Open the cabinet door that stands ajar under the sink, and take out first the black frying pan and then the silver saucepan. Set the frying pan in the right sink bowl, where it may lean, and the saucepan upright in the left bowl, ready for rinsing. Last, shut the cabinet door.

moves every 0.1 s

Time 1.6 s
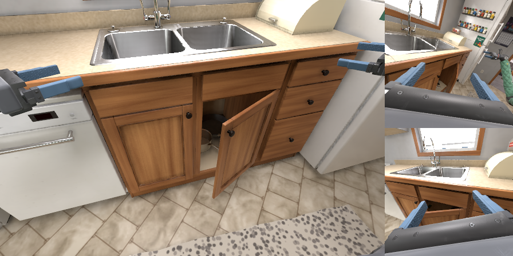C542 R620553402442516580577480560110e658639275 L432546349563510577577491437110e338635250

R499498499500500500460 L499499499
R498500500499501500460
R496502502498502501460
R493506506496504503474
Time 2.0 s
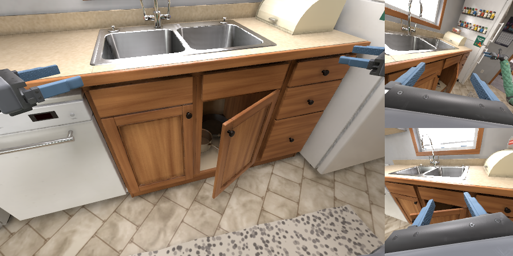C542 R619554403443517581579483559070e658639275 L432546349563510577577491437110e338635250

R490511511494506504500
R486515515491509505500
R484518517489510506500
R483520518488511507500
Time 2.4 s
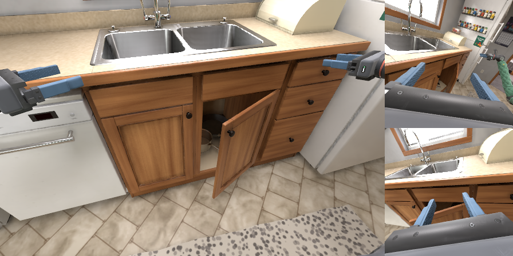C542 R613562410452525584587498550065e660637276 L432546349563510577577491437110e338635250

R482521519488512507500
R481521519488512507500
R482520518488511507500
R482521518488511507500
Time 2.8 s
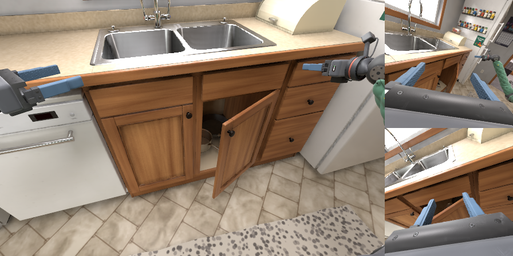C542 R604574420466538586594518530065e661633284 L432546349563510577577491437110e338635250

R482522518488512507500
R482521518488511507500
R482520518488511507500
R481521518488512507500
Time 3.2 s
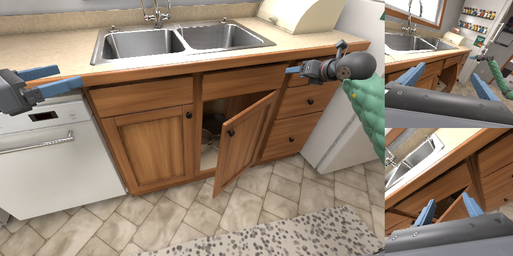C542 R597583427475549583595530511065e659631292 L432546349563510577577491437110e338635250

R481521516488511506500
R481521515488511506500
R481521513488511507500
R480521511488511507500
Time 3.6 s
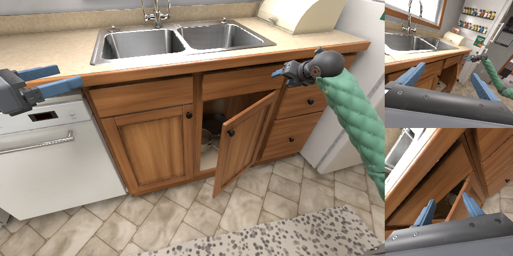C542 R589593434483562577591540488065e654631304 L432546349563510577577491437110e338635249

R480521508488511507500
R479522505488511507500e475512524
R479522502488511507500
R478522499488511507500
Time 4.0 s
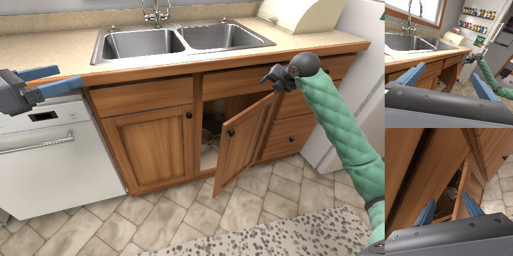C542 R580604436488574567583545466065e645635313 L432546348563510577577491437110e338635249

R478522497488511507500
R480521496489511506500
R482518495491509505500e483507511
R486512495493506504500e495499508
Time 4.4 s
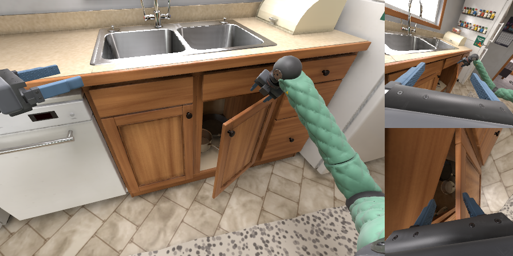C542 R572614435490582556572545447065e636640319 L432546348563510577577491437110e338635249

R491508496495504503500e502494506
R495504498497503502500e503495504
hold
hold
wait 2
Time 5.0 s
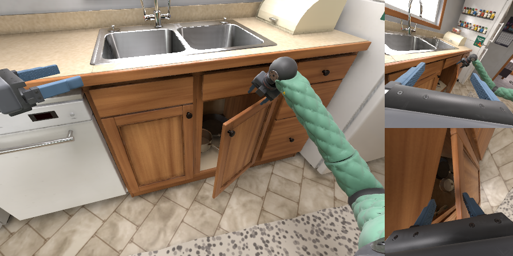C542 R570615434490584553569544443065e637638320 L432546348563510577577491437110e338635249

hold
R501496498
hold
hold
hold
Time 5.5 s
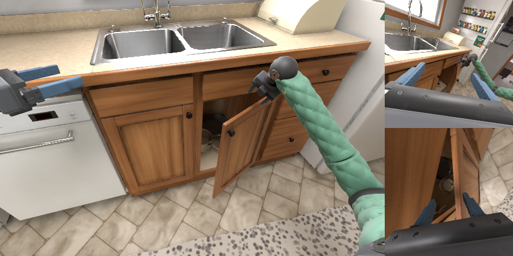C542 R571615434490584553569544443065e638637320 L432546348563510577577491437110e338635249

R499501500500500500490
R499506500
R499513501
R500519503
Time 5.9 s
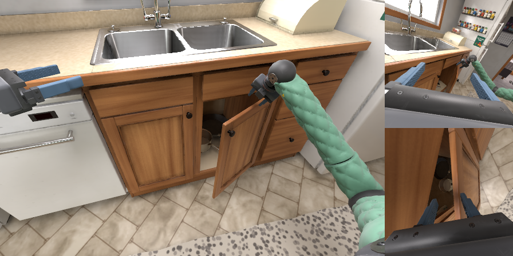C542 R570620435490584553569544443055e638638319 L432546348563510577577491437110e338635249

R500523503501499500500
R502524501501497499486
R508520496500494498500
R514513491499491497500
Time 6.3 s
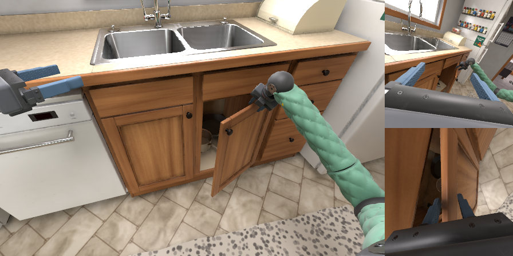C542 R574629434488584553575543449041e642639312 L432546348563510577577491437110e338635249

R521506486500487496500
R527504483500484495497
R529501484499483495500e528483479
R529499486500483496500e524483481
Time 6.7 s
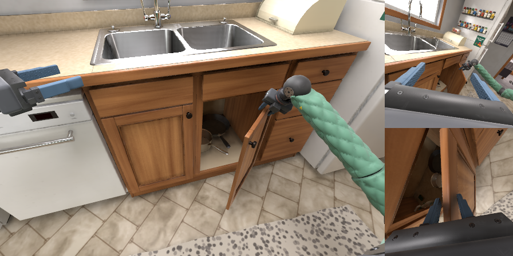C542 R584631429482585549586538467038e652634304 L432546348563510577577491437110e338635250

R529498488500483495500e524482482
R530498490500483495497
R530498493500482495500 L499499498
R530498495501483495500
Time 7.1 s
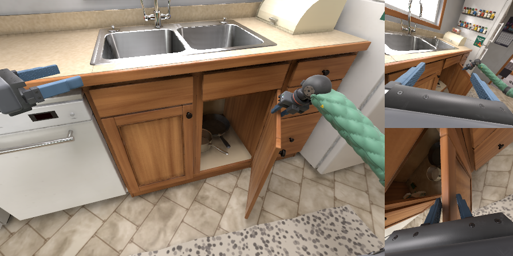C542 R597631425476587544595531492035e662625296 L432545348563510577577491437110e338635250

R530498498501483495500
R529499500501483496500
R529499502501483496500
R528499504501483495496e507486502
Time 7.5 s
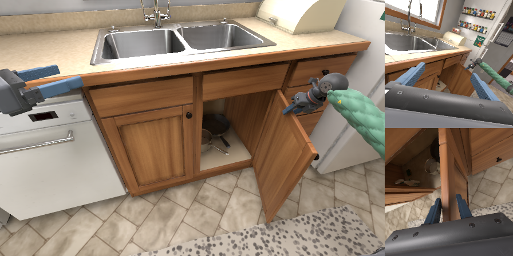C542 R610631426470588538595525517035e669618292 L432546349563510577577491437110e338635249

R527498506501483495500e506486506
R526498508501483496500e505486508
R523498509501485496500e503488510
R518497507502488497500e502489509
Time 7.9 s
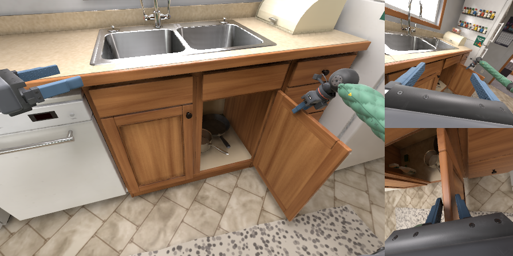C542 R620631430467589532590519540031e671612294 L432546348563510577577491437110e338635249

R512498504501491498500e501493507
R507498502501495498500
R502498500500498499500
hold
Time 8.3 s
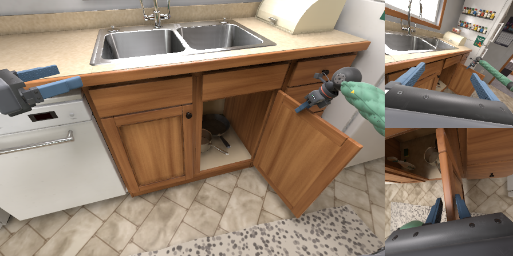C542 R623631431467589530587517546031e672609295 L431546348563510577577491437110e337635249

hold
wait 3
R498498499
hold
hold
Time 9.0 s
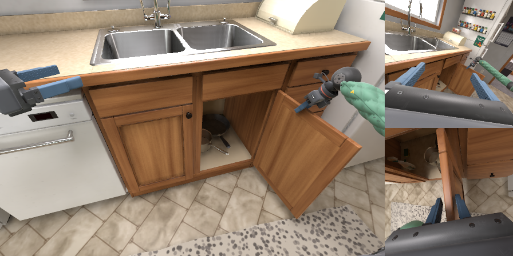C542 R623631431467589530587517546031e672609295 L432546348563510577577491437110e338635249

hold
R500494499501500500534
R500489499
R501480498
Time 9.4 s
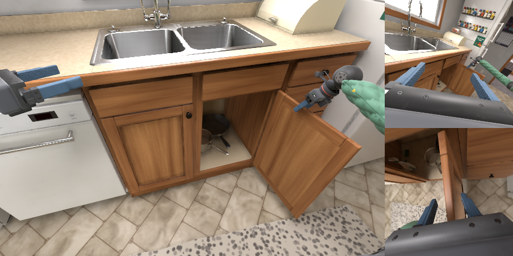C542 R623629431467589530587517546065e672609295 L432546348563510577577491437110e338635249

R501473498
R498469497
R495470495500500499500e502489508
R488478494501501498500e500494506
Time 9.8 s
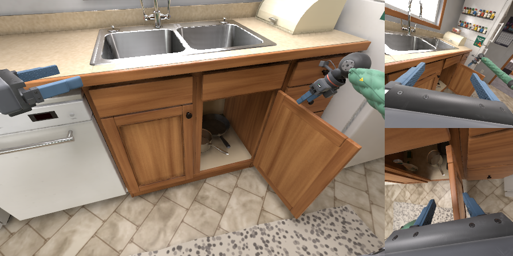C542 R622616430468589531587516546065e674603297 L432546348563510577577491437110e338635249

R479490492501501498500
R469503489502502497500
R463512487503502497500
R459517486503502497500e494514500
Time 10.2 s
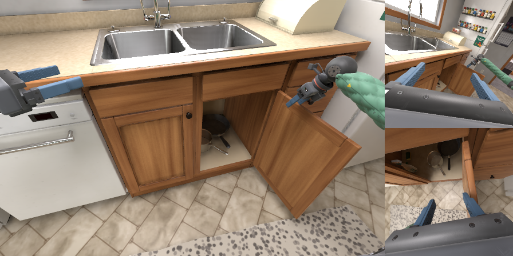C542 R606621425473590535590510543065e673606296 L432546348563510577577491437110e338635249

R459518486503503496500e493515502
R459519486503503496500
R460518487503503496500
R464516488503502497500
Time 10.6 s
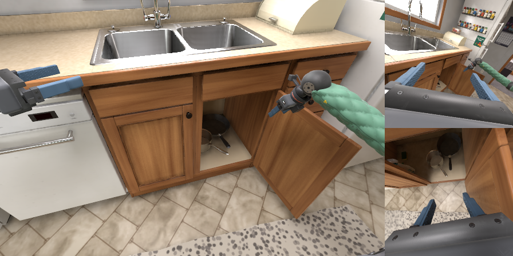C542 R591628420480590540592503540065e671610297 L432546348563510577577491437110e338635249

R471512490502501498500
R480508492501501498500
R488504495501501499500
R494501497
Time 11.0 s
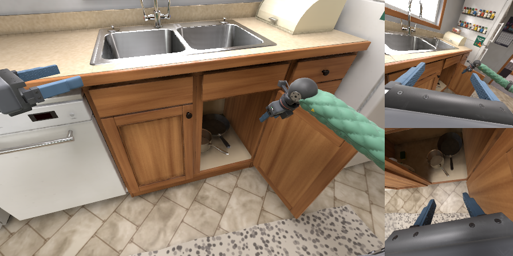C542 R583632417482589542592500539065e669613298 L432546348563510577577491437110e338635249

R498499499
hold
hold
hold
R500500499e496507502 L499501499
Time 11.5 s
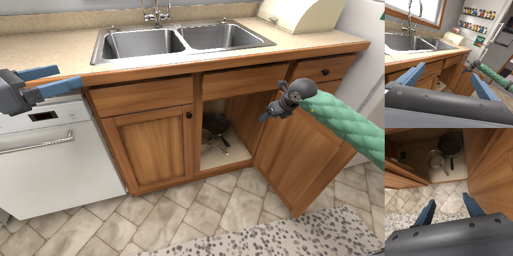C542 R583632417482589542592500539065e668614299 L432546348563510577577491437110e338635249

R500504499e496511502 L499504499e501507501
R499508499e498513503 L499508499e501511502
R499511499e498515503 L500512499e501515502
R500514499e498518502 L500515499e501518501
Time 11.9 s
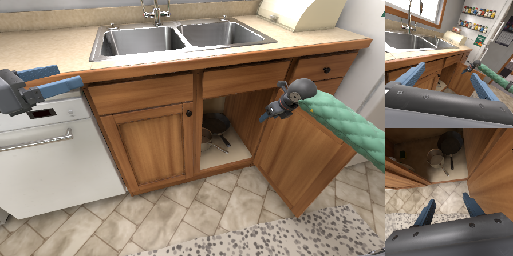C542 R583632417482589542592500539065e668614299 L432546349563510577577491437110e338635249

R500519499e498521501 L499519498e501521499
R500522499e498523501 L499523498e502524497
R500523499e498524501 L499524499e502524497
R500521499e498523502 L500521499e502523499
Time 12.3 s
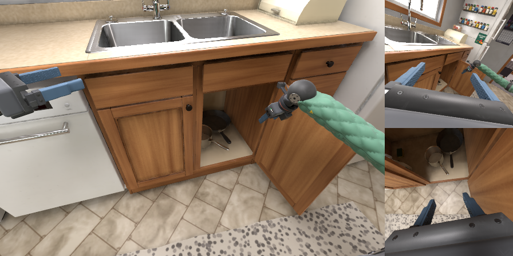C542 R583634417482589542592500539065e668615298 L432547349563510577577491437110e338636248

R499519499e498522502 L500520498e501521500
R499517499e498521503 L499519498e501521501
R500518499e498522502 L499519499e501521501
R500517499e498521502 L499518499e501520502
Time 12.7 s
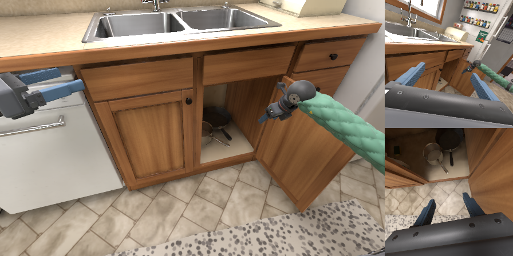C542 R583634417482589542592500539065e668615298 L432547349563510577577491437110e338636248

R500516499e498521503 L499517499e500520502
R500518499e498522503 L499519499e501521501
R500518499e498522502 L500519499e501521501
R499518499e498521502 L500519499e501521500
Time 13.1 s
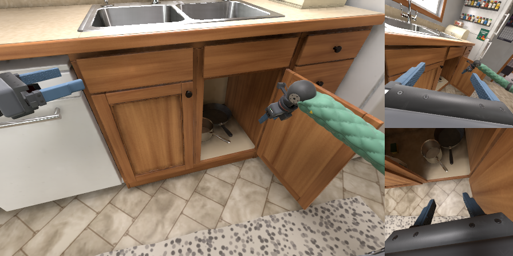C542 R583634417482589542592500539065e668615298 L432547349563510577577491437110e338636248

R499518499e498521502 L499518499e501520500
R500518499e498522502 L499519499e501521500
R500517499e499521502 L500518499e501520501
R500517499e499520502 L500518498e501520501
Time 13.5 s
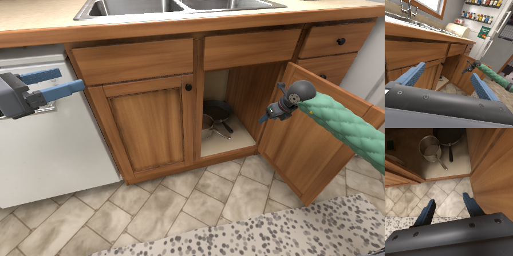C542 R583634417482589542592500539065e668616298 L432548349563510577577491437110e338637248

R500517500e499521502 L499517498e500520501
R500518500e498522502 L499519499e501521500
R499518499e498522502 L499519499e501521500
R500517499e499521502 L500518499e501521501
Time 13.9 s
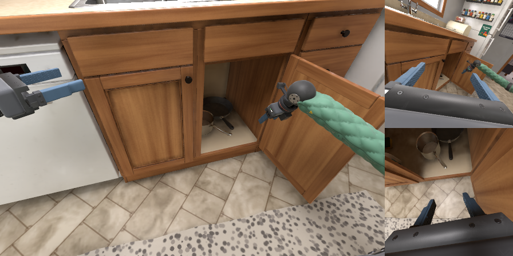C542 R583634418482589542592500539065e668615298 L432548349563510577577491437110e338636248

R500518499e499521502 L500518499e501521501
R500517499e499521502 L499518499e501520501
R499518499e498522502 L499518499e500521501
R500517500e498522502 L500518499e500520501
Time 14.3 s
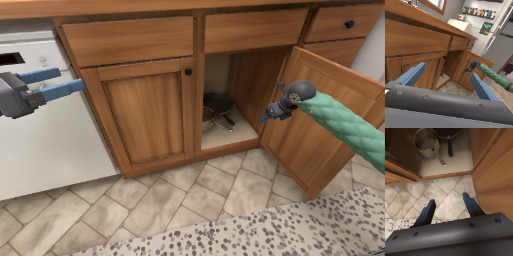C542 R583634418482589542592500539065e668615299 L432547349563510577577491437110e338636248

R500517500e499521502 L500518499e501520501
R500518499e499521502 L499518499e501521500
R500518499e499521501 L499518499e501521500
R500518499e499522501 L499519499e501521500
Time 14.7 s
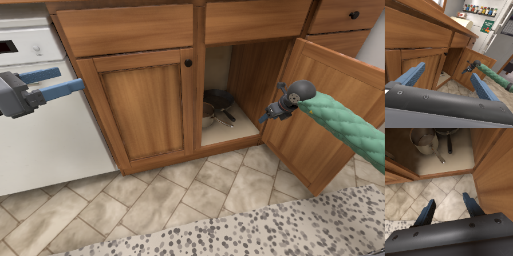C542 R583634418482589542592500539065e668615299 L432547349563510577577491437110e338636249

R500517499e499521502 L500519499e501521500
R499518499e499522502 L500519499e501521500
R499516500e499521502 L500516499e500519502
R500513500e499519503 L499513499e499517504
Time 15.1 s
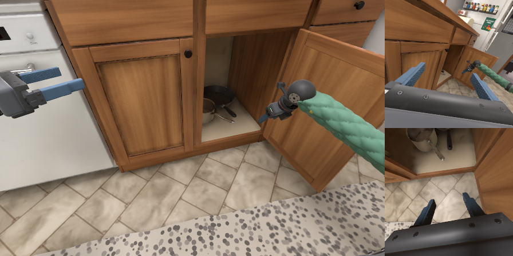C542 R583633418482589542592500539065e668615299 L432547349563510577577491437110e338636249

R500509499e499515503 L499509499e499513504
R500504499e499509502 L499505499e500508502
hold
L500500499
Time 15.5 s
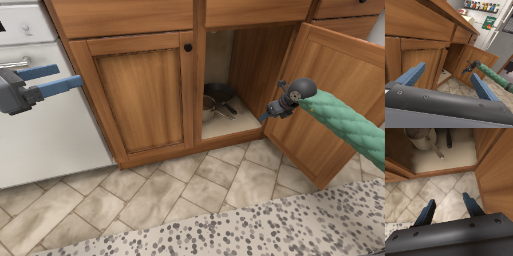C542 R583632418482589542592500539065e668614299 L432545349563510577577491437110e338635250

hold
hold
hold
R496502502500502500500
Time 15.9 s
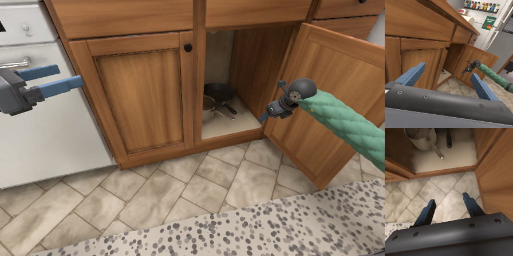C542 R583632418482589542592500538065e668614299 L432545349563510577577491437110e338635250

R492506505501504500500
R486511510501506500500
R482515517501508500500
R480519525501508500500
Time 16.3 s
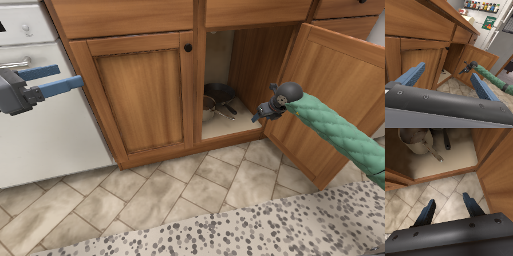C542 R575640426487589544596500527065e658624307 L432546349563510577577491437110e338635250

R480520532501507500500 L499499499
R483519538501505500500
R486517543e465521529
R489515545e466516530
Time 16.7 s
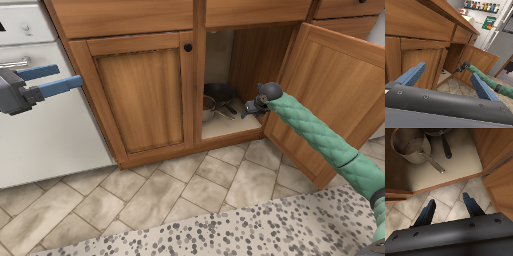C542 R569648444489589545597500523065e644631319 L432545349563510577577491437110e338634250

R491515546500499500500e467511530
R492515548e466507531
R492515548501499500500e466505531 L500499499
R491515548501499500500e465504531
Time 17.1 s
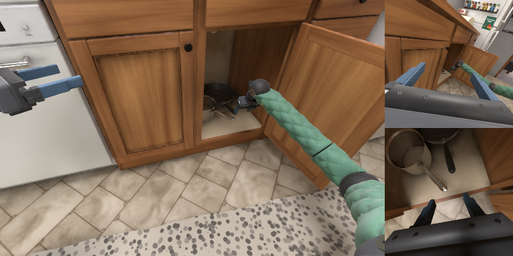C542 R565655462489589544597500524065e633633329 L432545349563510577577491437110e338635250

R492514547500499500500e464502531
R492513548500499500500e463499531
R492514547501499500500e462496531
R492515548501499500500e461494531
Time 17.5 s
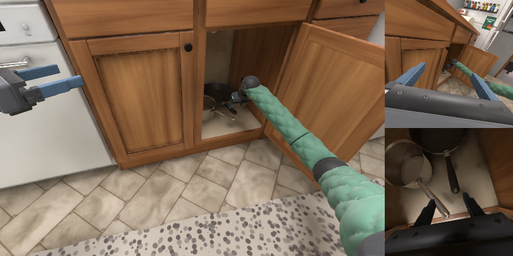C542 R562663483488589544597501526065e618633343 L432546349563510577577491437110e338635250

R492514547501499499500e460491532
R492514548501499499500e456487534
R493514546501499500500e455483533
R494512541501499500500e457481531
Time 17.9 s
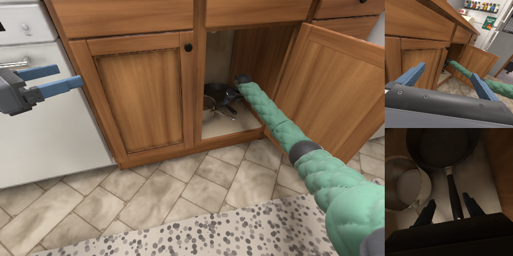C542 R558670504487589543596500528065e600627357 L432546348563510577577491437110e338635250

R494510533e461482528
R496506523
R499503514
R501501506500500500500
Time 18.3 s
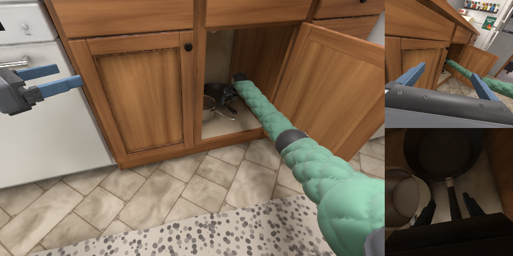C542 R557673513487589544596500528065e588620365 L432545348563510577577491437110e338634250

hold
hold
hold
R500498500
R500499500
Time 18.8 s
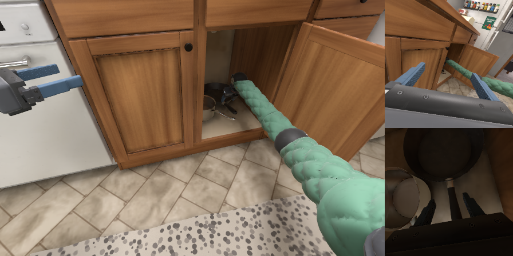C542 R556673513487589543596500528065e588619366 L432545348563510577577491437110e338634250

R500501500
R500505501
R499510503
R498514504
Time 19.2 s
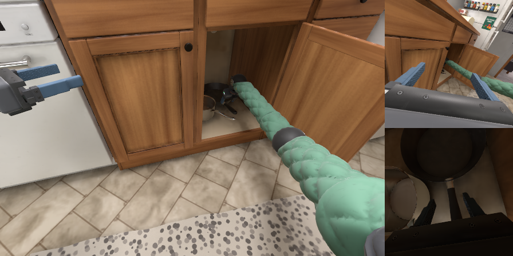C542 R556677514487589543596500528065e586619367 L432545348563510577577491437110e338634250

R499517506
R499520506501499500500
R498521507
R499519506
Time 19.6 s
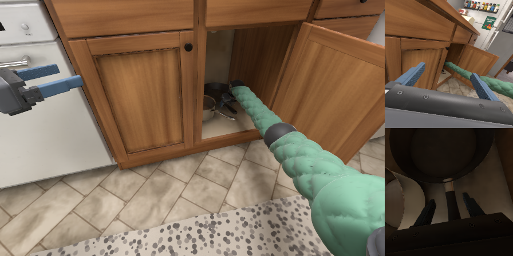C542 R556687518486589544596500529065e578616370 L432545348563510577577491437110e338634250

R499514504
R500510502
R500505501
R499501500
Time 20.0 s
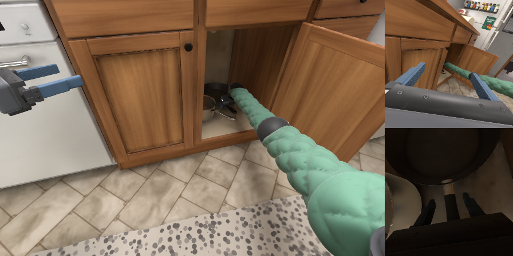C542 R555692519486589544596500529065e572612373 L432545348563510577577491437110e338634250

hold
hold
R500497498500500500460
R500497498500500500460
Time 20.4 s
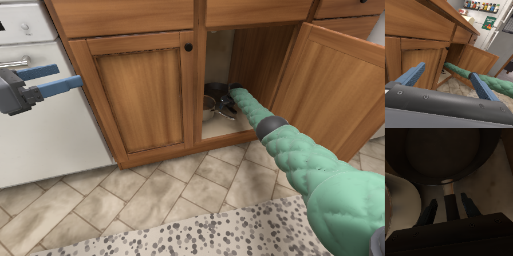C542 R555692519487589544596500529035e571611373 L432545348563510577577491437110e338634250

R500497498500500500460
R500498498500500500464
hold
R499498497
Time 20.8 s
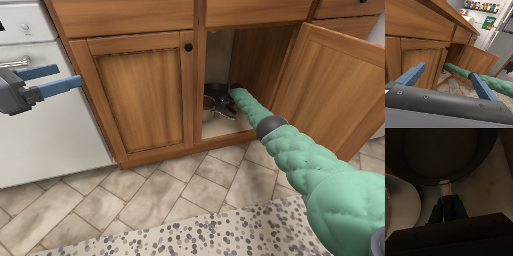C542 R556692519487589544596500529024e571611373 L432545348563510577577491437110e338634250

hold
hold
R499494498
R499490498
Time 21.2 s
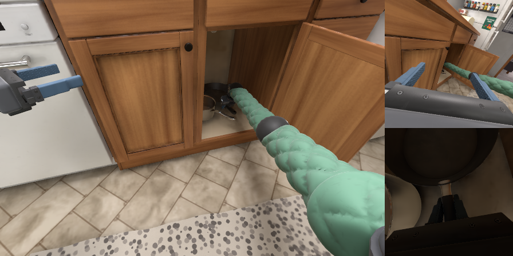C542 R555691519487589543596500529024e571611373 L432546348563510577577491437110e338634250

R500481498
R500473499
R500467501
R499463500
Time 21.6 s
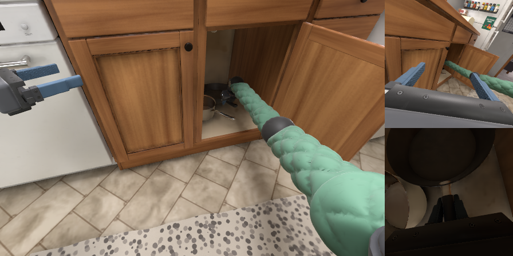C542 R555682519488590541596500529024e576611372 L432545348563510577577491437110e338634249

R499460498e511505495
R497457498e515510492
R495458494507500502500
R494459491
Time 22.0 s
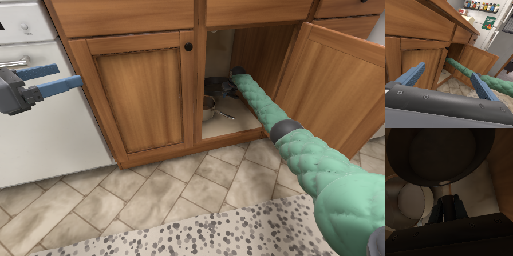C542 R554664516488590542596499529024e585614369 L432545348563510577577491437110e338634250

R493463491506500502500
R493467492
R495476494506500502500
R497484497
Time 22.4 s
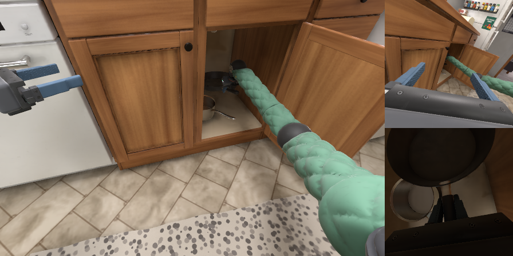C542 R552655513487589543596499529024e589615368 L432545348563510577577491437110e338634250

R499490499
R499493500
hold
R499494500506500502500
hold
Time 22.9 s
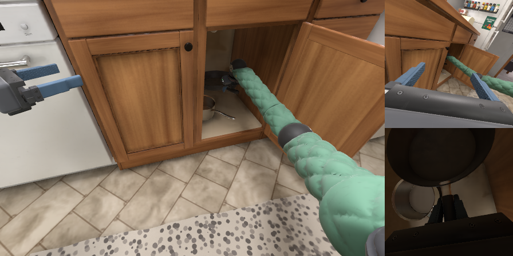C542 R552654513487589544596500529024e591615367 L432545348563510577577491437110e338634250

R500495500
R500495500
R499491496506499502500
R498488491507498502500
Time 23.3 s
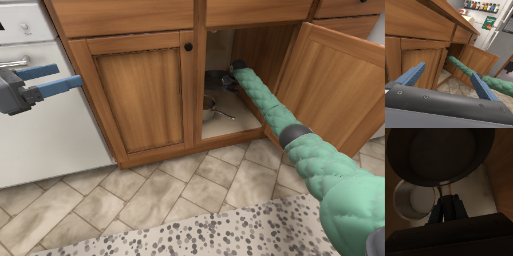C542 R551653511485588546595500530024e594617365 L432545348563510577577491437110e338634249

R498483482506498502500
R499480473505498501500e518516485
R503480464505498501500e525519479
R505483456e533521473
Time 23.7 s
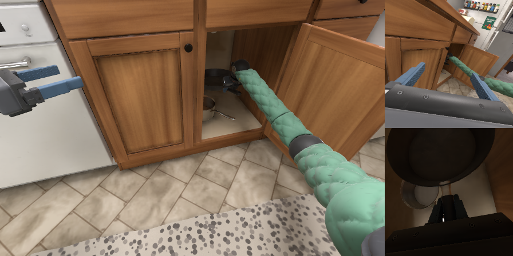C542 R551649501484587547594499533024e602623359 L432546348563510577577491437110e338635249

R510488451e538522470
R510490450504501502500
R512492450505502502500
R512492451504502502500
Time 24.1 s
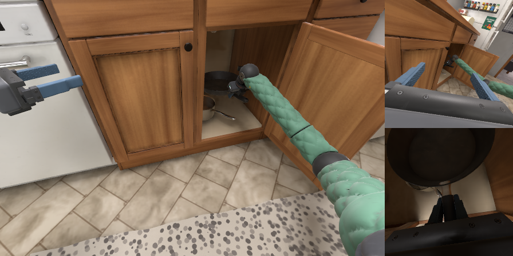C542 R556645479484586549595499531024e619629344 L432545348563510577577491437110e338634250

R512492450e531510468
R511492450504501501500
R512492450505502502500
R513491450
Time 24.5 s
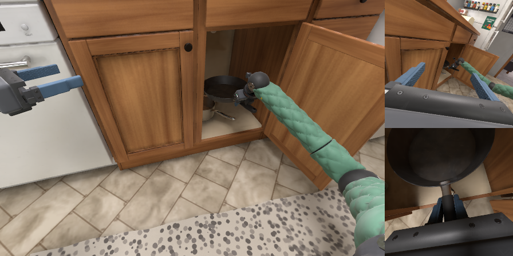C542 R561643457485585550596500529024e635632329 L432546348563510577577491437110e338635250

R512490452
R512489453e527497469
R513485454e528494468
R513481456504498501500e528489470
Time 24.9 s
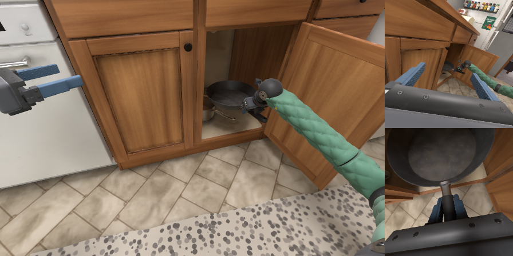C542 R566639436485586549596500529024e649629316 L432545348563510577577491437110e338634250

R515476457504496501500e530483470
R515474461504495501500e528479473
R516470463504495500500e528475475
R517466464504494500500e527472475
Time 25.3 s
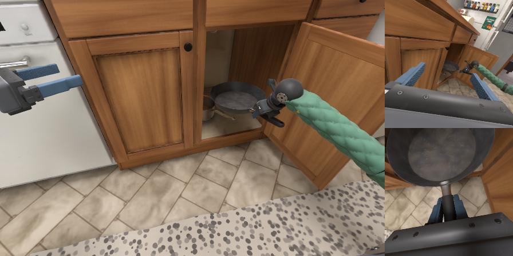C542 R573627416481586547592499539024e667615301 L432545349563510577577491437110e338634250

R518463466503492500500e525470475
R518461468503492501500e521473476
R518459467503492500500e517480475
R517460468503492500500e510491476
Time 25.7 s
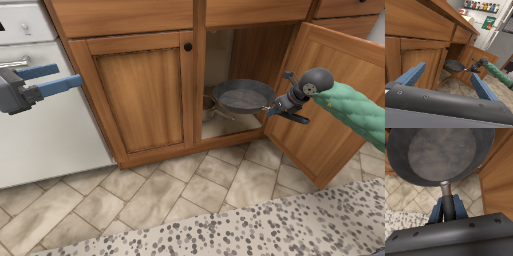C542 R579614403476587542586499551024e674605293 L432545349563510577577491437110e338634250

R518459468503492501500e505501477
R518460467503492501500e500511478
R518461468503492501500e496514481
R518460467504492501500e495515484
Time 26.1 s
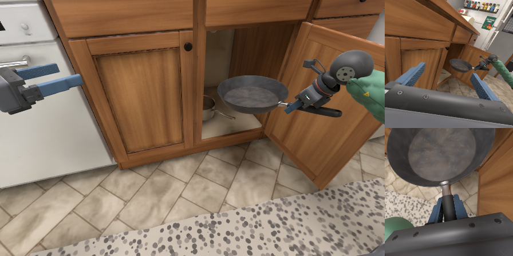C542 R587598389471589536577499564024e677605285 L432545349563510577577491437110e338634250

R518461467504492502500e494516487 Le502500498
R517461468503492502500e493514491
R518459467503492502500e499501489
R517463467502493502500e504494485
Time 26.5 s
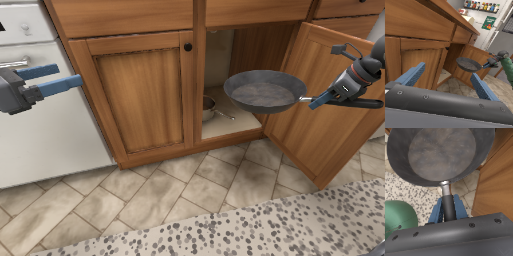C542 R594582374468589531566498575024e678606280 L432545349563510577577491437110e337634251

R516464471502493502500e507486485
R513469476503495502500e505489488
R510478483503497502500e502495492 Le502500498
R506485490
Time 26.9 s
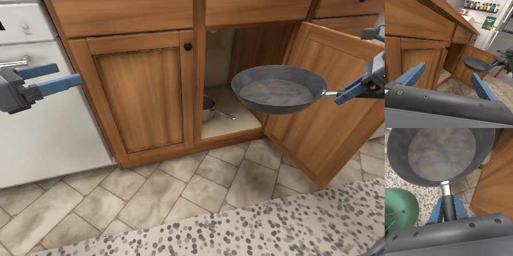C542 R600571363466590526559498581024e681600275 L431545349563510577577491437110e337634251

R503490495503500504500
hold
hold
R499495500502500504500
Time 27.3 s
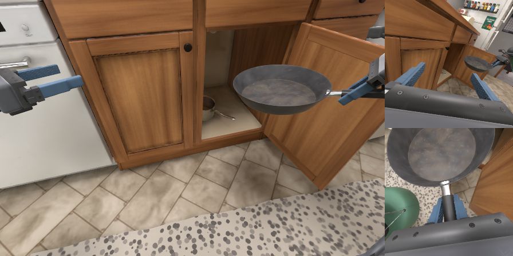C542 R601570362466590527559498581024e681601274 L432545349563510577577491437110e338635250

hold
hold
R500496500502500504500
hold
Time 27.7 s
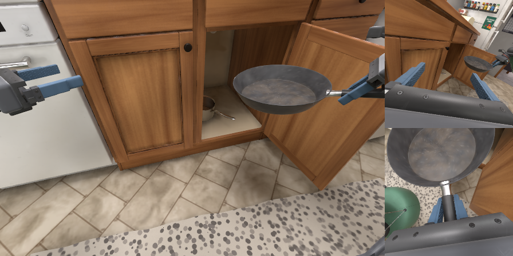C542 R601570362465590526558500581024e681601274 L431545349563510577577491437110e338635250

R499494499503500504500 L500497499
R499489499e501491500 L500492499e501494500
R499482499e501483501 L499485499e501488499
R500476499e499482504 L499479499e501482502
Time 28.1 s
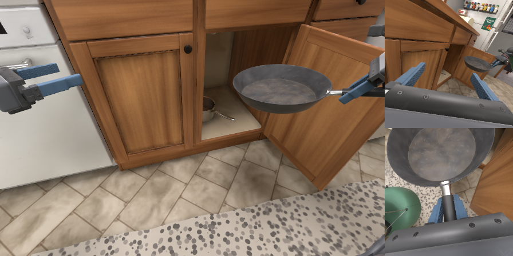C542 R601569362465590525558500581024e682599274 L431544349563510577577491437110e337634251

R500474499e498485506 L500478499e501482504
R499477500e498486505 L500480499e501483502
R499480499e498487503 L499482499e502484499
R499481499e498487502 L499483499e502484499
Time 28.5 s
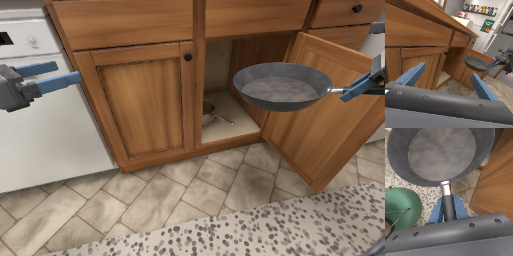C542 R601568362465590526558500581024e682598274 L432543349563510577577491437110e337633252

R499480499e498487503 L499483499e502485499
R500480499e497488503 L499482499e502485500
R500479499e497487503 L500482499e502484500
R499480499e497487503 L500483499e502484499
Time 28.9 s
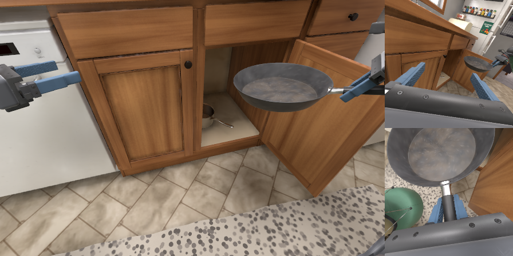C542 R601568362465590526558500581024e682597274 L432543349563510577577491437110e337632252

R499480499e497487503 L499483499e502484499
R499479498e498487503 L499482499e502484500
R500480498e498488502 L500483499e502484500
R500481499e497488502 L500484499e502485499
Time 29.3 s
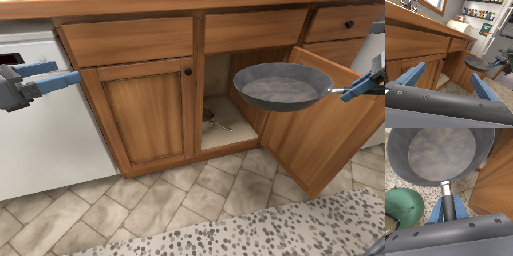C542 R601568362465590526558500581024e682598274 L432543349563510577577491437110e337633252

R499481499e497488503 L499483499e502485499
R499480499e497487503 L499482499e502484499
R499483499e497489501 L499486498e503486496
R500490499e497495500 L500493498e503492494
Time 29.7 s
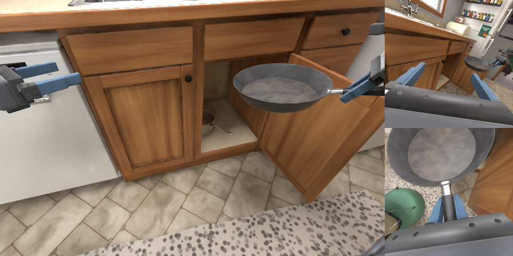C542 R601569362465590526558500581024e682599274 L431544349563510577577491437110e337634251

Re497501500 L500497499e504498496
R499496499e496504501
Re498504504 Le501500502
Re497504503 Le501499500
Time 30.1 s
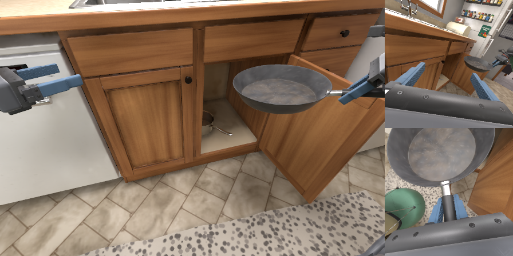C542 R601569362465590525558500581024e682599273 L432545349563510577577491437110e337634251

hold
hold
R498490500503501504500
R497482502
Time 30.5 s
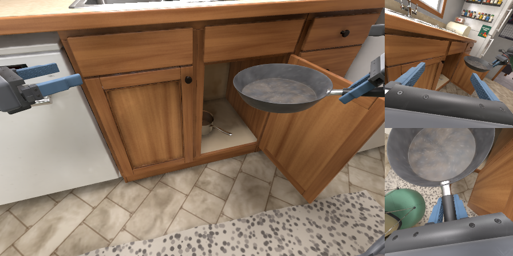C542 R601568362464590526559500581024e682599274 L432544349563510577577491437110e337634251

R495471504503502504500
R492460506503503504500
R491451508503505504500
R490444509503505504500
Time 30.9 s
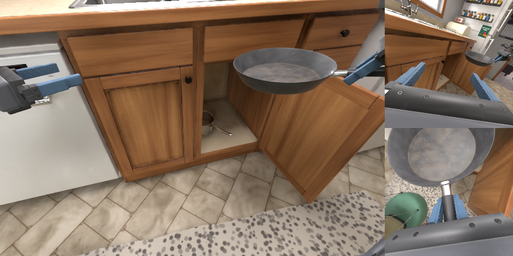C542 R597551366465589528564500577024e685580285 L432544349563510577577491437110e337634251

R489442510504505504500
R489444510504505504500
R490445510504505504500
R490447511504504504500
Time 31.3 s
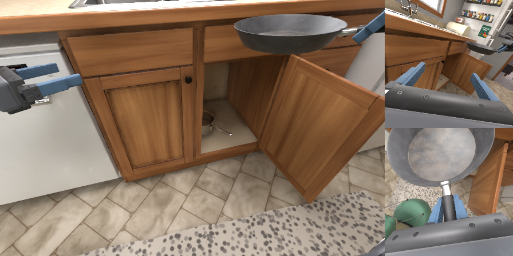C542 R594531370466588532569500573024e686564292 L432544349563510577577491437110e337634250

R489450514504504504500
R488455517503505503500
R487460521503505503500
R485466525504504503500
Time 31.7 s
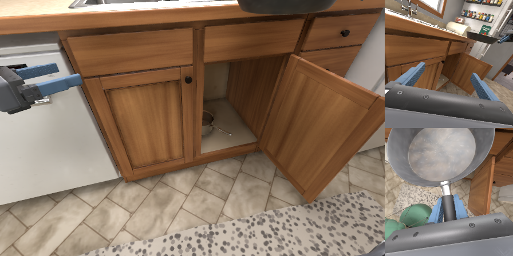C542 R589512378467588535574501567024e684542298 L432544349563510577577491437110e337634250

R485472529504503503500e488458514
R484477534503503503500e486459517
R483484538503503503500e484465519
R483490540504503503500e483468519
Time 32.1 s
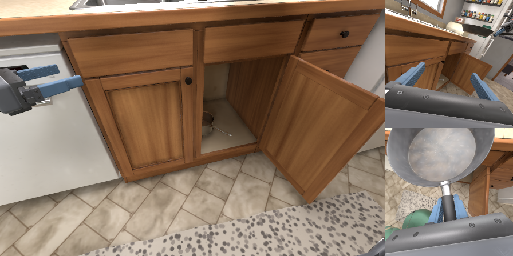C542 R582504393469588537577501563024e679524304 L432545349563510577577491437110e337634250

R482495545503503502500e480468522
R482498547503502502500e478469524
R481502549504502502500e477472525
R481501550504503502500e474472528
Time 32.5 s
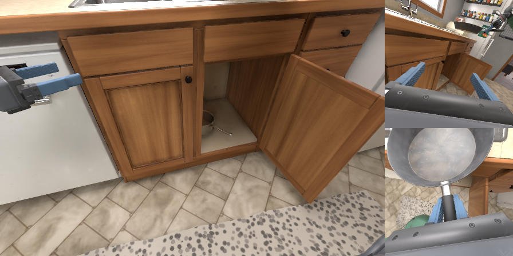C542 R574504414471588537580501560024e670509312 L432544349563510577577491437110e337634250

R481500549503503502500e472474530
R481501549503502503500e471477531
R481501550504502503500e469479532
R481502550504503502500e467481533
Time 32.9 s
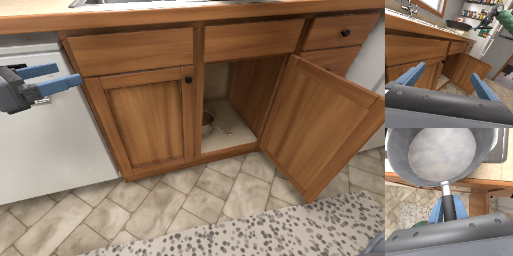C542 R565506436472588538582502557024e658498324 L432544348563510577577491437110e337634250

R481501548504503502500e465484535
R481501549504502502500e463486536
R482501547504502502500e462490536
R483503546503503501500e460492537
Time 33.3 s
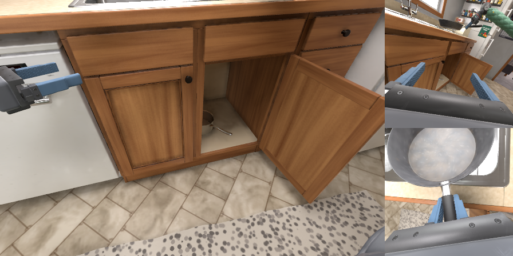C542 R557508457474589538585502553024e643490337 L432544348563510577578491437110e337633250

R484506543502502501500e460495536
R486509538501501500500e461499535
R489514533500501499500e462502534
R490517528499501499500e463505532
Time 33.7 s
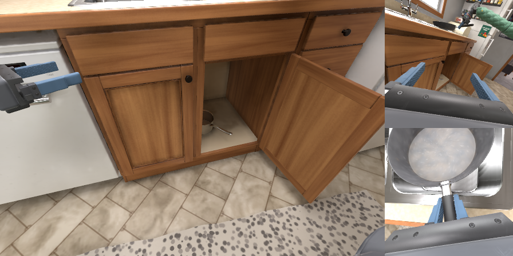C542 R550515476479592532586502551024e622488352 L432544348563510577577491437110e337633251

R493521523497501498500e465508531 Le503500497
R495524519496501497500e467508529
R495524515496500497500e468511528 Le502500496
R496524512497499498500e472514524
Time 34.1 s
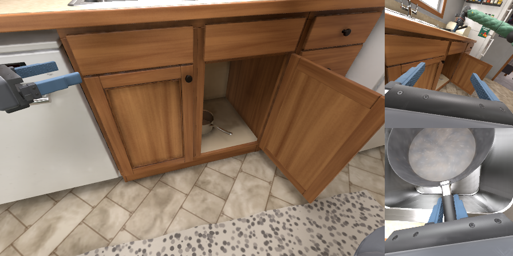C542 R548526484486597521586502550024e612490359 L432544348563510577577491437110e337633250

R497520509499500499500e478513521 Le503500497
R498517506501501500500e485513516
R499512503503500500500e490510513 Le504500497
R500510501e495510510
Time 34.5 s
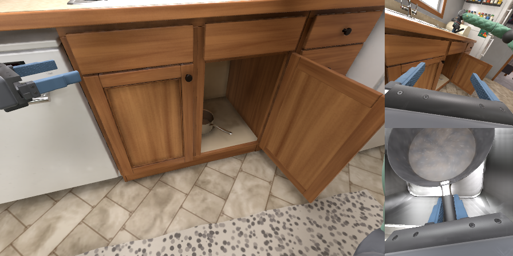C542 R547536487490598515586501550024e606493363 L432543348563510577577491437110e337632251

R499503500504500502500e496507509 Le504499496
R500502499
R500498498
hold
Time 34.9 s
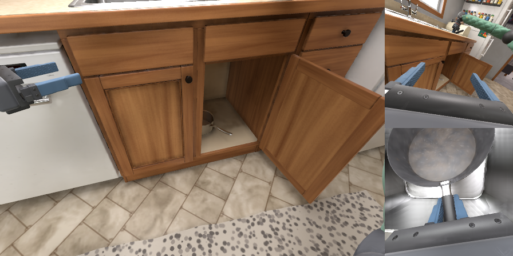C542 R547539487489598517586501550024e608495363 L432544348563510577577491437110e337633250

hold
hold
R500500499
R500502499
R500503499
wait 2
R500496499503500503500
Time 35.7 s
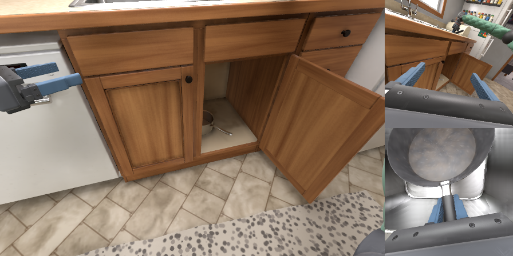C542 R547539488489598517586501550024e608495364 L432544348563510577577491437110e338633250

hold
hold
hold
hold
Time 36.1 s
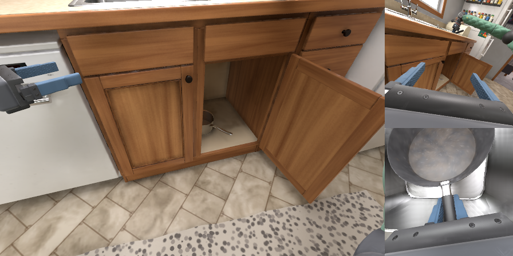C542 R547539487488598517586502550024e609495363 L432544348563510577577491437110e337633250

R500495498504500503500
hold
hold
hold
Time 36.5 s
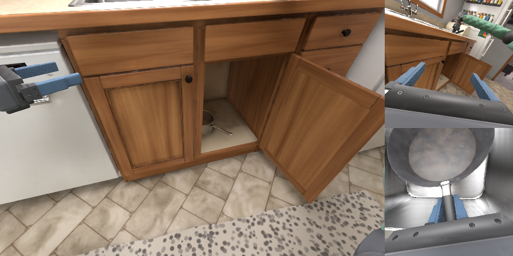C542 R547538487487598517586502551024e609495363 L432544348563510577577491437110e337633250

R499499500501500499526
hold
hold
R500499499 L500499499
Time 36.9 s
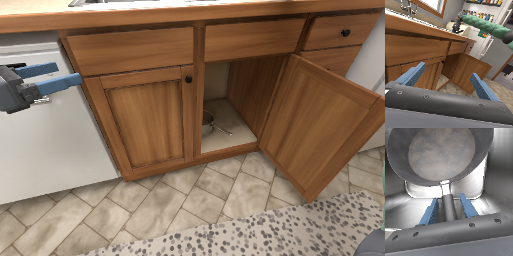C542 R547538488489598517586501551050e608495364 L432544348563510577577491437110e337633250

hold
hold
hold
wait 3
R501498499499500499500
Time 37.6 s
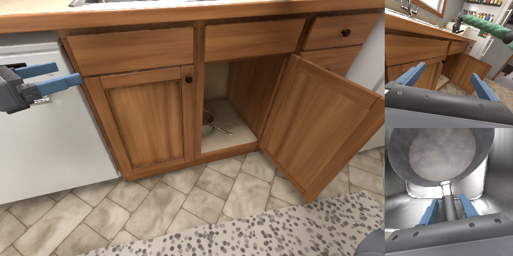C542 R547538488488598517586501551050e609495363 L432544348563510577577491437110e337633250

R502499498498500497500
hold
hold
L500498499
hold
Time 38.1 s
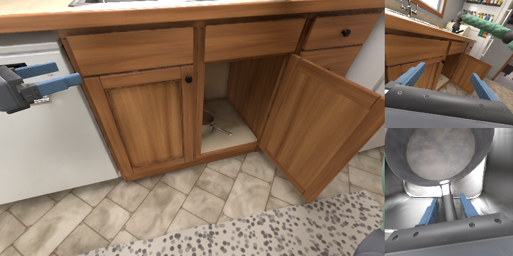C542 R548539487491598516586500551050e607494364 L432544348563510577577491437110e337633250

R499497499
R499496499
R499488498
R500474497
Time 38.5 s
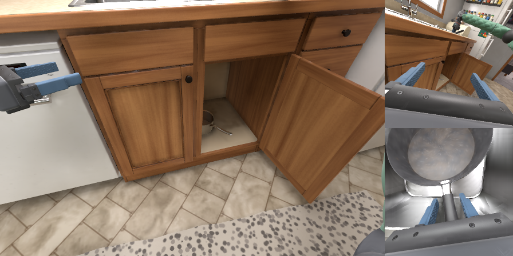C542 R547536487491598516586500551050e607494364 L432544348563510577577491437110e337633250

R501461496
R502453495e481490504
R503452494500501500500e483492502
R504458490
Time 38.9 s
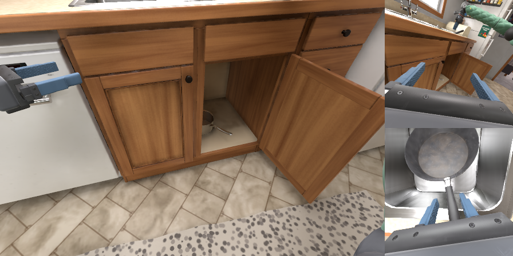C542 R548516485491598516587500550050e603487362 L432544348563510577577491437110e338633250

R507465482501502500510
R511474473503504501500
R515484466504505501500
R518493458504506502500e545499474
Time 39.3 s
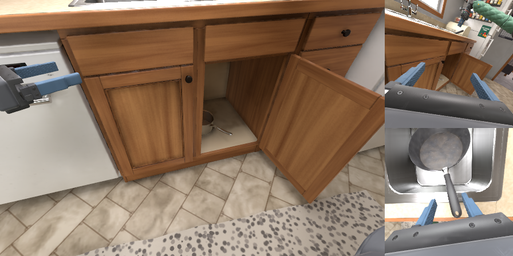C542 R554507473491597521589499545060e613481353 L432544348563510577577491437110e337633251

R519499453504507502500e551505471
R521503451505507502500e551507468
R520503451505507502500e547509467
R520503451504507502500e543513468
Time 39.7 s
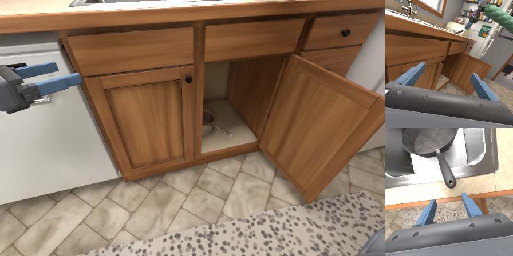C542 R562509452490595530594499535060e637483337 L432544348563510577577491437110e337633251

R519504450504507502500e542516469
R519507452504506502500e539520471
R518511456503505502500e535523474 L499499499
R518517458503504502500e533528476
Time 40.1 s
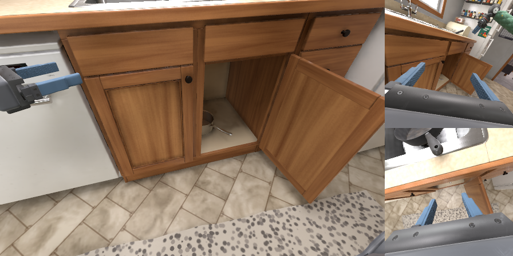C542 R571513433490592537597500526060e656492323 L432544348563510577577491437110e337633251

R516522461503502501500e531531478
R515528464502501501500e528535482
R513532468e525538485
R513539471501499500500
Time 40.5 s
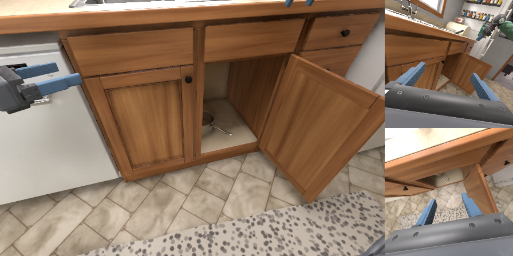C542 R578526418490591540597500525060e670508313 L432544349563510577577491437110e337633251

R512543474501498500500
R511545475501497500500
R510545475500497500500
R510545476500497501500
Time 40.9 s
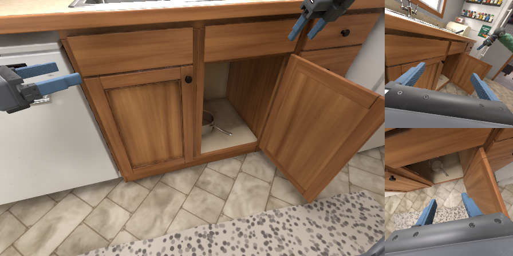C542 R583547408488590541596500529060e679529306 L432544349563510577577491437110e337633251

R510545477500497500500
R511546476501497500500
R511547475501497500500
R510547476501497500500e507556476
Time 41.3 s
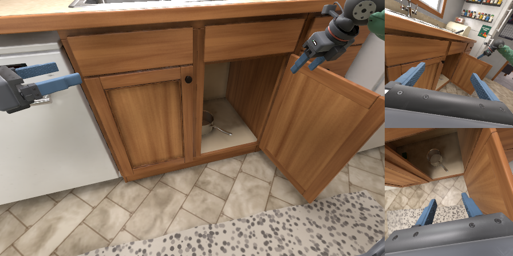C542 R588571396485589542594500534060e685562294 L432544349563510577577491437110e337633251

R510545477500497500500
R510545476500498500500
R510546477501497500500
R508547480501497500500e498548467
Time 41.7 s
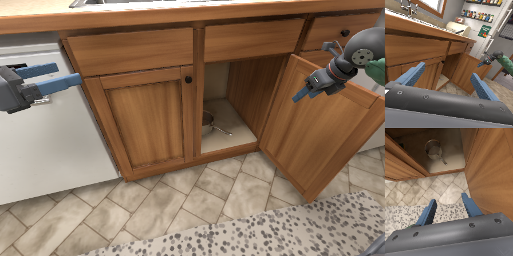C542 R592589388483589542593500537060e685581284 L432544349563510577577491437110e337633251

R505546484501497500500e497536470
R502545489500497500500e497526475
R499544495500497500500e497519482
R496545500501496500500e498511488
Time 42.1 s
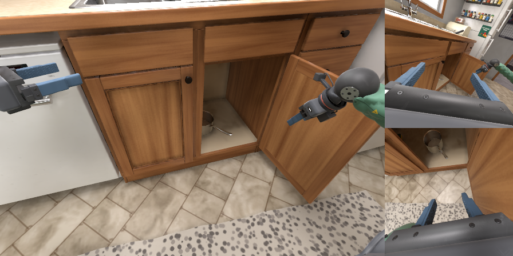C541 R593610385481589542591500542060e684595272 L431544349563510577577491437110e337634251

R492544505501496500500e500502497
R488543510500496500500e502494507
R485542515500496501500e502485518
R483542520501496501500
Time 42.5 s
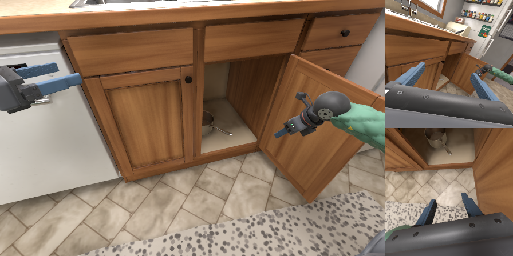C541 R587630390478588541588500547060e684593274 L432544349563510577577491437110e337633251

R483537520501496500500
R487527515
R489520512501498500500
R490518511501498501500
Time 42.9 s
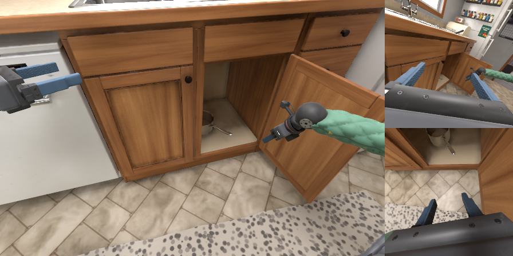C542 R581643397476588541586500551060e684583286 L432544349563510577577491437110e337633251

R492518510500498501500
R492519511500498500500e492518513
R491520511500498500500e486545506
R489521511500498500500e484550504
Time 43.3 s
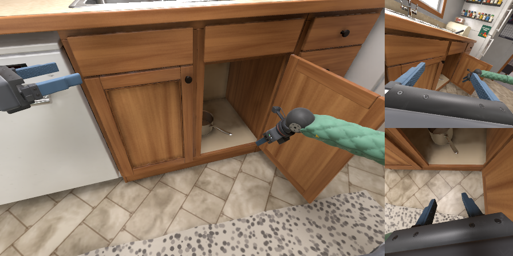C542 R578653402474588539584501554060e681589291 L432544349563510577577491437110e337633251

R488523513501498500500 L500499499
R484531519501497500500
R481538523500496500500
R480538527501496500500
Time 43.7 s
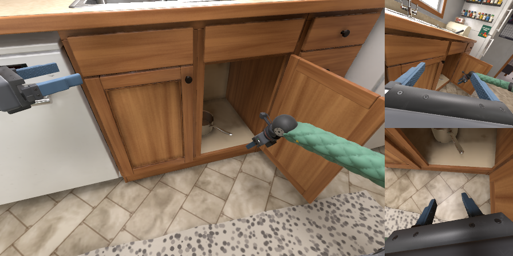C542 R570668411472588538582500558060e672610296 L432544349563510577577491437110e337634251

R481534529501496501500
R481530532501496500500
R481527536501496500500
R481522539501496500500
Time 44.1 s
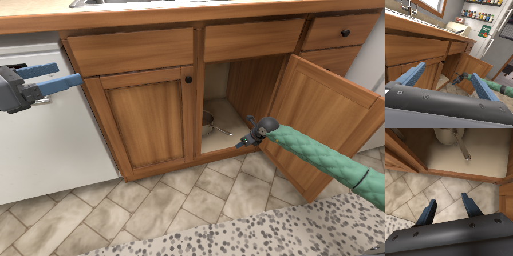C542 R562682426469588537578500563060e658626305 L432544349563510577577491437110e337634251

R481520543501496500500
R481516545501497500500
R482513546501497501500
R482512548501496501500
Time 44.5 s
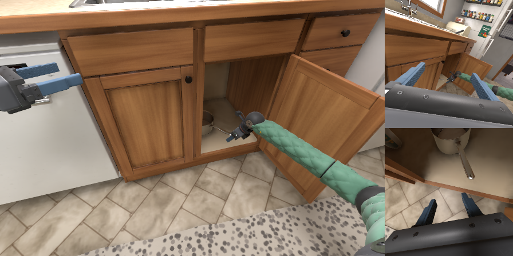C542 R554690446467587535574501568060e641636318 L432544349563510577577491437110e337633251

R483511549501496500500e455513535
R482511549501497500500
R482512549501497500500
R483512548501497500500
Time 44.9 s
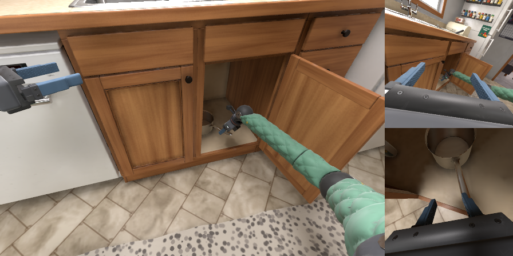C542 R545696467464587534569501572060e622639333 L432544348563510577577491437110e337633251

R483511547501497500500
R485510542501497500500
R488507535501498500500
R492505524501498500500
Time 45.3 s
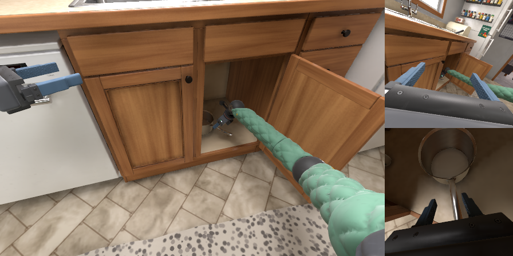C542 R539701484462587532566501575060e603636348 L432544348563510577577491437110e338633250

R496502513
R500500505
hold
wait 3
R501498500
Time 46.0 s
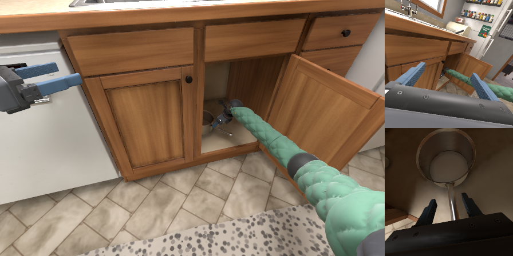C542 R538702486462587533566500576060e599635350 L432544348563510577577491437110e338633250

R502498501 L500498499
hold
hold
R499501500 L500499499
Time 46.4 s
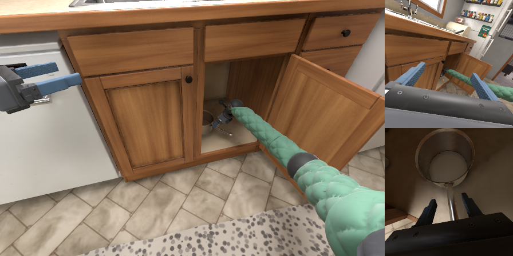C542 R539702487462587533566500575060e599635351 L432544348563510577577491437110e338633250

R499505501
R498510502500501500500
R498515503
R497521503501501500500e478506504
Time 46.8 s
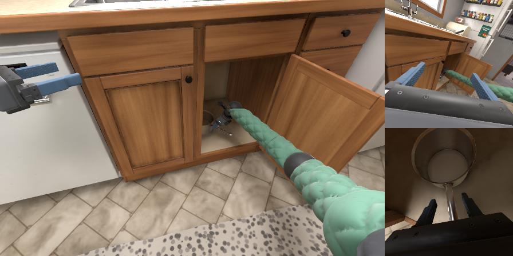C542 R538708488462587533566500575060e594636352 L432544348563510577577491437110e338633250

R497523504501502500500e476506505
R496523504e475502507
R497518503500501499500e477499508
R498511502e482499506
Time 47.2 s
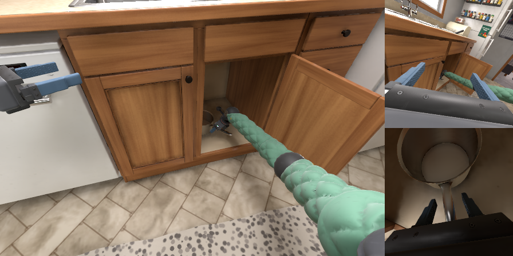C542 R536717490463587534568500574060e588637353 L432544348563510577577491437110e338633250

R499506501
hold
R500499500
R500498500500501500460
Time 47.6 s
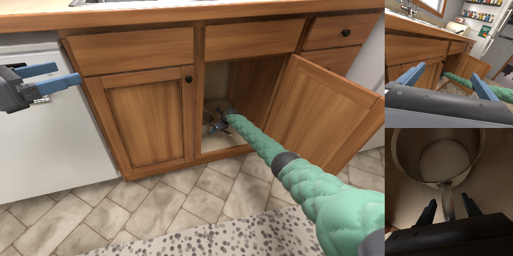C542 R536719490464587534568500574060e586637354 L432544348563510577577491437110e338633250

R500498499500500500460
R500498499500500500460
R500498500500500500460
hold
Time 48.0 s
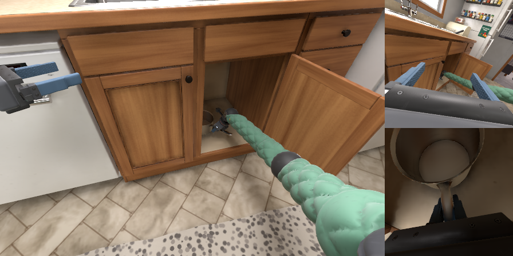C542 R536719490464587534568500573021e586637354 L432544348563510577577491437110e338633250

hold
R500498499
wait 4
R499498499
hold
hold
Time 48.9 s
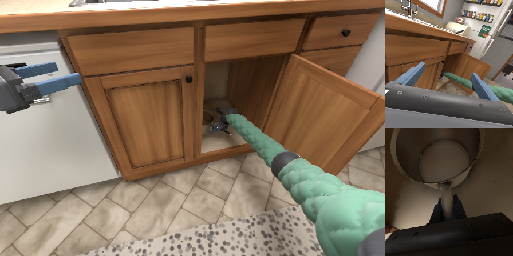C542 R536719490464587534568500573020e586637354 L432544348563510577577491437110e338633250

hold
R500495499
R501491499501500501500
R503484498
R506478497501500502500
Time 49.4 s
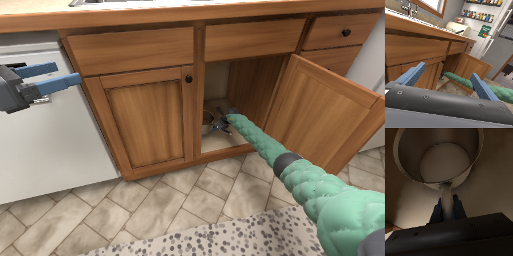C542 R536716489463586534568500573021e589637352 L432544348563510577577491437110e338633250

R507473497502500502500
R508470496502500502500
R506470497503500503500
R505473497
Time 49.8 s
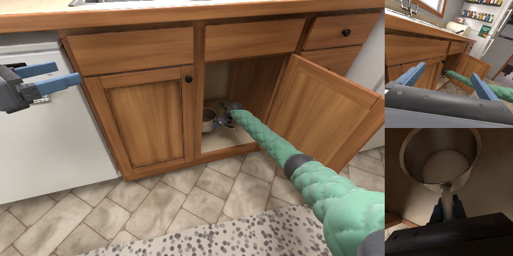C542 R539706488462585536568500573020e598636350 L432544348563510577577491437110e337633250

R503481498502500503500
R502486499
R501492499502500502500
hold
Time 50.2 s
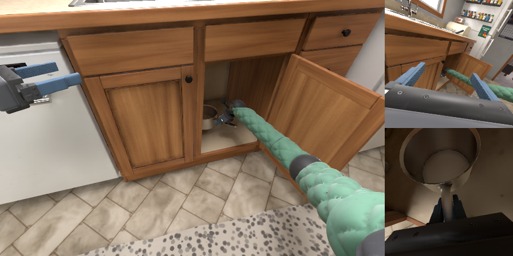C542 R540701487461584536568500573020e601636349 L432544348563510577577491437110e337633250

R500496500502500502500
hold
R500496499502500502500
R501494496502501502500
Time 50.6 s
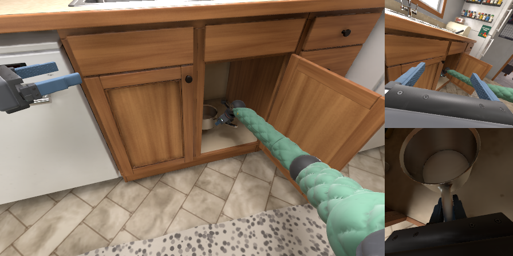C542 R540701487460584537568500573020e601636349 L432544348563510577577491437110e337633250

R503490490
R506484482502502502500e517508486
R509479475502503502500e524509480
R511476466501504501500
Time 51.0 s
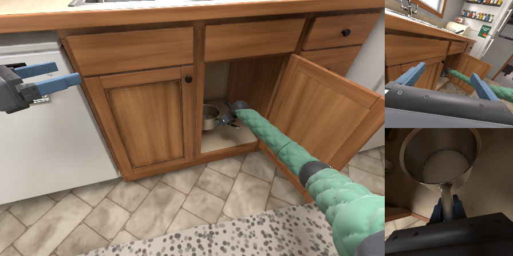C542 R543696480461584539571500571020e610638342 L432544348563510577577491437110e337633250

R512473461501505501500 L500499499
R513471459501505502500
R513471458501504502500
R513472458500504501500
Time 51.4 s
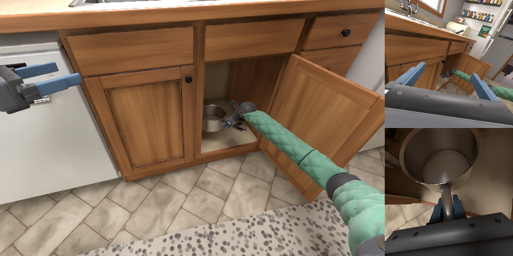C542 R549685463464584542576500565020e628638329 L432544348563510577577491437110e337633250

R512472460500505501500e529496475
R513471458501505501500
R513471458501505501500
R513471458501504501500
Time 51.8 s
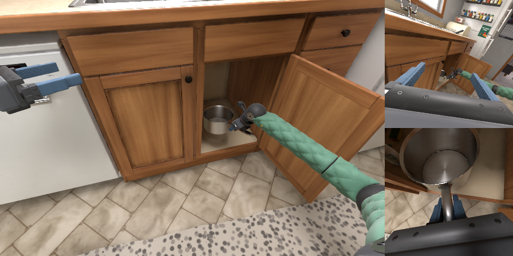C542 R554674445469584543581500559020e643634318 L432544348563510577577491437110e337633250

R511471459501503501500
R509471459
R507471459
R505470458501497501500
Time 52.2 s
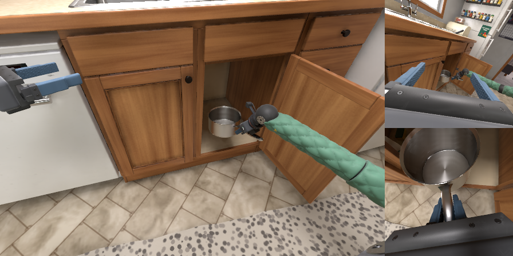C542 R558662427470584544583500556020e657625308 L432544348563510577577491437110e337633250

R502470458501495501500
R500470459502493501500
R498469458502492501500
R496469457502491501500
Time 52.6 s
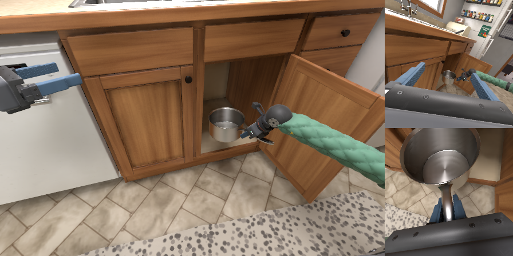C542 R559650408465584541576500565020e669611300 L432544348563510577577491437110e337633250

R494470458502490502500e519468487
R495473463502490502500e516470490
R497477471502492501500e512471493
R498482479501495501500e508477496
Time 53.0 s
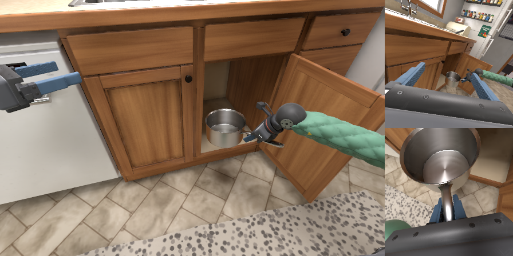C542 R556639392459584536566500575020e678595295 L432544349563510577577491437110e337633251

R498488488501497502500e503487498
R499494494e500496499
R500495498502500501500e498501500
Re498503502
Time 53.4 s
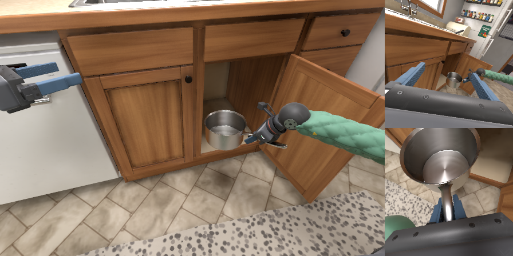C542 R556637389458584535564500577020e680591295 L432544349563510577577491437110e337633251

R500496500
hold
hold
R499494500e498500502 L499496499e501498500
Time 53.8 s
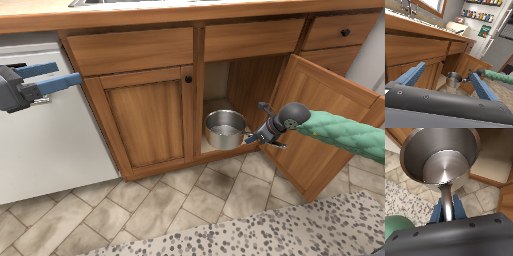C542 R556637389458584535564500577020e680591294 L432544349563510577577491437110e337633251

R499490500e498495502 L499492499e501494500
R500485499e499491501 L499488499e501490499
R500481499e499487500 L500484499e502486499
R500477499e498484501 L500479499e502482500
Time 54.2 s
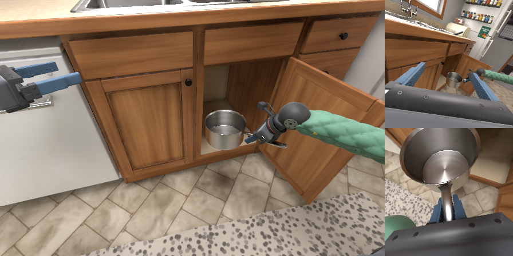C542 R556637389458584535564500577020e680590295 L432544349563510577577491437110e337633251

R500474499e499481501 L499476498e501479502
R499473499e499481502 L499475498e500479505
R499474500e499483502 L500477499e500480504
R500476500e498484501 L500479499e501481501
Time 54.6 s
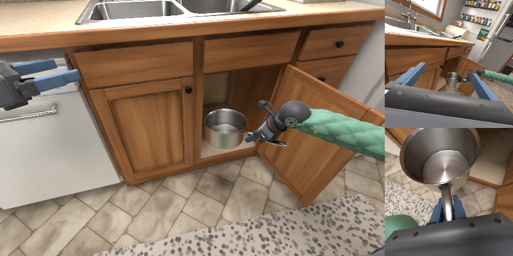C542 R556636389458584535564500577020e680590295 L432542349563510577577491437110e337632252

R500477499e499484500 L499479499e501482500
R499478499e498484501 L499480499e502482500
R499478499e498484501 L499480499e501482500
R500477499e498484501 L499479499e501482500
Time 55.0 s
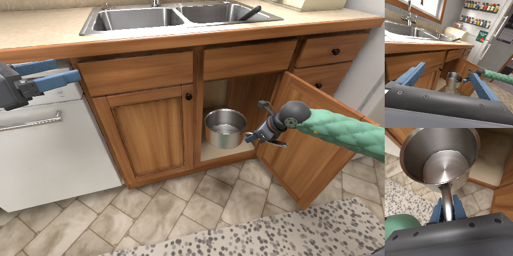C542 R556636389458584535564500577020e680590295 L432542349563510577577491437110e337632252

R500477499e499484500 L499480498e502482500
R499478499e498485501 L500481498e502483500
R499478499e498485501 L500480499e501482500
R500476499e498484501 L499478499e501481501
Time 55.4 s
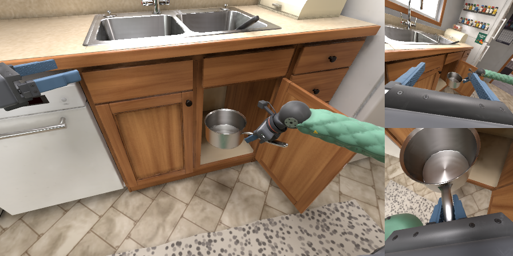C542 R556636389459584535564500577020e680590295 L432542349563510577577491437110e337632252

R500476499e499484501 L499478499e501481501
R500477499e498484501 L499479499e501482500
R499478499e498485501 L499481499e502483499
R499476499e498484502 L499479498e502482500
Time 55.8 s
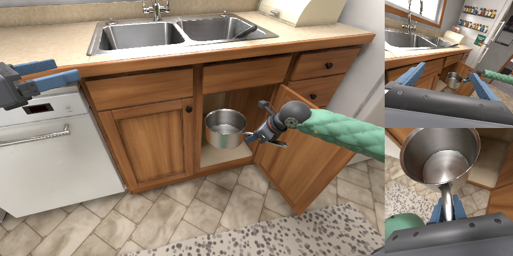C542 R556636389458584535564500577020e680590295 L432542349563510577577491437110e337632252

R500477499e498484501 L500480498e501482500
R500477499e498484501 L500480499e501482501
R500477499e498485502 L499479499e501482501
R499478499e498485502 L499480498e501482500
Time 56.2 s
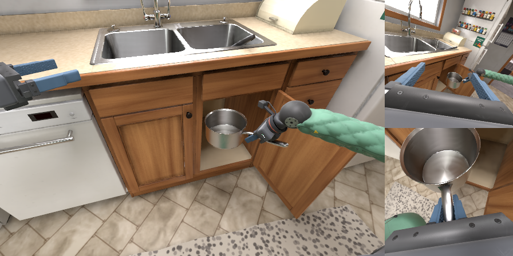C542 R556635389459584535564500577020e680589294 L432542349563510577577491437110e337632252

R499479499e498486501 L499481498e502483500
R500478499e498486501 L499480499e502483501
R500477499e498485501 L499479499e502482501
R499477499e498484502 L500479498e501481501
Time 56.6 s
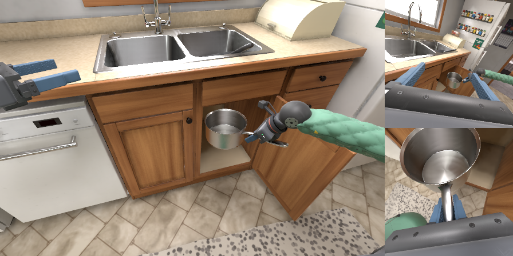C542 R556636389459584535564500577020e680589294 L432542348563510577577491437110e337632252

R499478499e498485502 L500480498e501482500
R500479499e498486501 L499481499e502483499
R500482499e497488500 L499484499e503485496
R500486499e497492501 L499489498e503489496
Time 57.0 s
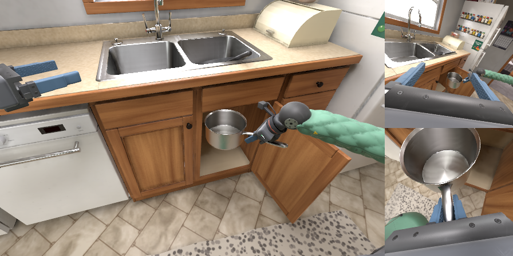C542 R556637389458584535564500577020e680590294 L432543348563510577577491437110e337633251

R499491499e497499501 L499493498e502495498
R499495499e497504501
Re498505502
hold
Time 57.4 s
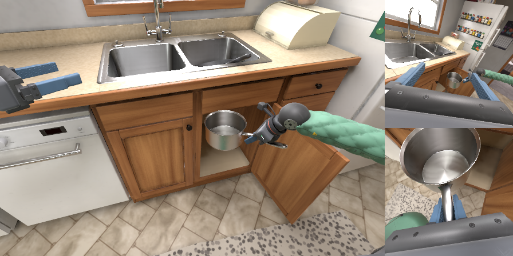C542 R556637389458584535564500577020e680591294 L432544348563510577577491437110e337633251

hold
hold
R500495499e498501501 Le502499499
R500492499e498498501 L499495499e502496499
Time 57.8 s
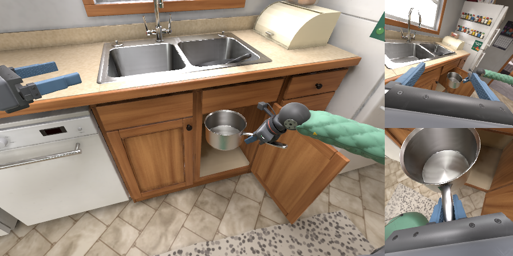C542 R556637389458584535564500577020e680590294 L432544348563510577577491437110e337633250

R499487499e498495501 L499490499e502492501
R499483499e498492502 L500486498e501488501
R500479499e498487501 L500481498e501484501
R500475498e498483501 L499477498e501480502
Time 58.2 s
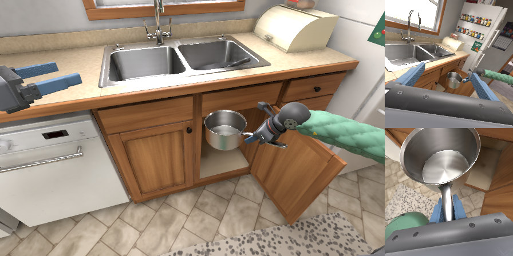C542 R556637389458584535564500577020e680590294 L432544348563510577577491437110e337633250

R499472498e499481502 L499474498e500478505
R499472499e498483503 L499475499e500479505
R500475499e498485502 L499478499e501481503
R500478499e498486501 L499480498e502483502
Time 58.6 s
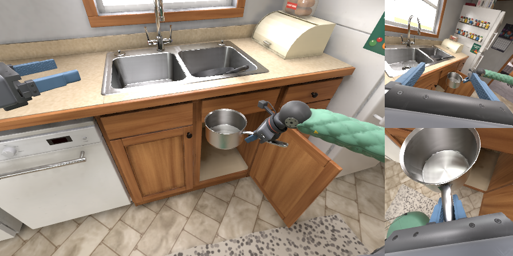C542 R556636388459584535564500577020e680589294 L432542348563510577577491437110e337632252

R499478499e498486502 L499480498e502483501
R499477499e498485502 L499479499e501482501
R500477499e498485501 L499480499e501481501
R500479498e498487501 L499481498e502483500
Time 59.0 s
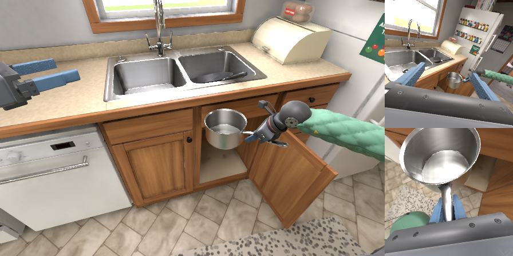C542 R556635389458584535564500577020e680589294 L432542348563510577577491437110e336632252

R499478498e498486502 L499480498e502483500
R499478499e498486502 L500480498e502483500
R500475499e498485502 L499478498e501481502
R500478499e498487501 L499481498e502483501
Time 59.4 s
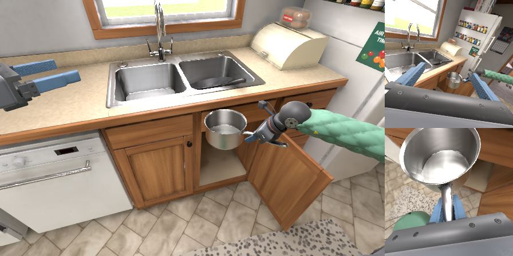C542 R556636388458584535564500577020e680589294 L432542348563510577577491437110e337632251

R499478499e498486502 L499481499e502483500
R499477499e498485502 L499479499e502482501
R500474498e498483502 L499476498e501479502
R500476498e498485501 L499478498e501480501
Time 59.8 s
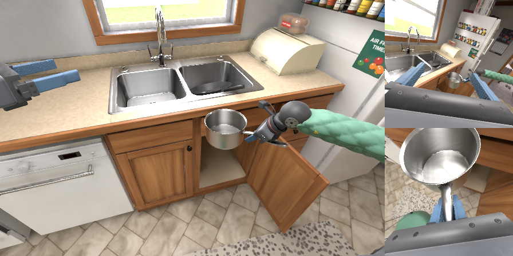C542 R556636388458584535564500577020e680589294 L432542348563510577577491437110e337632251

R500477498e498486502 L499479498e501481501
R499478499e497487502 L499481498e502483501
R499477499e497486502 L499480498e502482501
R499478499e498486502 L499480498e502482501
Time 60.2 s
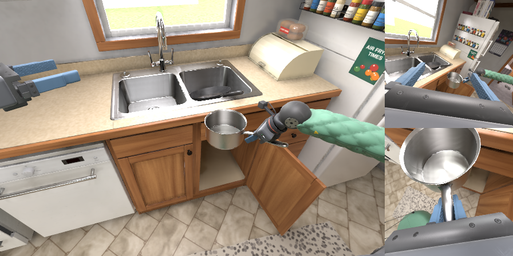C542 R556636388458584535564500577020e680589294 L432542348563510577577491437110e337632251

R500477499e498486502 L499479498e502482502
R500477498e498486502 L500479498e502482502
R500477498e498486502 L500479498e502481502
R499477499e498486502 L499479498e502481501
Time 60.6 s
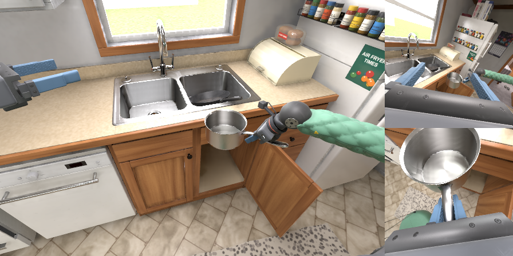C542 R556636388459584535564500577020e680589294 L432542348563510577577491437110e337632251

R499478499e497487502 L499481498e502483500
R499479498e497487501 L499483499e502484498
R500485498e497491501 L499487498e503487496
R500489498e497498501 L499491498e502492498
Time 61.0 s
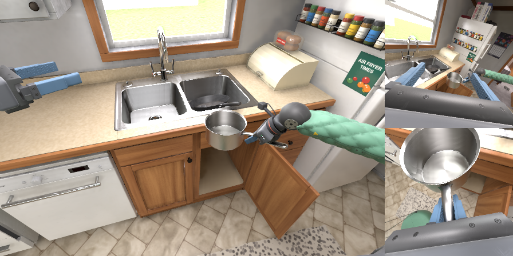C542 R556637388458584535564500577020e680590293 L432544348563510577577491437110e337633250

Re497504502 Le502498501
hold
hold
R499496499
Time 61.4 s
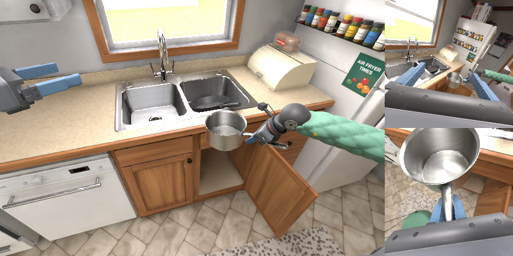C542 R556637388458584535564500577020e680590293 L432544348563510577577491437110e337633250

hold
R498495499
R495494502
R490493507
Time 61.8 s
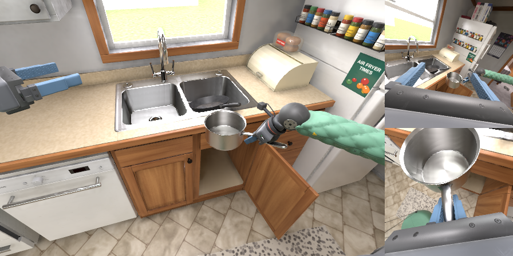C542 R555637389459584535564500577020e679592294 L432544348563510577577491437110e337633250

R481491515502499502500e475545518
R474490520502498503500e466552525
R469489524502497503500
R467487526
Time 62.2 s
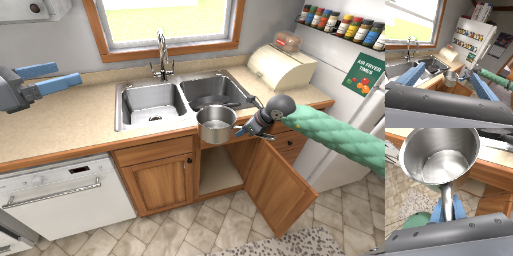C542 R545635397457584533562500579020e668610304 L432544348563510577577491437110e337633250

R463488528502498502500
R461489530502497502500
R460491532502496503500
R459493534502497503500
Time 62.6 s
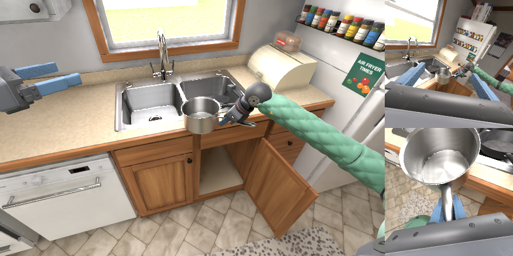C542 R529632411456584531558500581020e649623321 L432544348563510577578491437110e337633250

R461496533502497502500
R461498533502497502500
R461499533502497502500
R460501533502497502500e449512531
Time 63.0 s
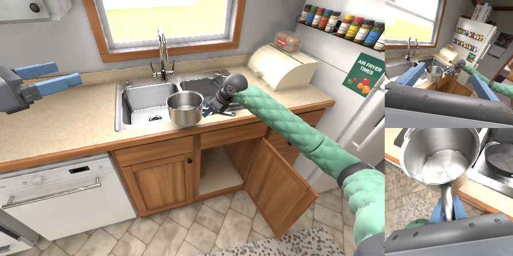C542 R512633426455584529555500584020e630628336 L432544347563510577577491437110e337633249

R460503534502496503500e449510529
R460504534502496503500e450507527
R463504534503497503500e452503526
R462504534503497503500e451501525 L500498498
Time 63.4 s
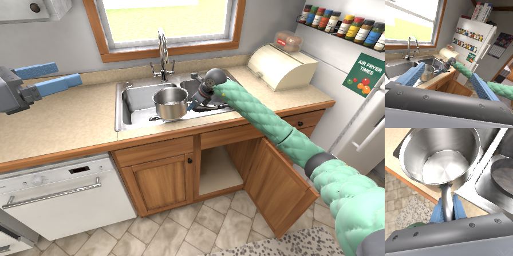C542 R494636442453584527550500587020e610631348 L432544347563510577577491437110e338633249

R462504534502497503500e450498525
R462505534501497502500e448495525
R463505534502497502500e449493524
R463504534502497503500e449492522
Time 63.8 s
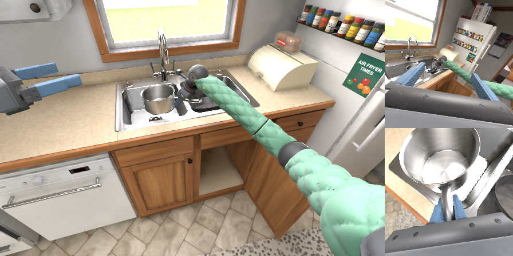C542 R477639457451584525545500589020e590628358 L432544347563510577577491437110e338633249

R465505533502497503500e449490520
R468509530502497503500e451490518
R472513527502498503500e454491514
R479518522502499503500e459494510
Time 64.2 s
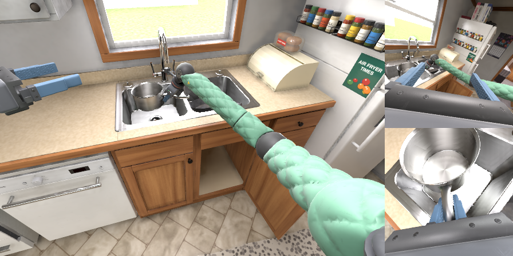C542 R462644471450583523541500591020e571624365 L433544347563510577577491437110e338633248

R483523518502499503500e463496507
R488528514e467499505
R492530511501500502500e470501503
R494533509e471502502
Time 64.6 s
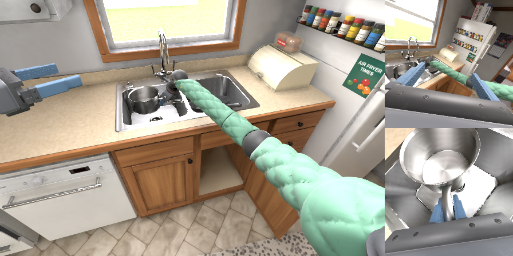C542 R454657478449583522539500592020e560623366 L433545347563510577577491437110e339633248

R495534508e471501502
R495535508e469500502
R495533507e468498502
R496533507e466497503
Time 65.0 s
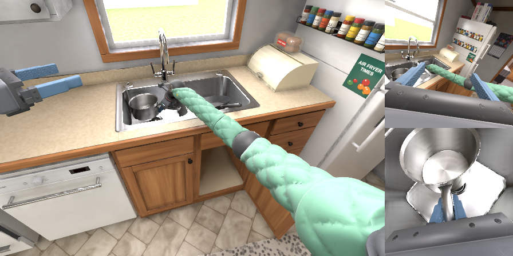C542 R450673482449583522539500592020e550624365 L433545347563510577577491437110e339633248

R497531506e466495503
R498528504e467494503
R500522503e469492504
R501517501e473493504
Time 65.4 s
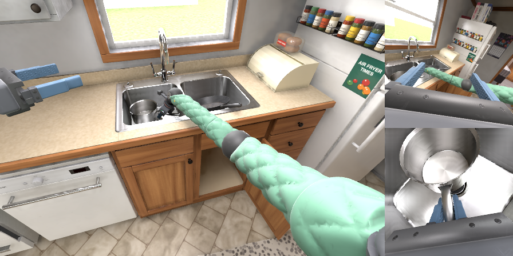C542 R448686485449583522539500592020e541623365 L433545347563510577577491437110e339633248

R503510499e478493504
R503505497e481493504 Le501504503
R503503498e480491506
R503501498e480490506
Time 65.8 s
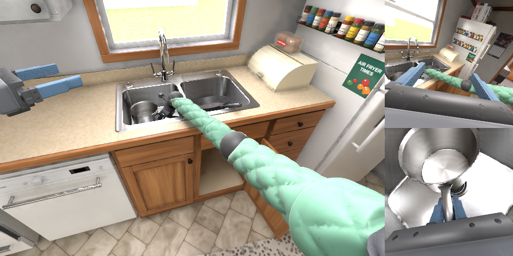C542 R448690486447582523539500592020e540624364 L433545347563510577577491437110e339634249

Re482489505
Re482489506
Re483490506
hold
hold
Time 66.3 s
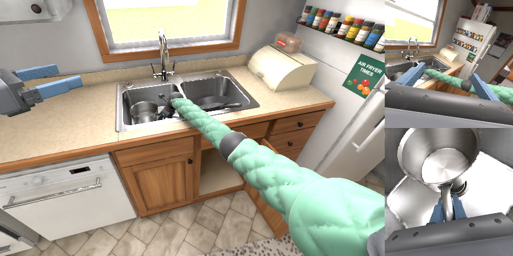C542 R448691486447582523539500592020e540624364 L433545347563510577577491437110e339634248

R501498498499500498529
hold
hold
hold
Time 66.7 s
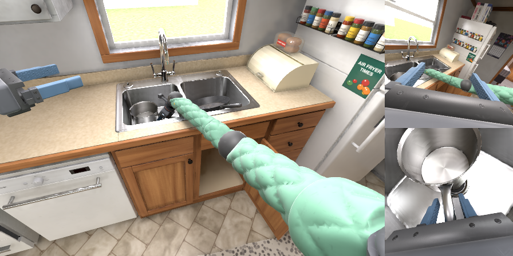C542 R448691486449583522539500592049e539623365 L433545347563510577577491437110e339634248

hold
hold
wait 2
R503493497
R504488495
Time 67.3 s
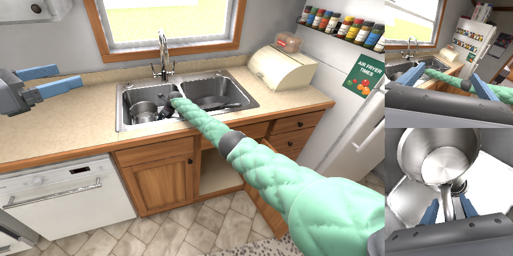C542 R448690486449583522539500592049e539623364 L433545347563510577577491437110e339634248

R505479492
R506471489
R508465487
R508461485
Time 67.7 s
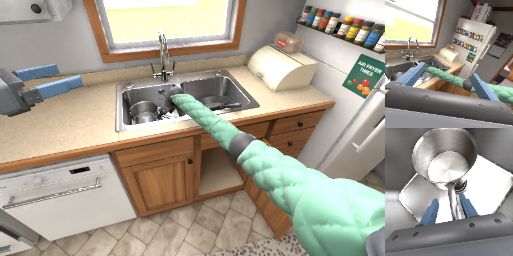C542 R450679481449583523540499592049e550626364 L433545347563510577577491437110e339634248

R511460485
R515462484e517501500
R520468482
R525473481
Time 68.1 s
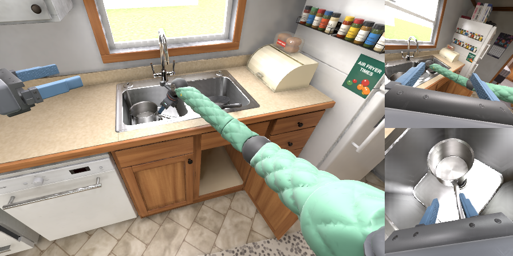C542 R456664475449583523540499592049e563628363 L433545347563510577577491437110e339634248

R533477481
R539483479
R543487478
R547489477
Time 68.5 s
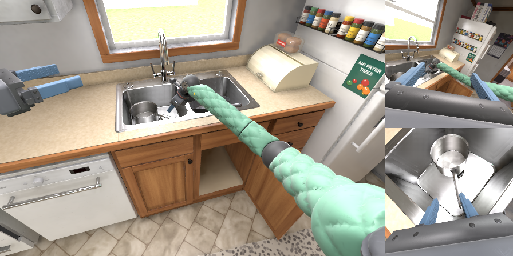C542 R472656466449583523540499592049e581631359 L433545347563510577577491437110e339634248

R549490476e539507484
R549491476
R547491476
R548491477
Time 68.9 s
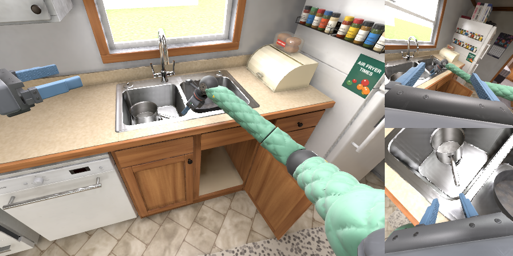C542 R492652456449583523540499592049e602633350 L432545347563510577577491437110e338634248

R547491477
R548492477
R548493477e536497480
R547494478e535496479
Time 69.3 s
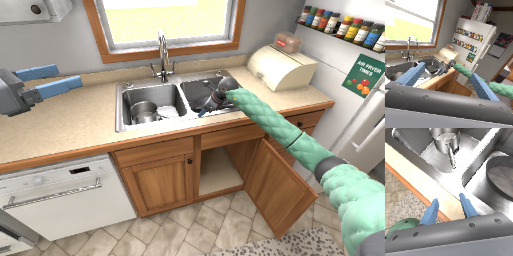C542 R513649447449583523540499592049e621631341 L432545347563510577577491437110e338634248

R547496478499499500500e535493478
R547498479499499500460e534491478
R547502480500499500460e534491476
R547505481500498499460
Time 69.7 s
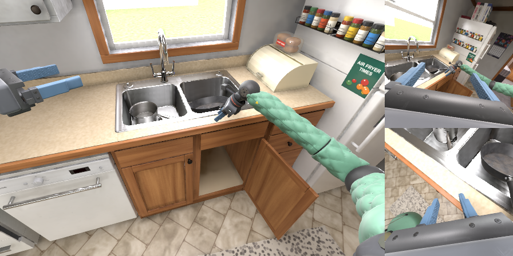C542 R533648438449583522539500592037e639627329 L432545348563510577577491437110e338634248

R547508481499498499463
R547511481499498499500
R546513482500497499500
R547515483500497499500
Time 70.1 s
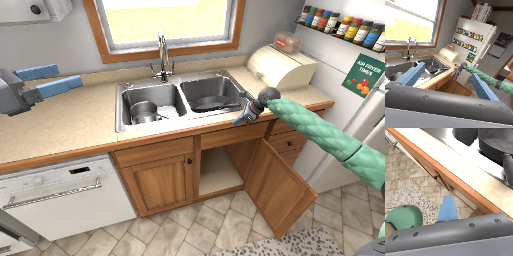C542 R553653431449584520535499594000e654620317 L432545348563510577577491437110e338634249

R547516483499497499500e523488476
R546517483499497499500
R546517483500497499500
R546517483500497499500
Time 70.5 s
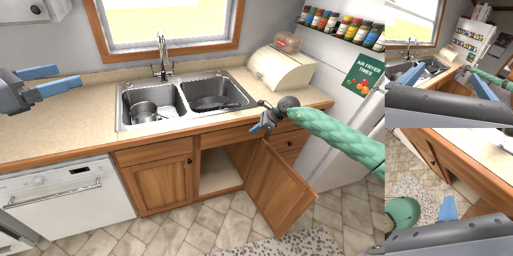C542 R574661424449585517531500595000e666611305 L432545348563510577577491437110e337634249

R546517483500498499500
R546517483499498499500
R545516483499497499500
R546516484500497499500e511488484
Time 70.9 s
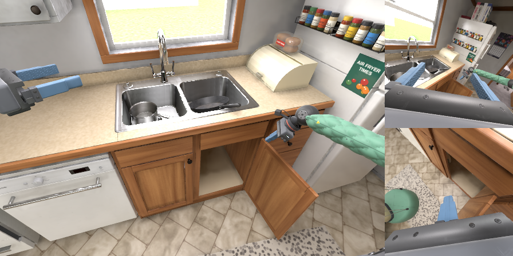C542 R594669417450585514527500596000e675601296 L432545348563510577577491437110e337634249

R547517483500497499500
R547517482500497499500
R547516483500497498500
R547517483499497498500
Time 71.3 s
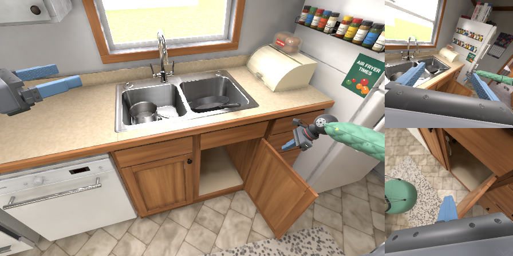C542 R615678411450586512523499597000e680593289 L432545348563510577577491437110e337634249

R546516483499497499500e504497488
R545517482500498499500e502503489
R545517482500498499500
R544518483500497499500
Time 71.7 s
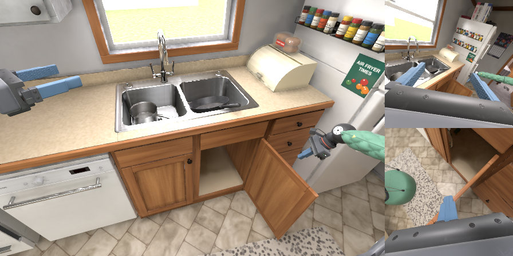C542 R636686404451587510519500598000e683591282 L431545348563510577577491437110e337634248

R539520485500497499500
R533522488500498499500
R526525490
R518529492499499499500
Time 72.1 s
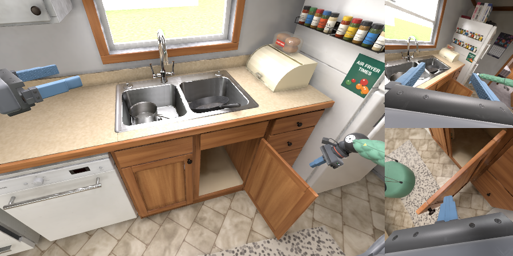C542 R652699399451587508516500599000e681598280 L431545348563510577577491437110e337634249

R510533495
R504534497
R501531498
R500527498
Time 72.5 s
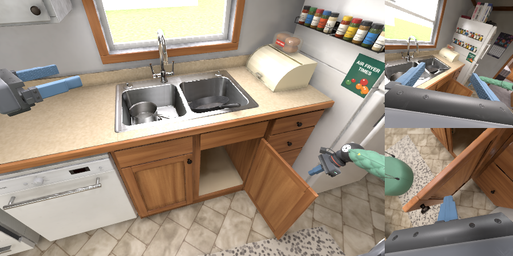C542 R654712398451587507515501599000e677607281 L431545348563510577577491437110e337634248

R500518499501500499500
R499510499
R499503499
R499500498
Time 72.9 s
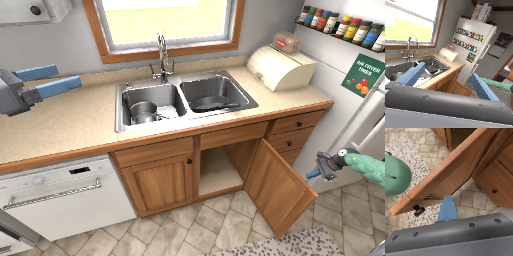C542 R654718398452587507515500599000e674611282 L431545348563510577577491437110e337634248

hold
hold
R497498498
R494498496
R489497494
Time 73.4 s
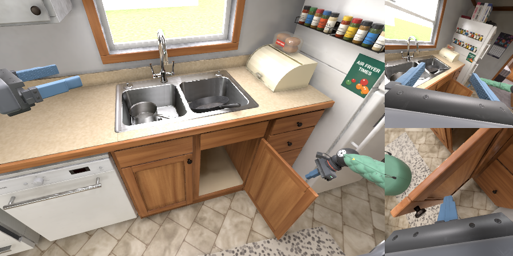C542 R652718397452587507515500599000e675611281 L431545348563510577577491437110e337634248

R484497492
R478497490e499504495
R474498489e499504494
R470498489500502501500
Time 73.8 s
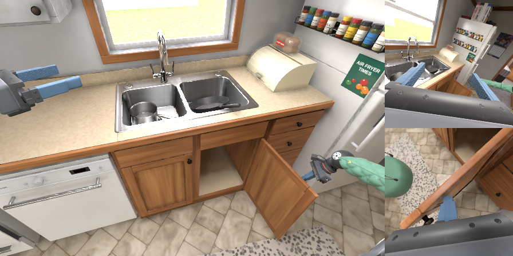C542 R644718394452587507515500599000e676610278 L431545348563510577577491437110e337635248

R466498489500504502500
R462498489501505503500
R459497489501507503500
R456497491501508504500
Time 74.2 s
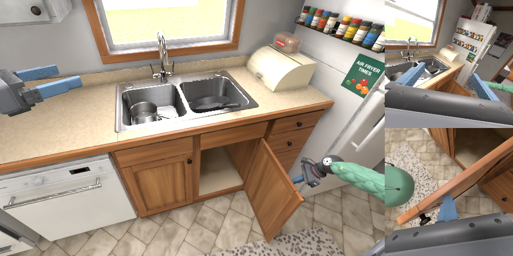C542 R627718389450586512523500597000e677610274 L431545348563510577577491437110e337635249

R453498493501508504500
R451498496501508504500e492518496
R451498500502508504500e490520498
R450498503502508504500e488522501
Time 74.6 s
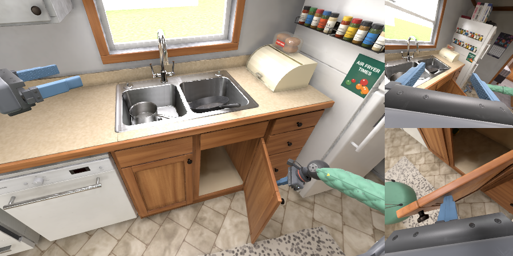C542 R607718388447582520535500594000e675615272 L432545348563510577577491437110e337634249

R451498506502508504500
R452498509502508504500
R452498512502509504500
R453498516502509504500
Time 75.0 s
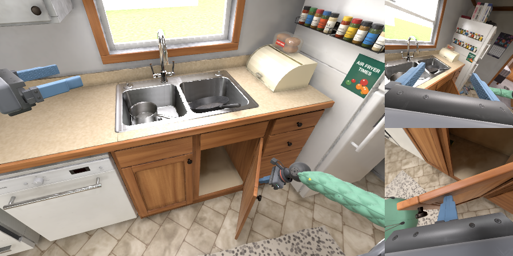C542 R586718392446579529547500588000e669625273 L432545348563510577577491437110e337634249

R455498518502508504500
R457497521502508504500e471537509
R459497524503508503500e467538509
R462498525503508503500
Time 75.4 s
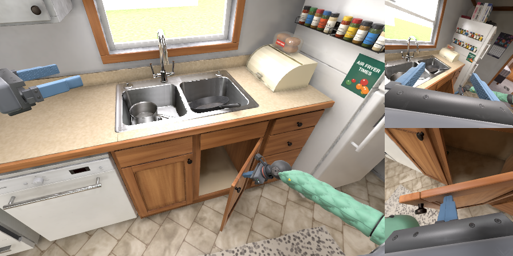C542 R567718401445575538557500582000e658639276 L432545348563510577577491437110e337634249

R465498526503508503500
R469498526502507503500
R472498526502507502500
R476498526503507502500
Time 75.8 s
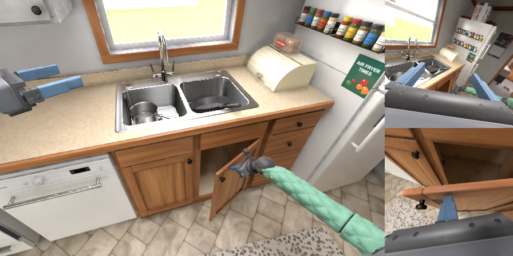C542 R553718413447571546566500575000e644652281 L432545348563510577577491437110e338634249

R477498526503506502500
R481498525502506502500
R483498523502505502500
R487498521502505501500
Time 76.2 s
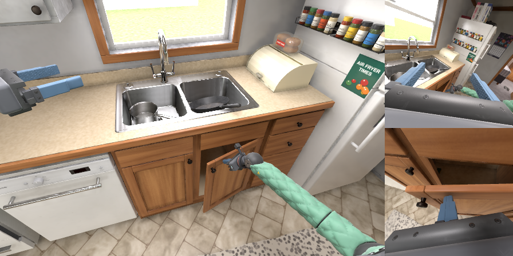C542 R544718425449568553572500569000e632660286 L432545348563510577577491437110e338634249

R489498520502505501500
R490499519502504501500
R490497519502504501500
R491498516501503501500
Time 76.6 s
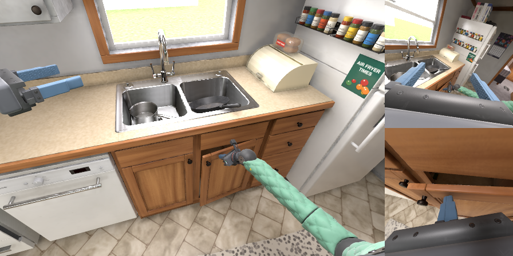C542 R540718434451566558577500564000e623664290 L432545348563510577577491437110e338634249

R492498514501503501500
R495498510
R497499505501502500500
R499498502
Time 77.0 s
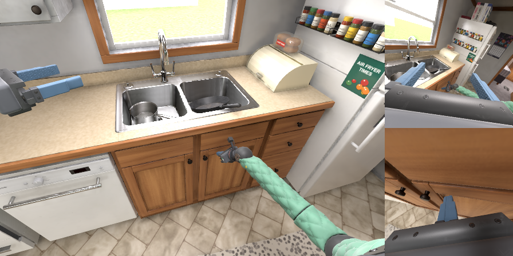C542 R537718438453565560579500562000e618666293 L432545348563510577577491437110e338634249

hold
hold
hold
R502497495499500500540
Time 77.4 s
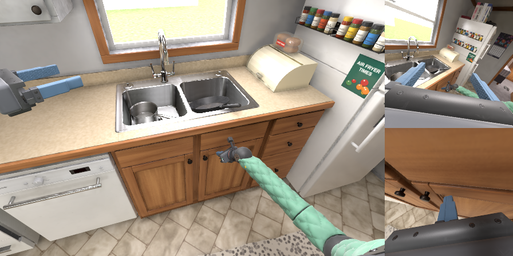C542 R537718438453565560579500561000e618666293 L432545348563510577577491437110e338634249

R505494490498500499540
R509491481496500496540
R512488472493500495540
R516484465491500494540
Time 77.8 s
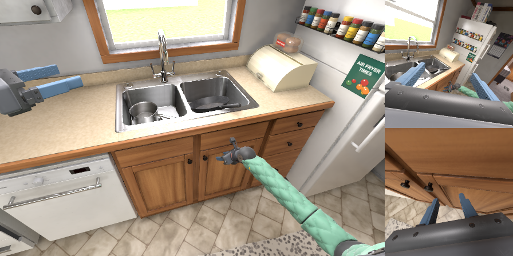C542 R543713427458573554579500561069e626664287 L432545348563510577577491437110e338634249

R519482460490500493540
R520481457490499492540
R519481457490499492522e525486490
R517483462490500493500e521487492
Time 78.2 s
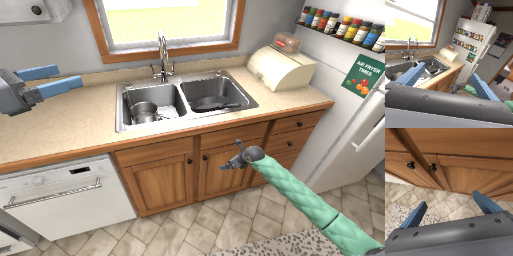C542 R551705409467585542579500562110e638657281 L432545348563510577577491437110e338634249

R515486468492500494500e517488496
R510489478494500496500
R506493486496500497500
R502497493
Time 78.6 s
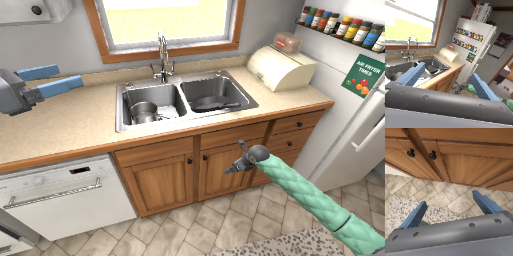C542 R554702403471588537579500561110e642654279 L432545348563510577577491437110e338634249

hold
R500498499
hold
hold
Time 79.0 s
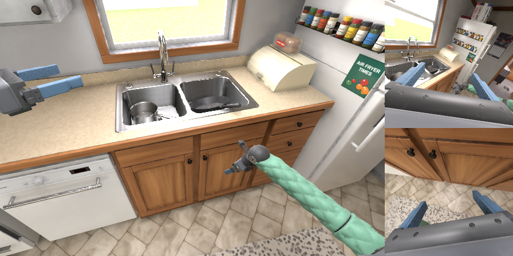C542 R554702403471588537579500562110e642654279 L432545348563510577577491437110e338634249

hold
hold
hold
hold
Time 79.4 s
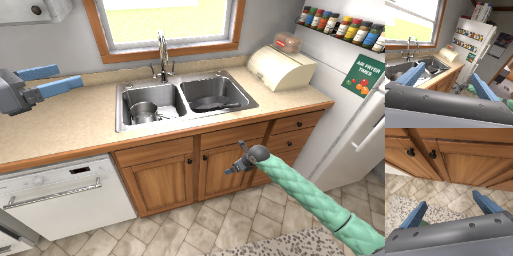C542 R554702403471588537579500562110e642654279 L432545348563510577577491437110e338634249

done
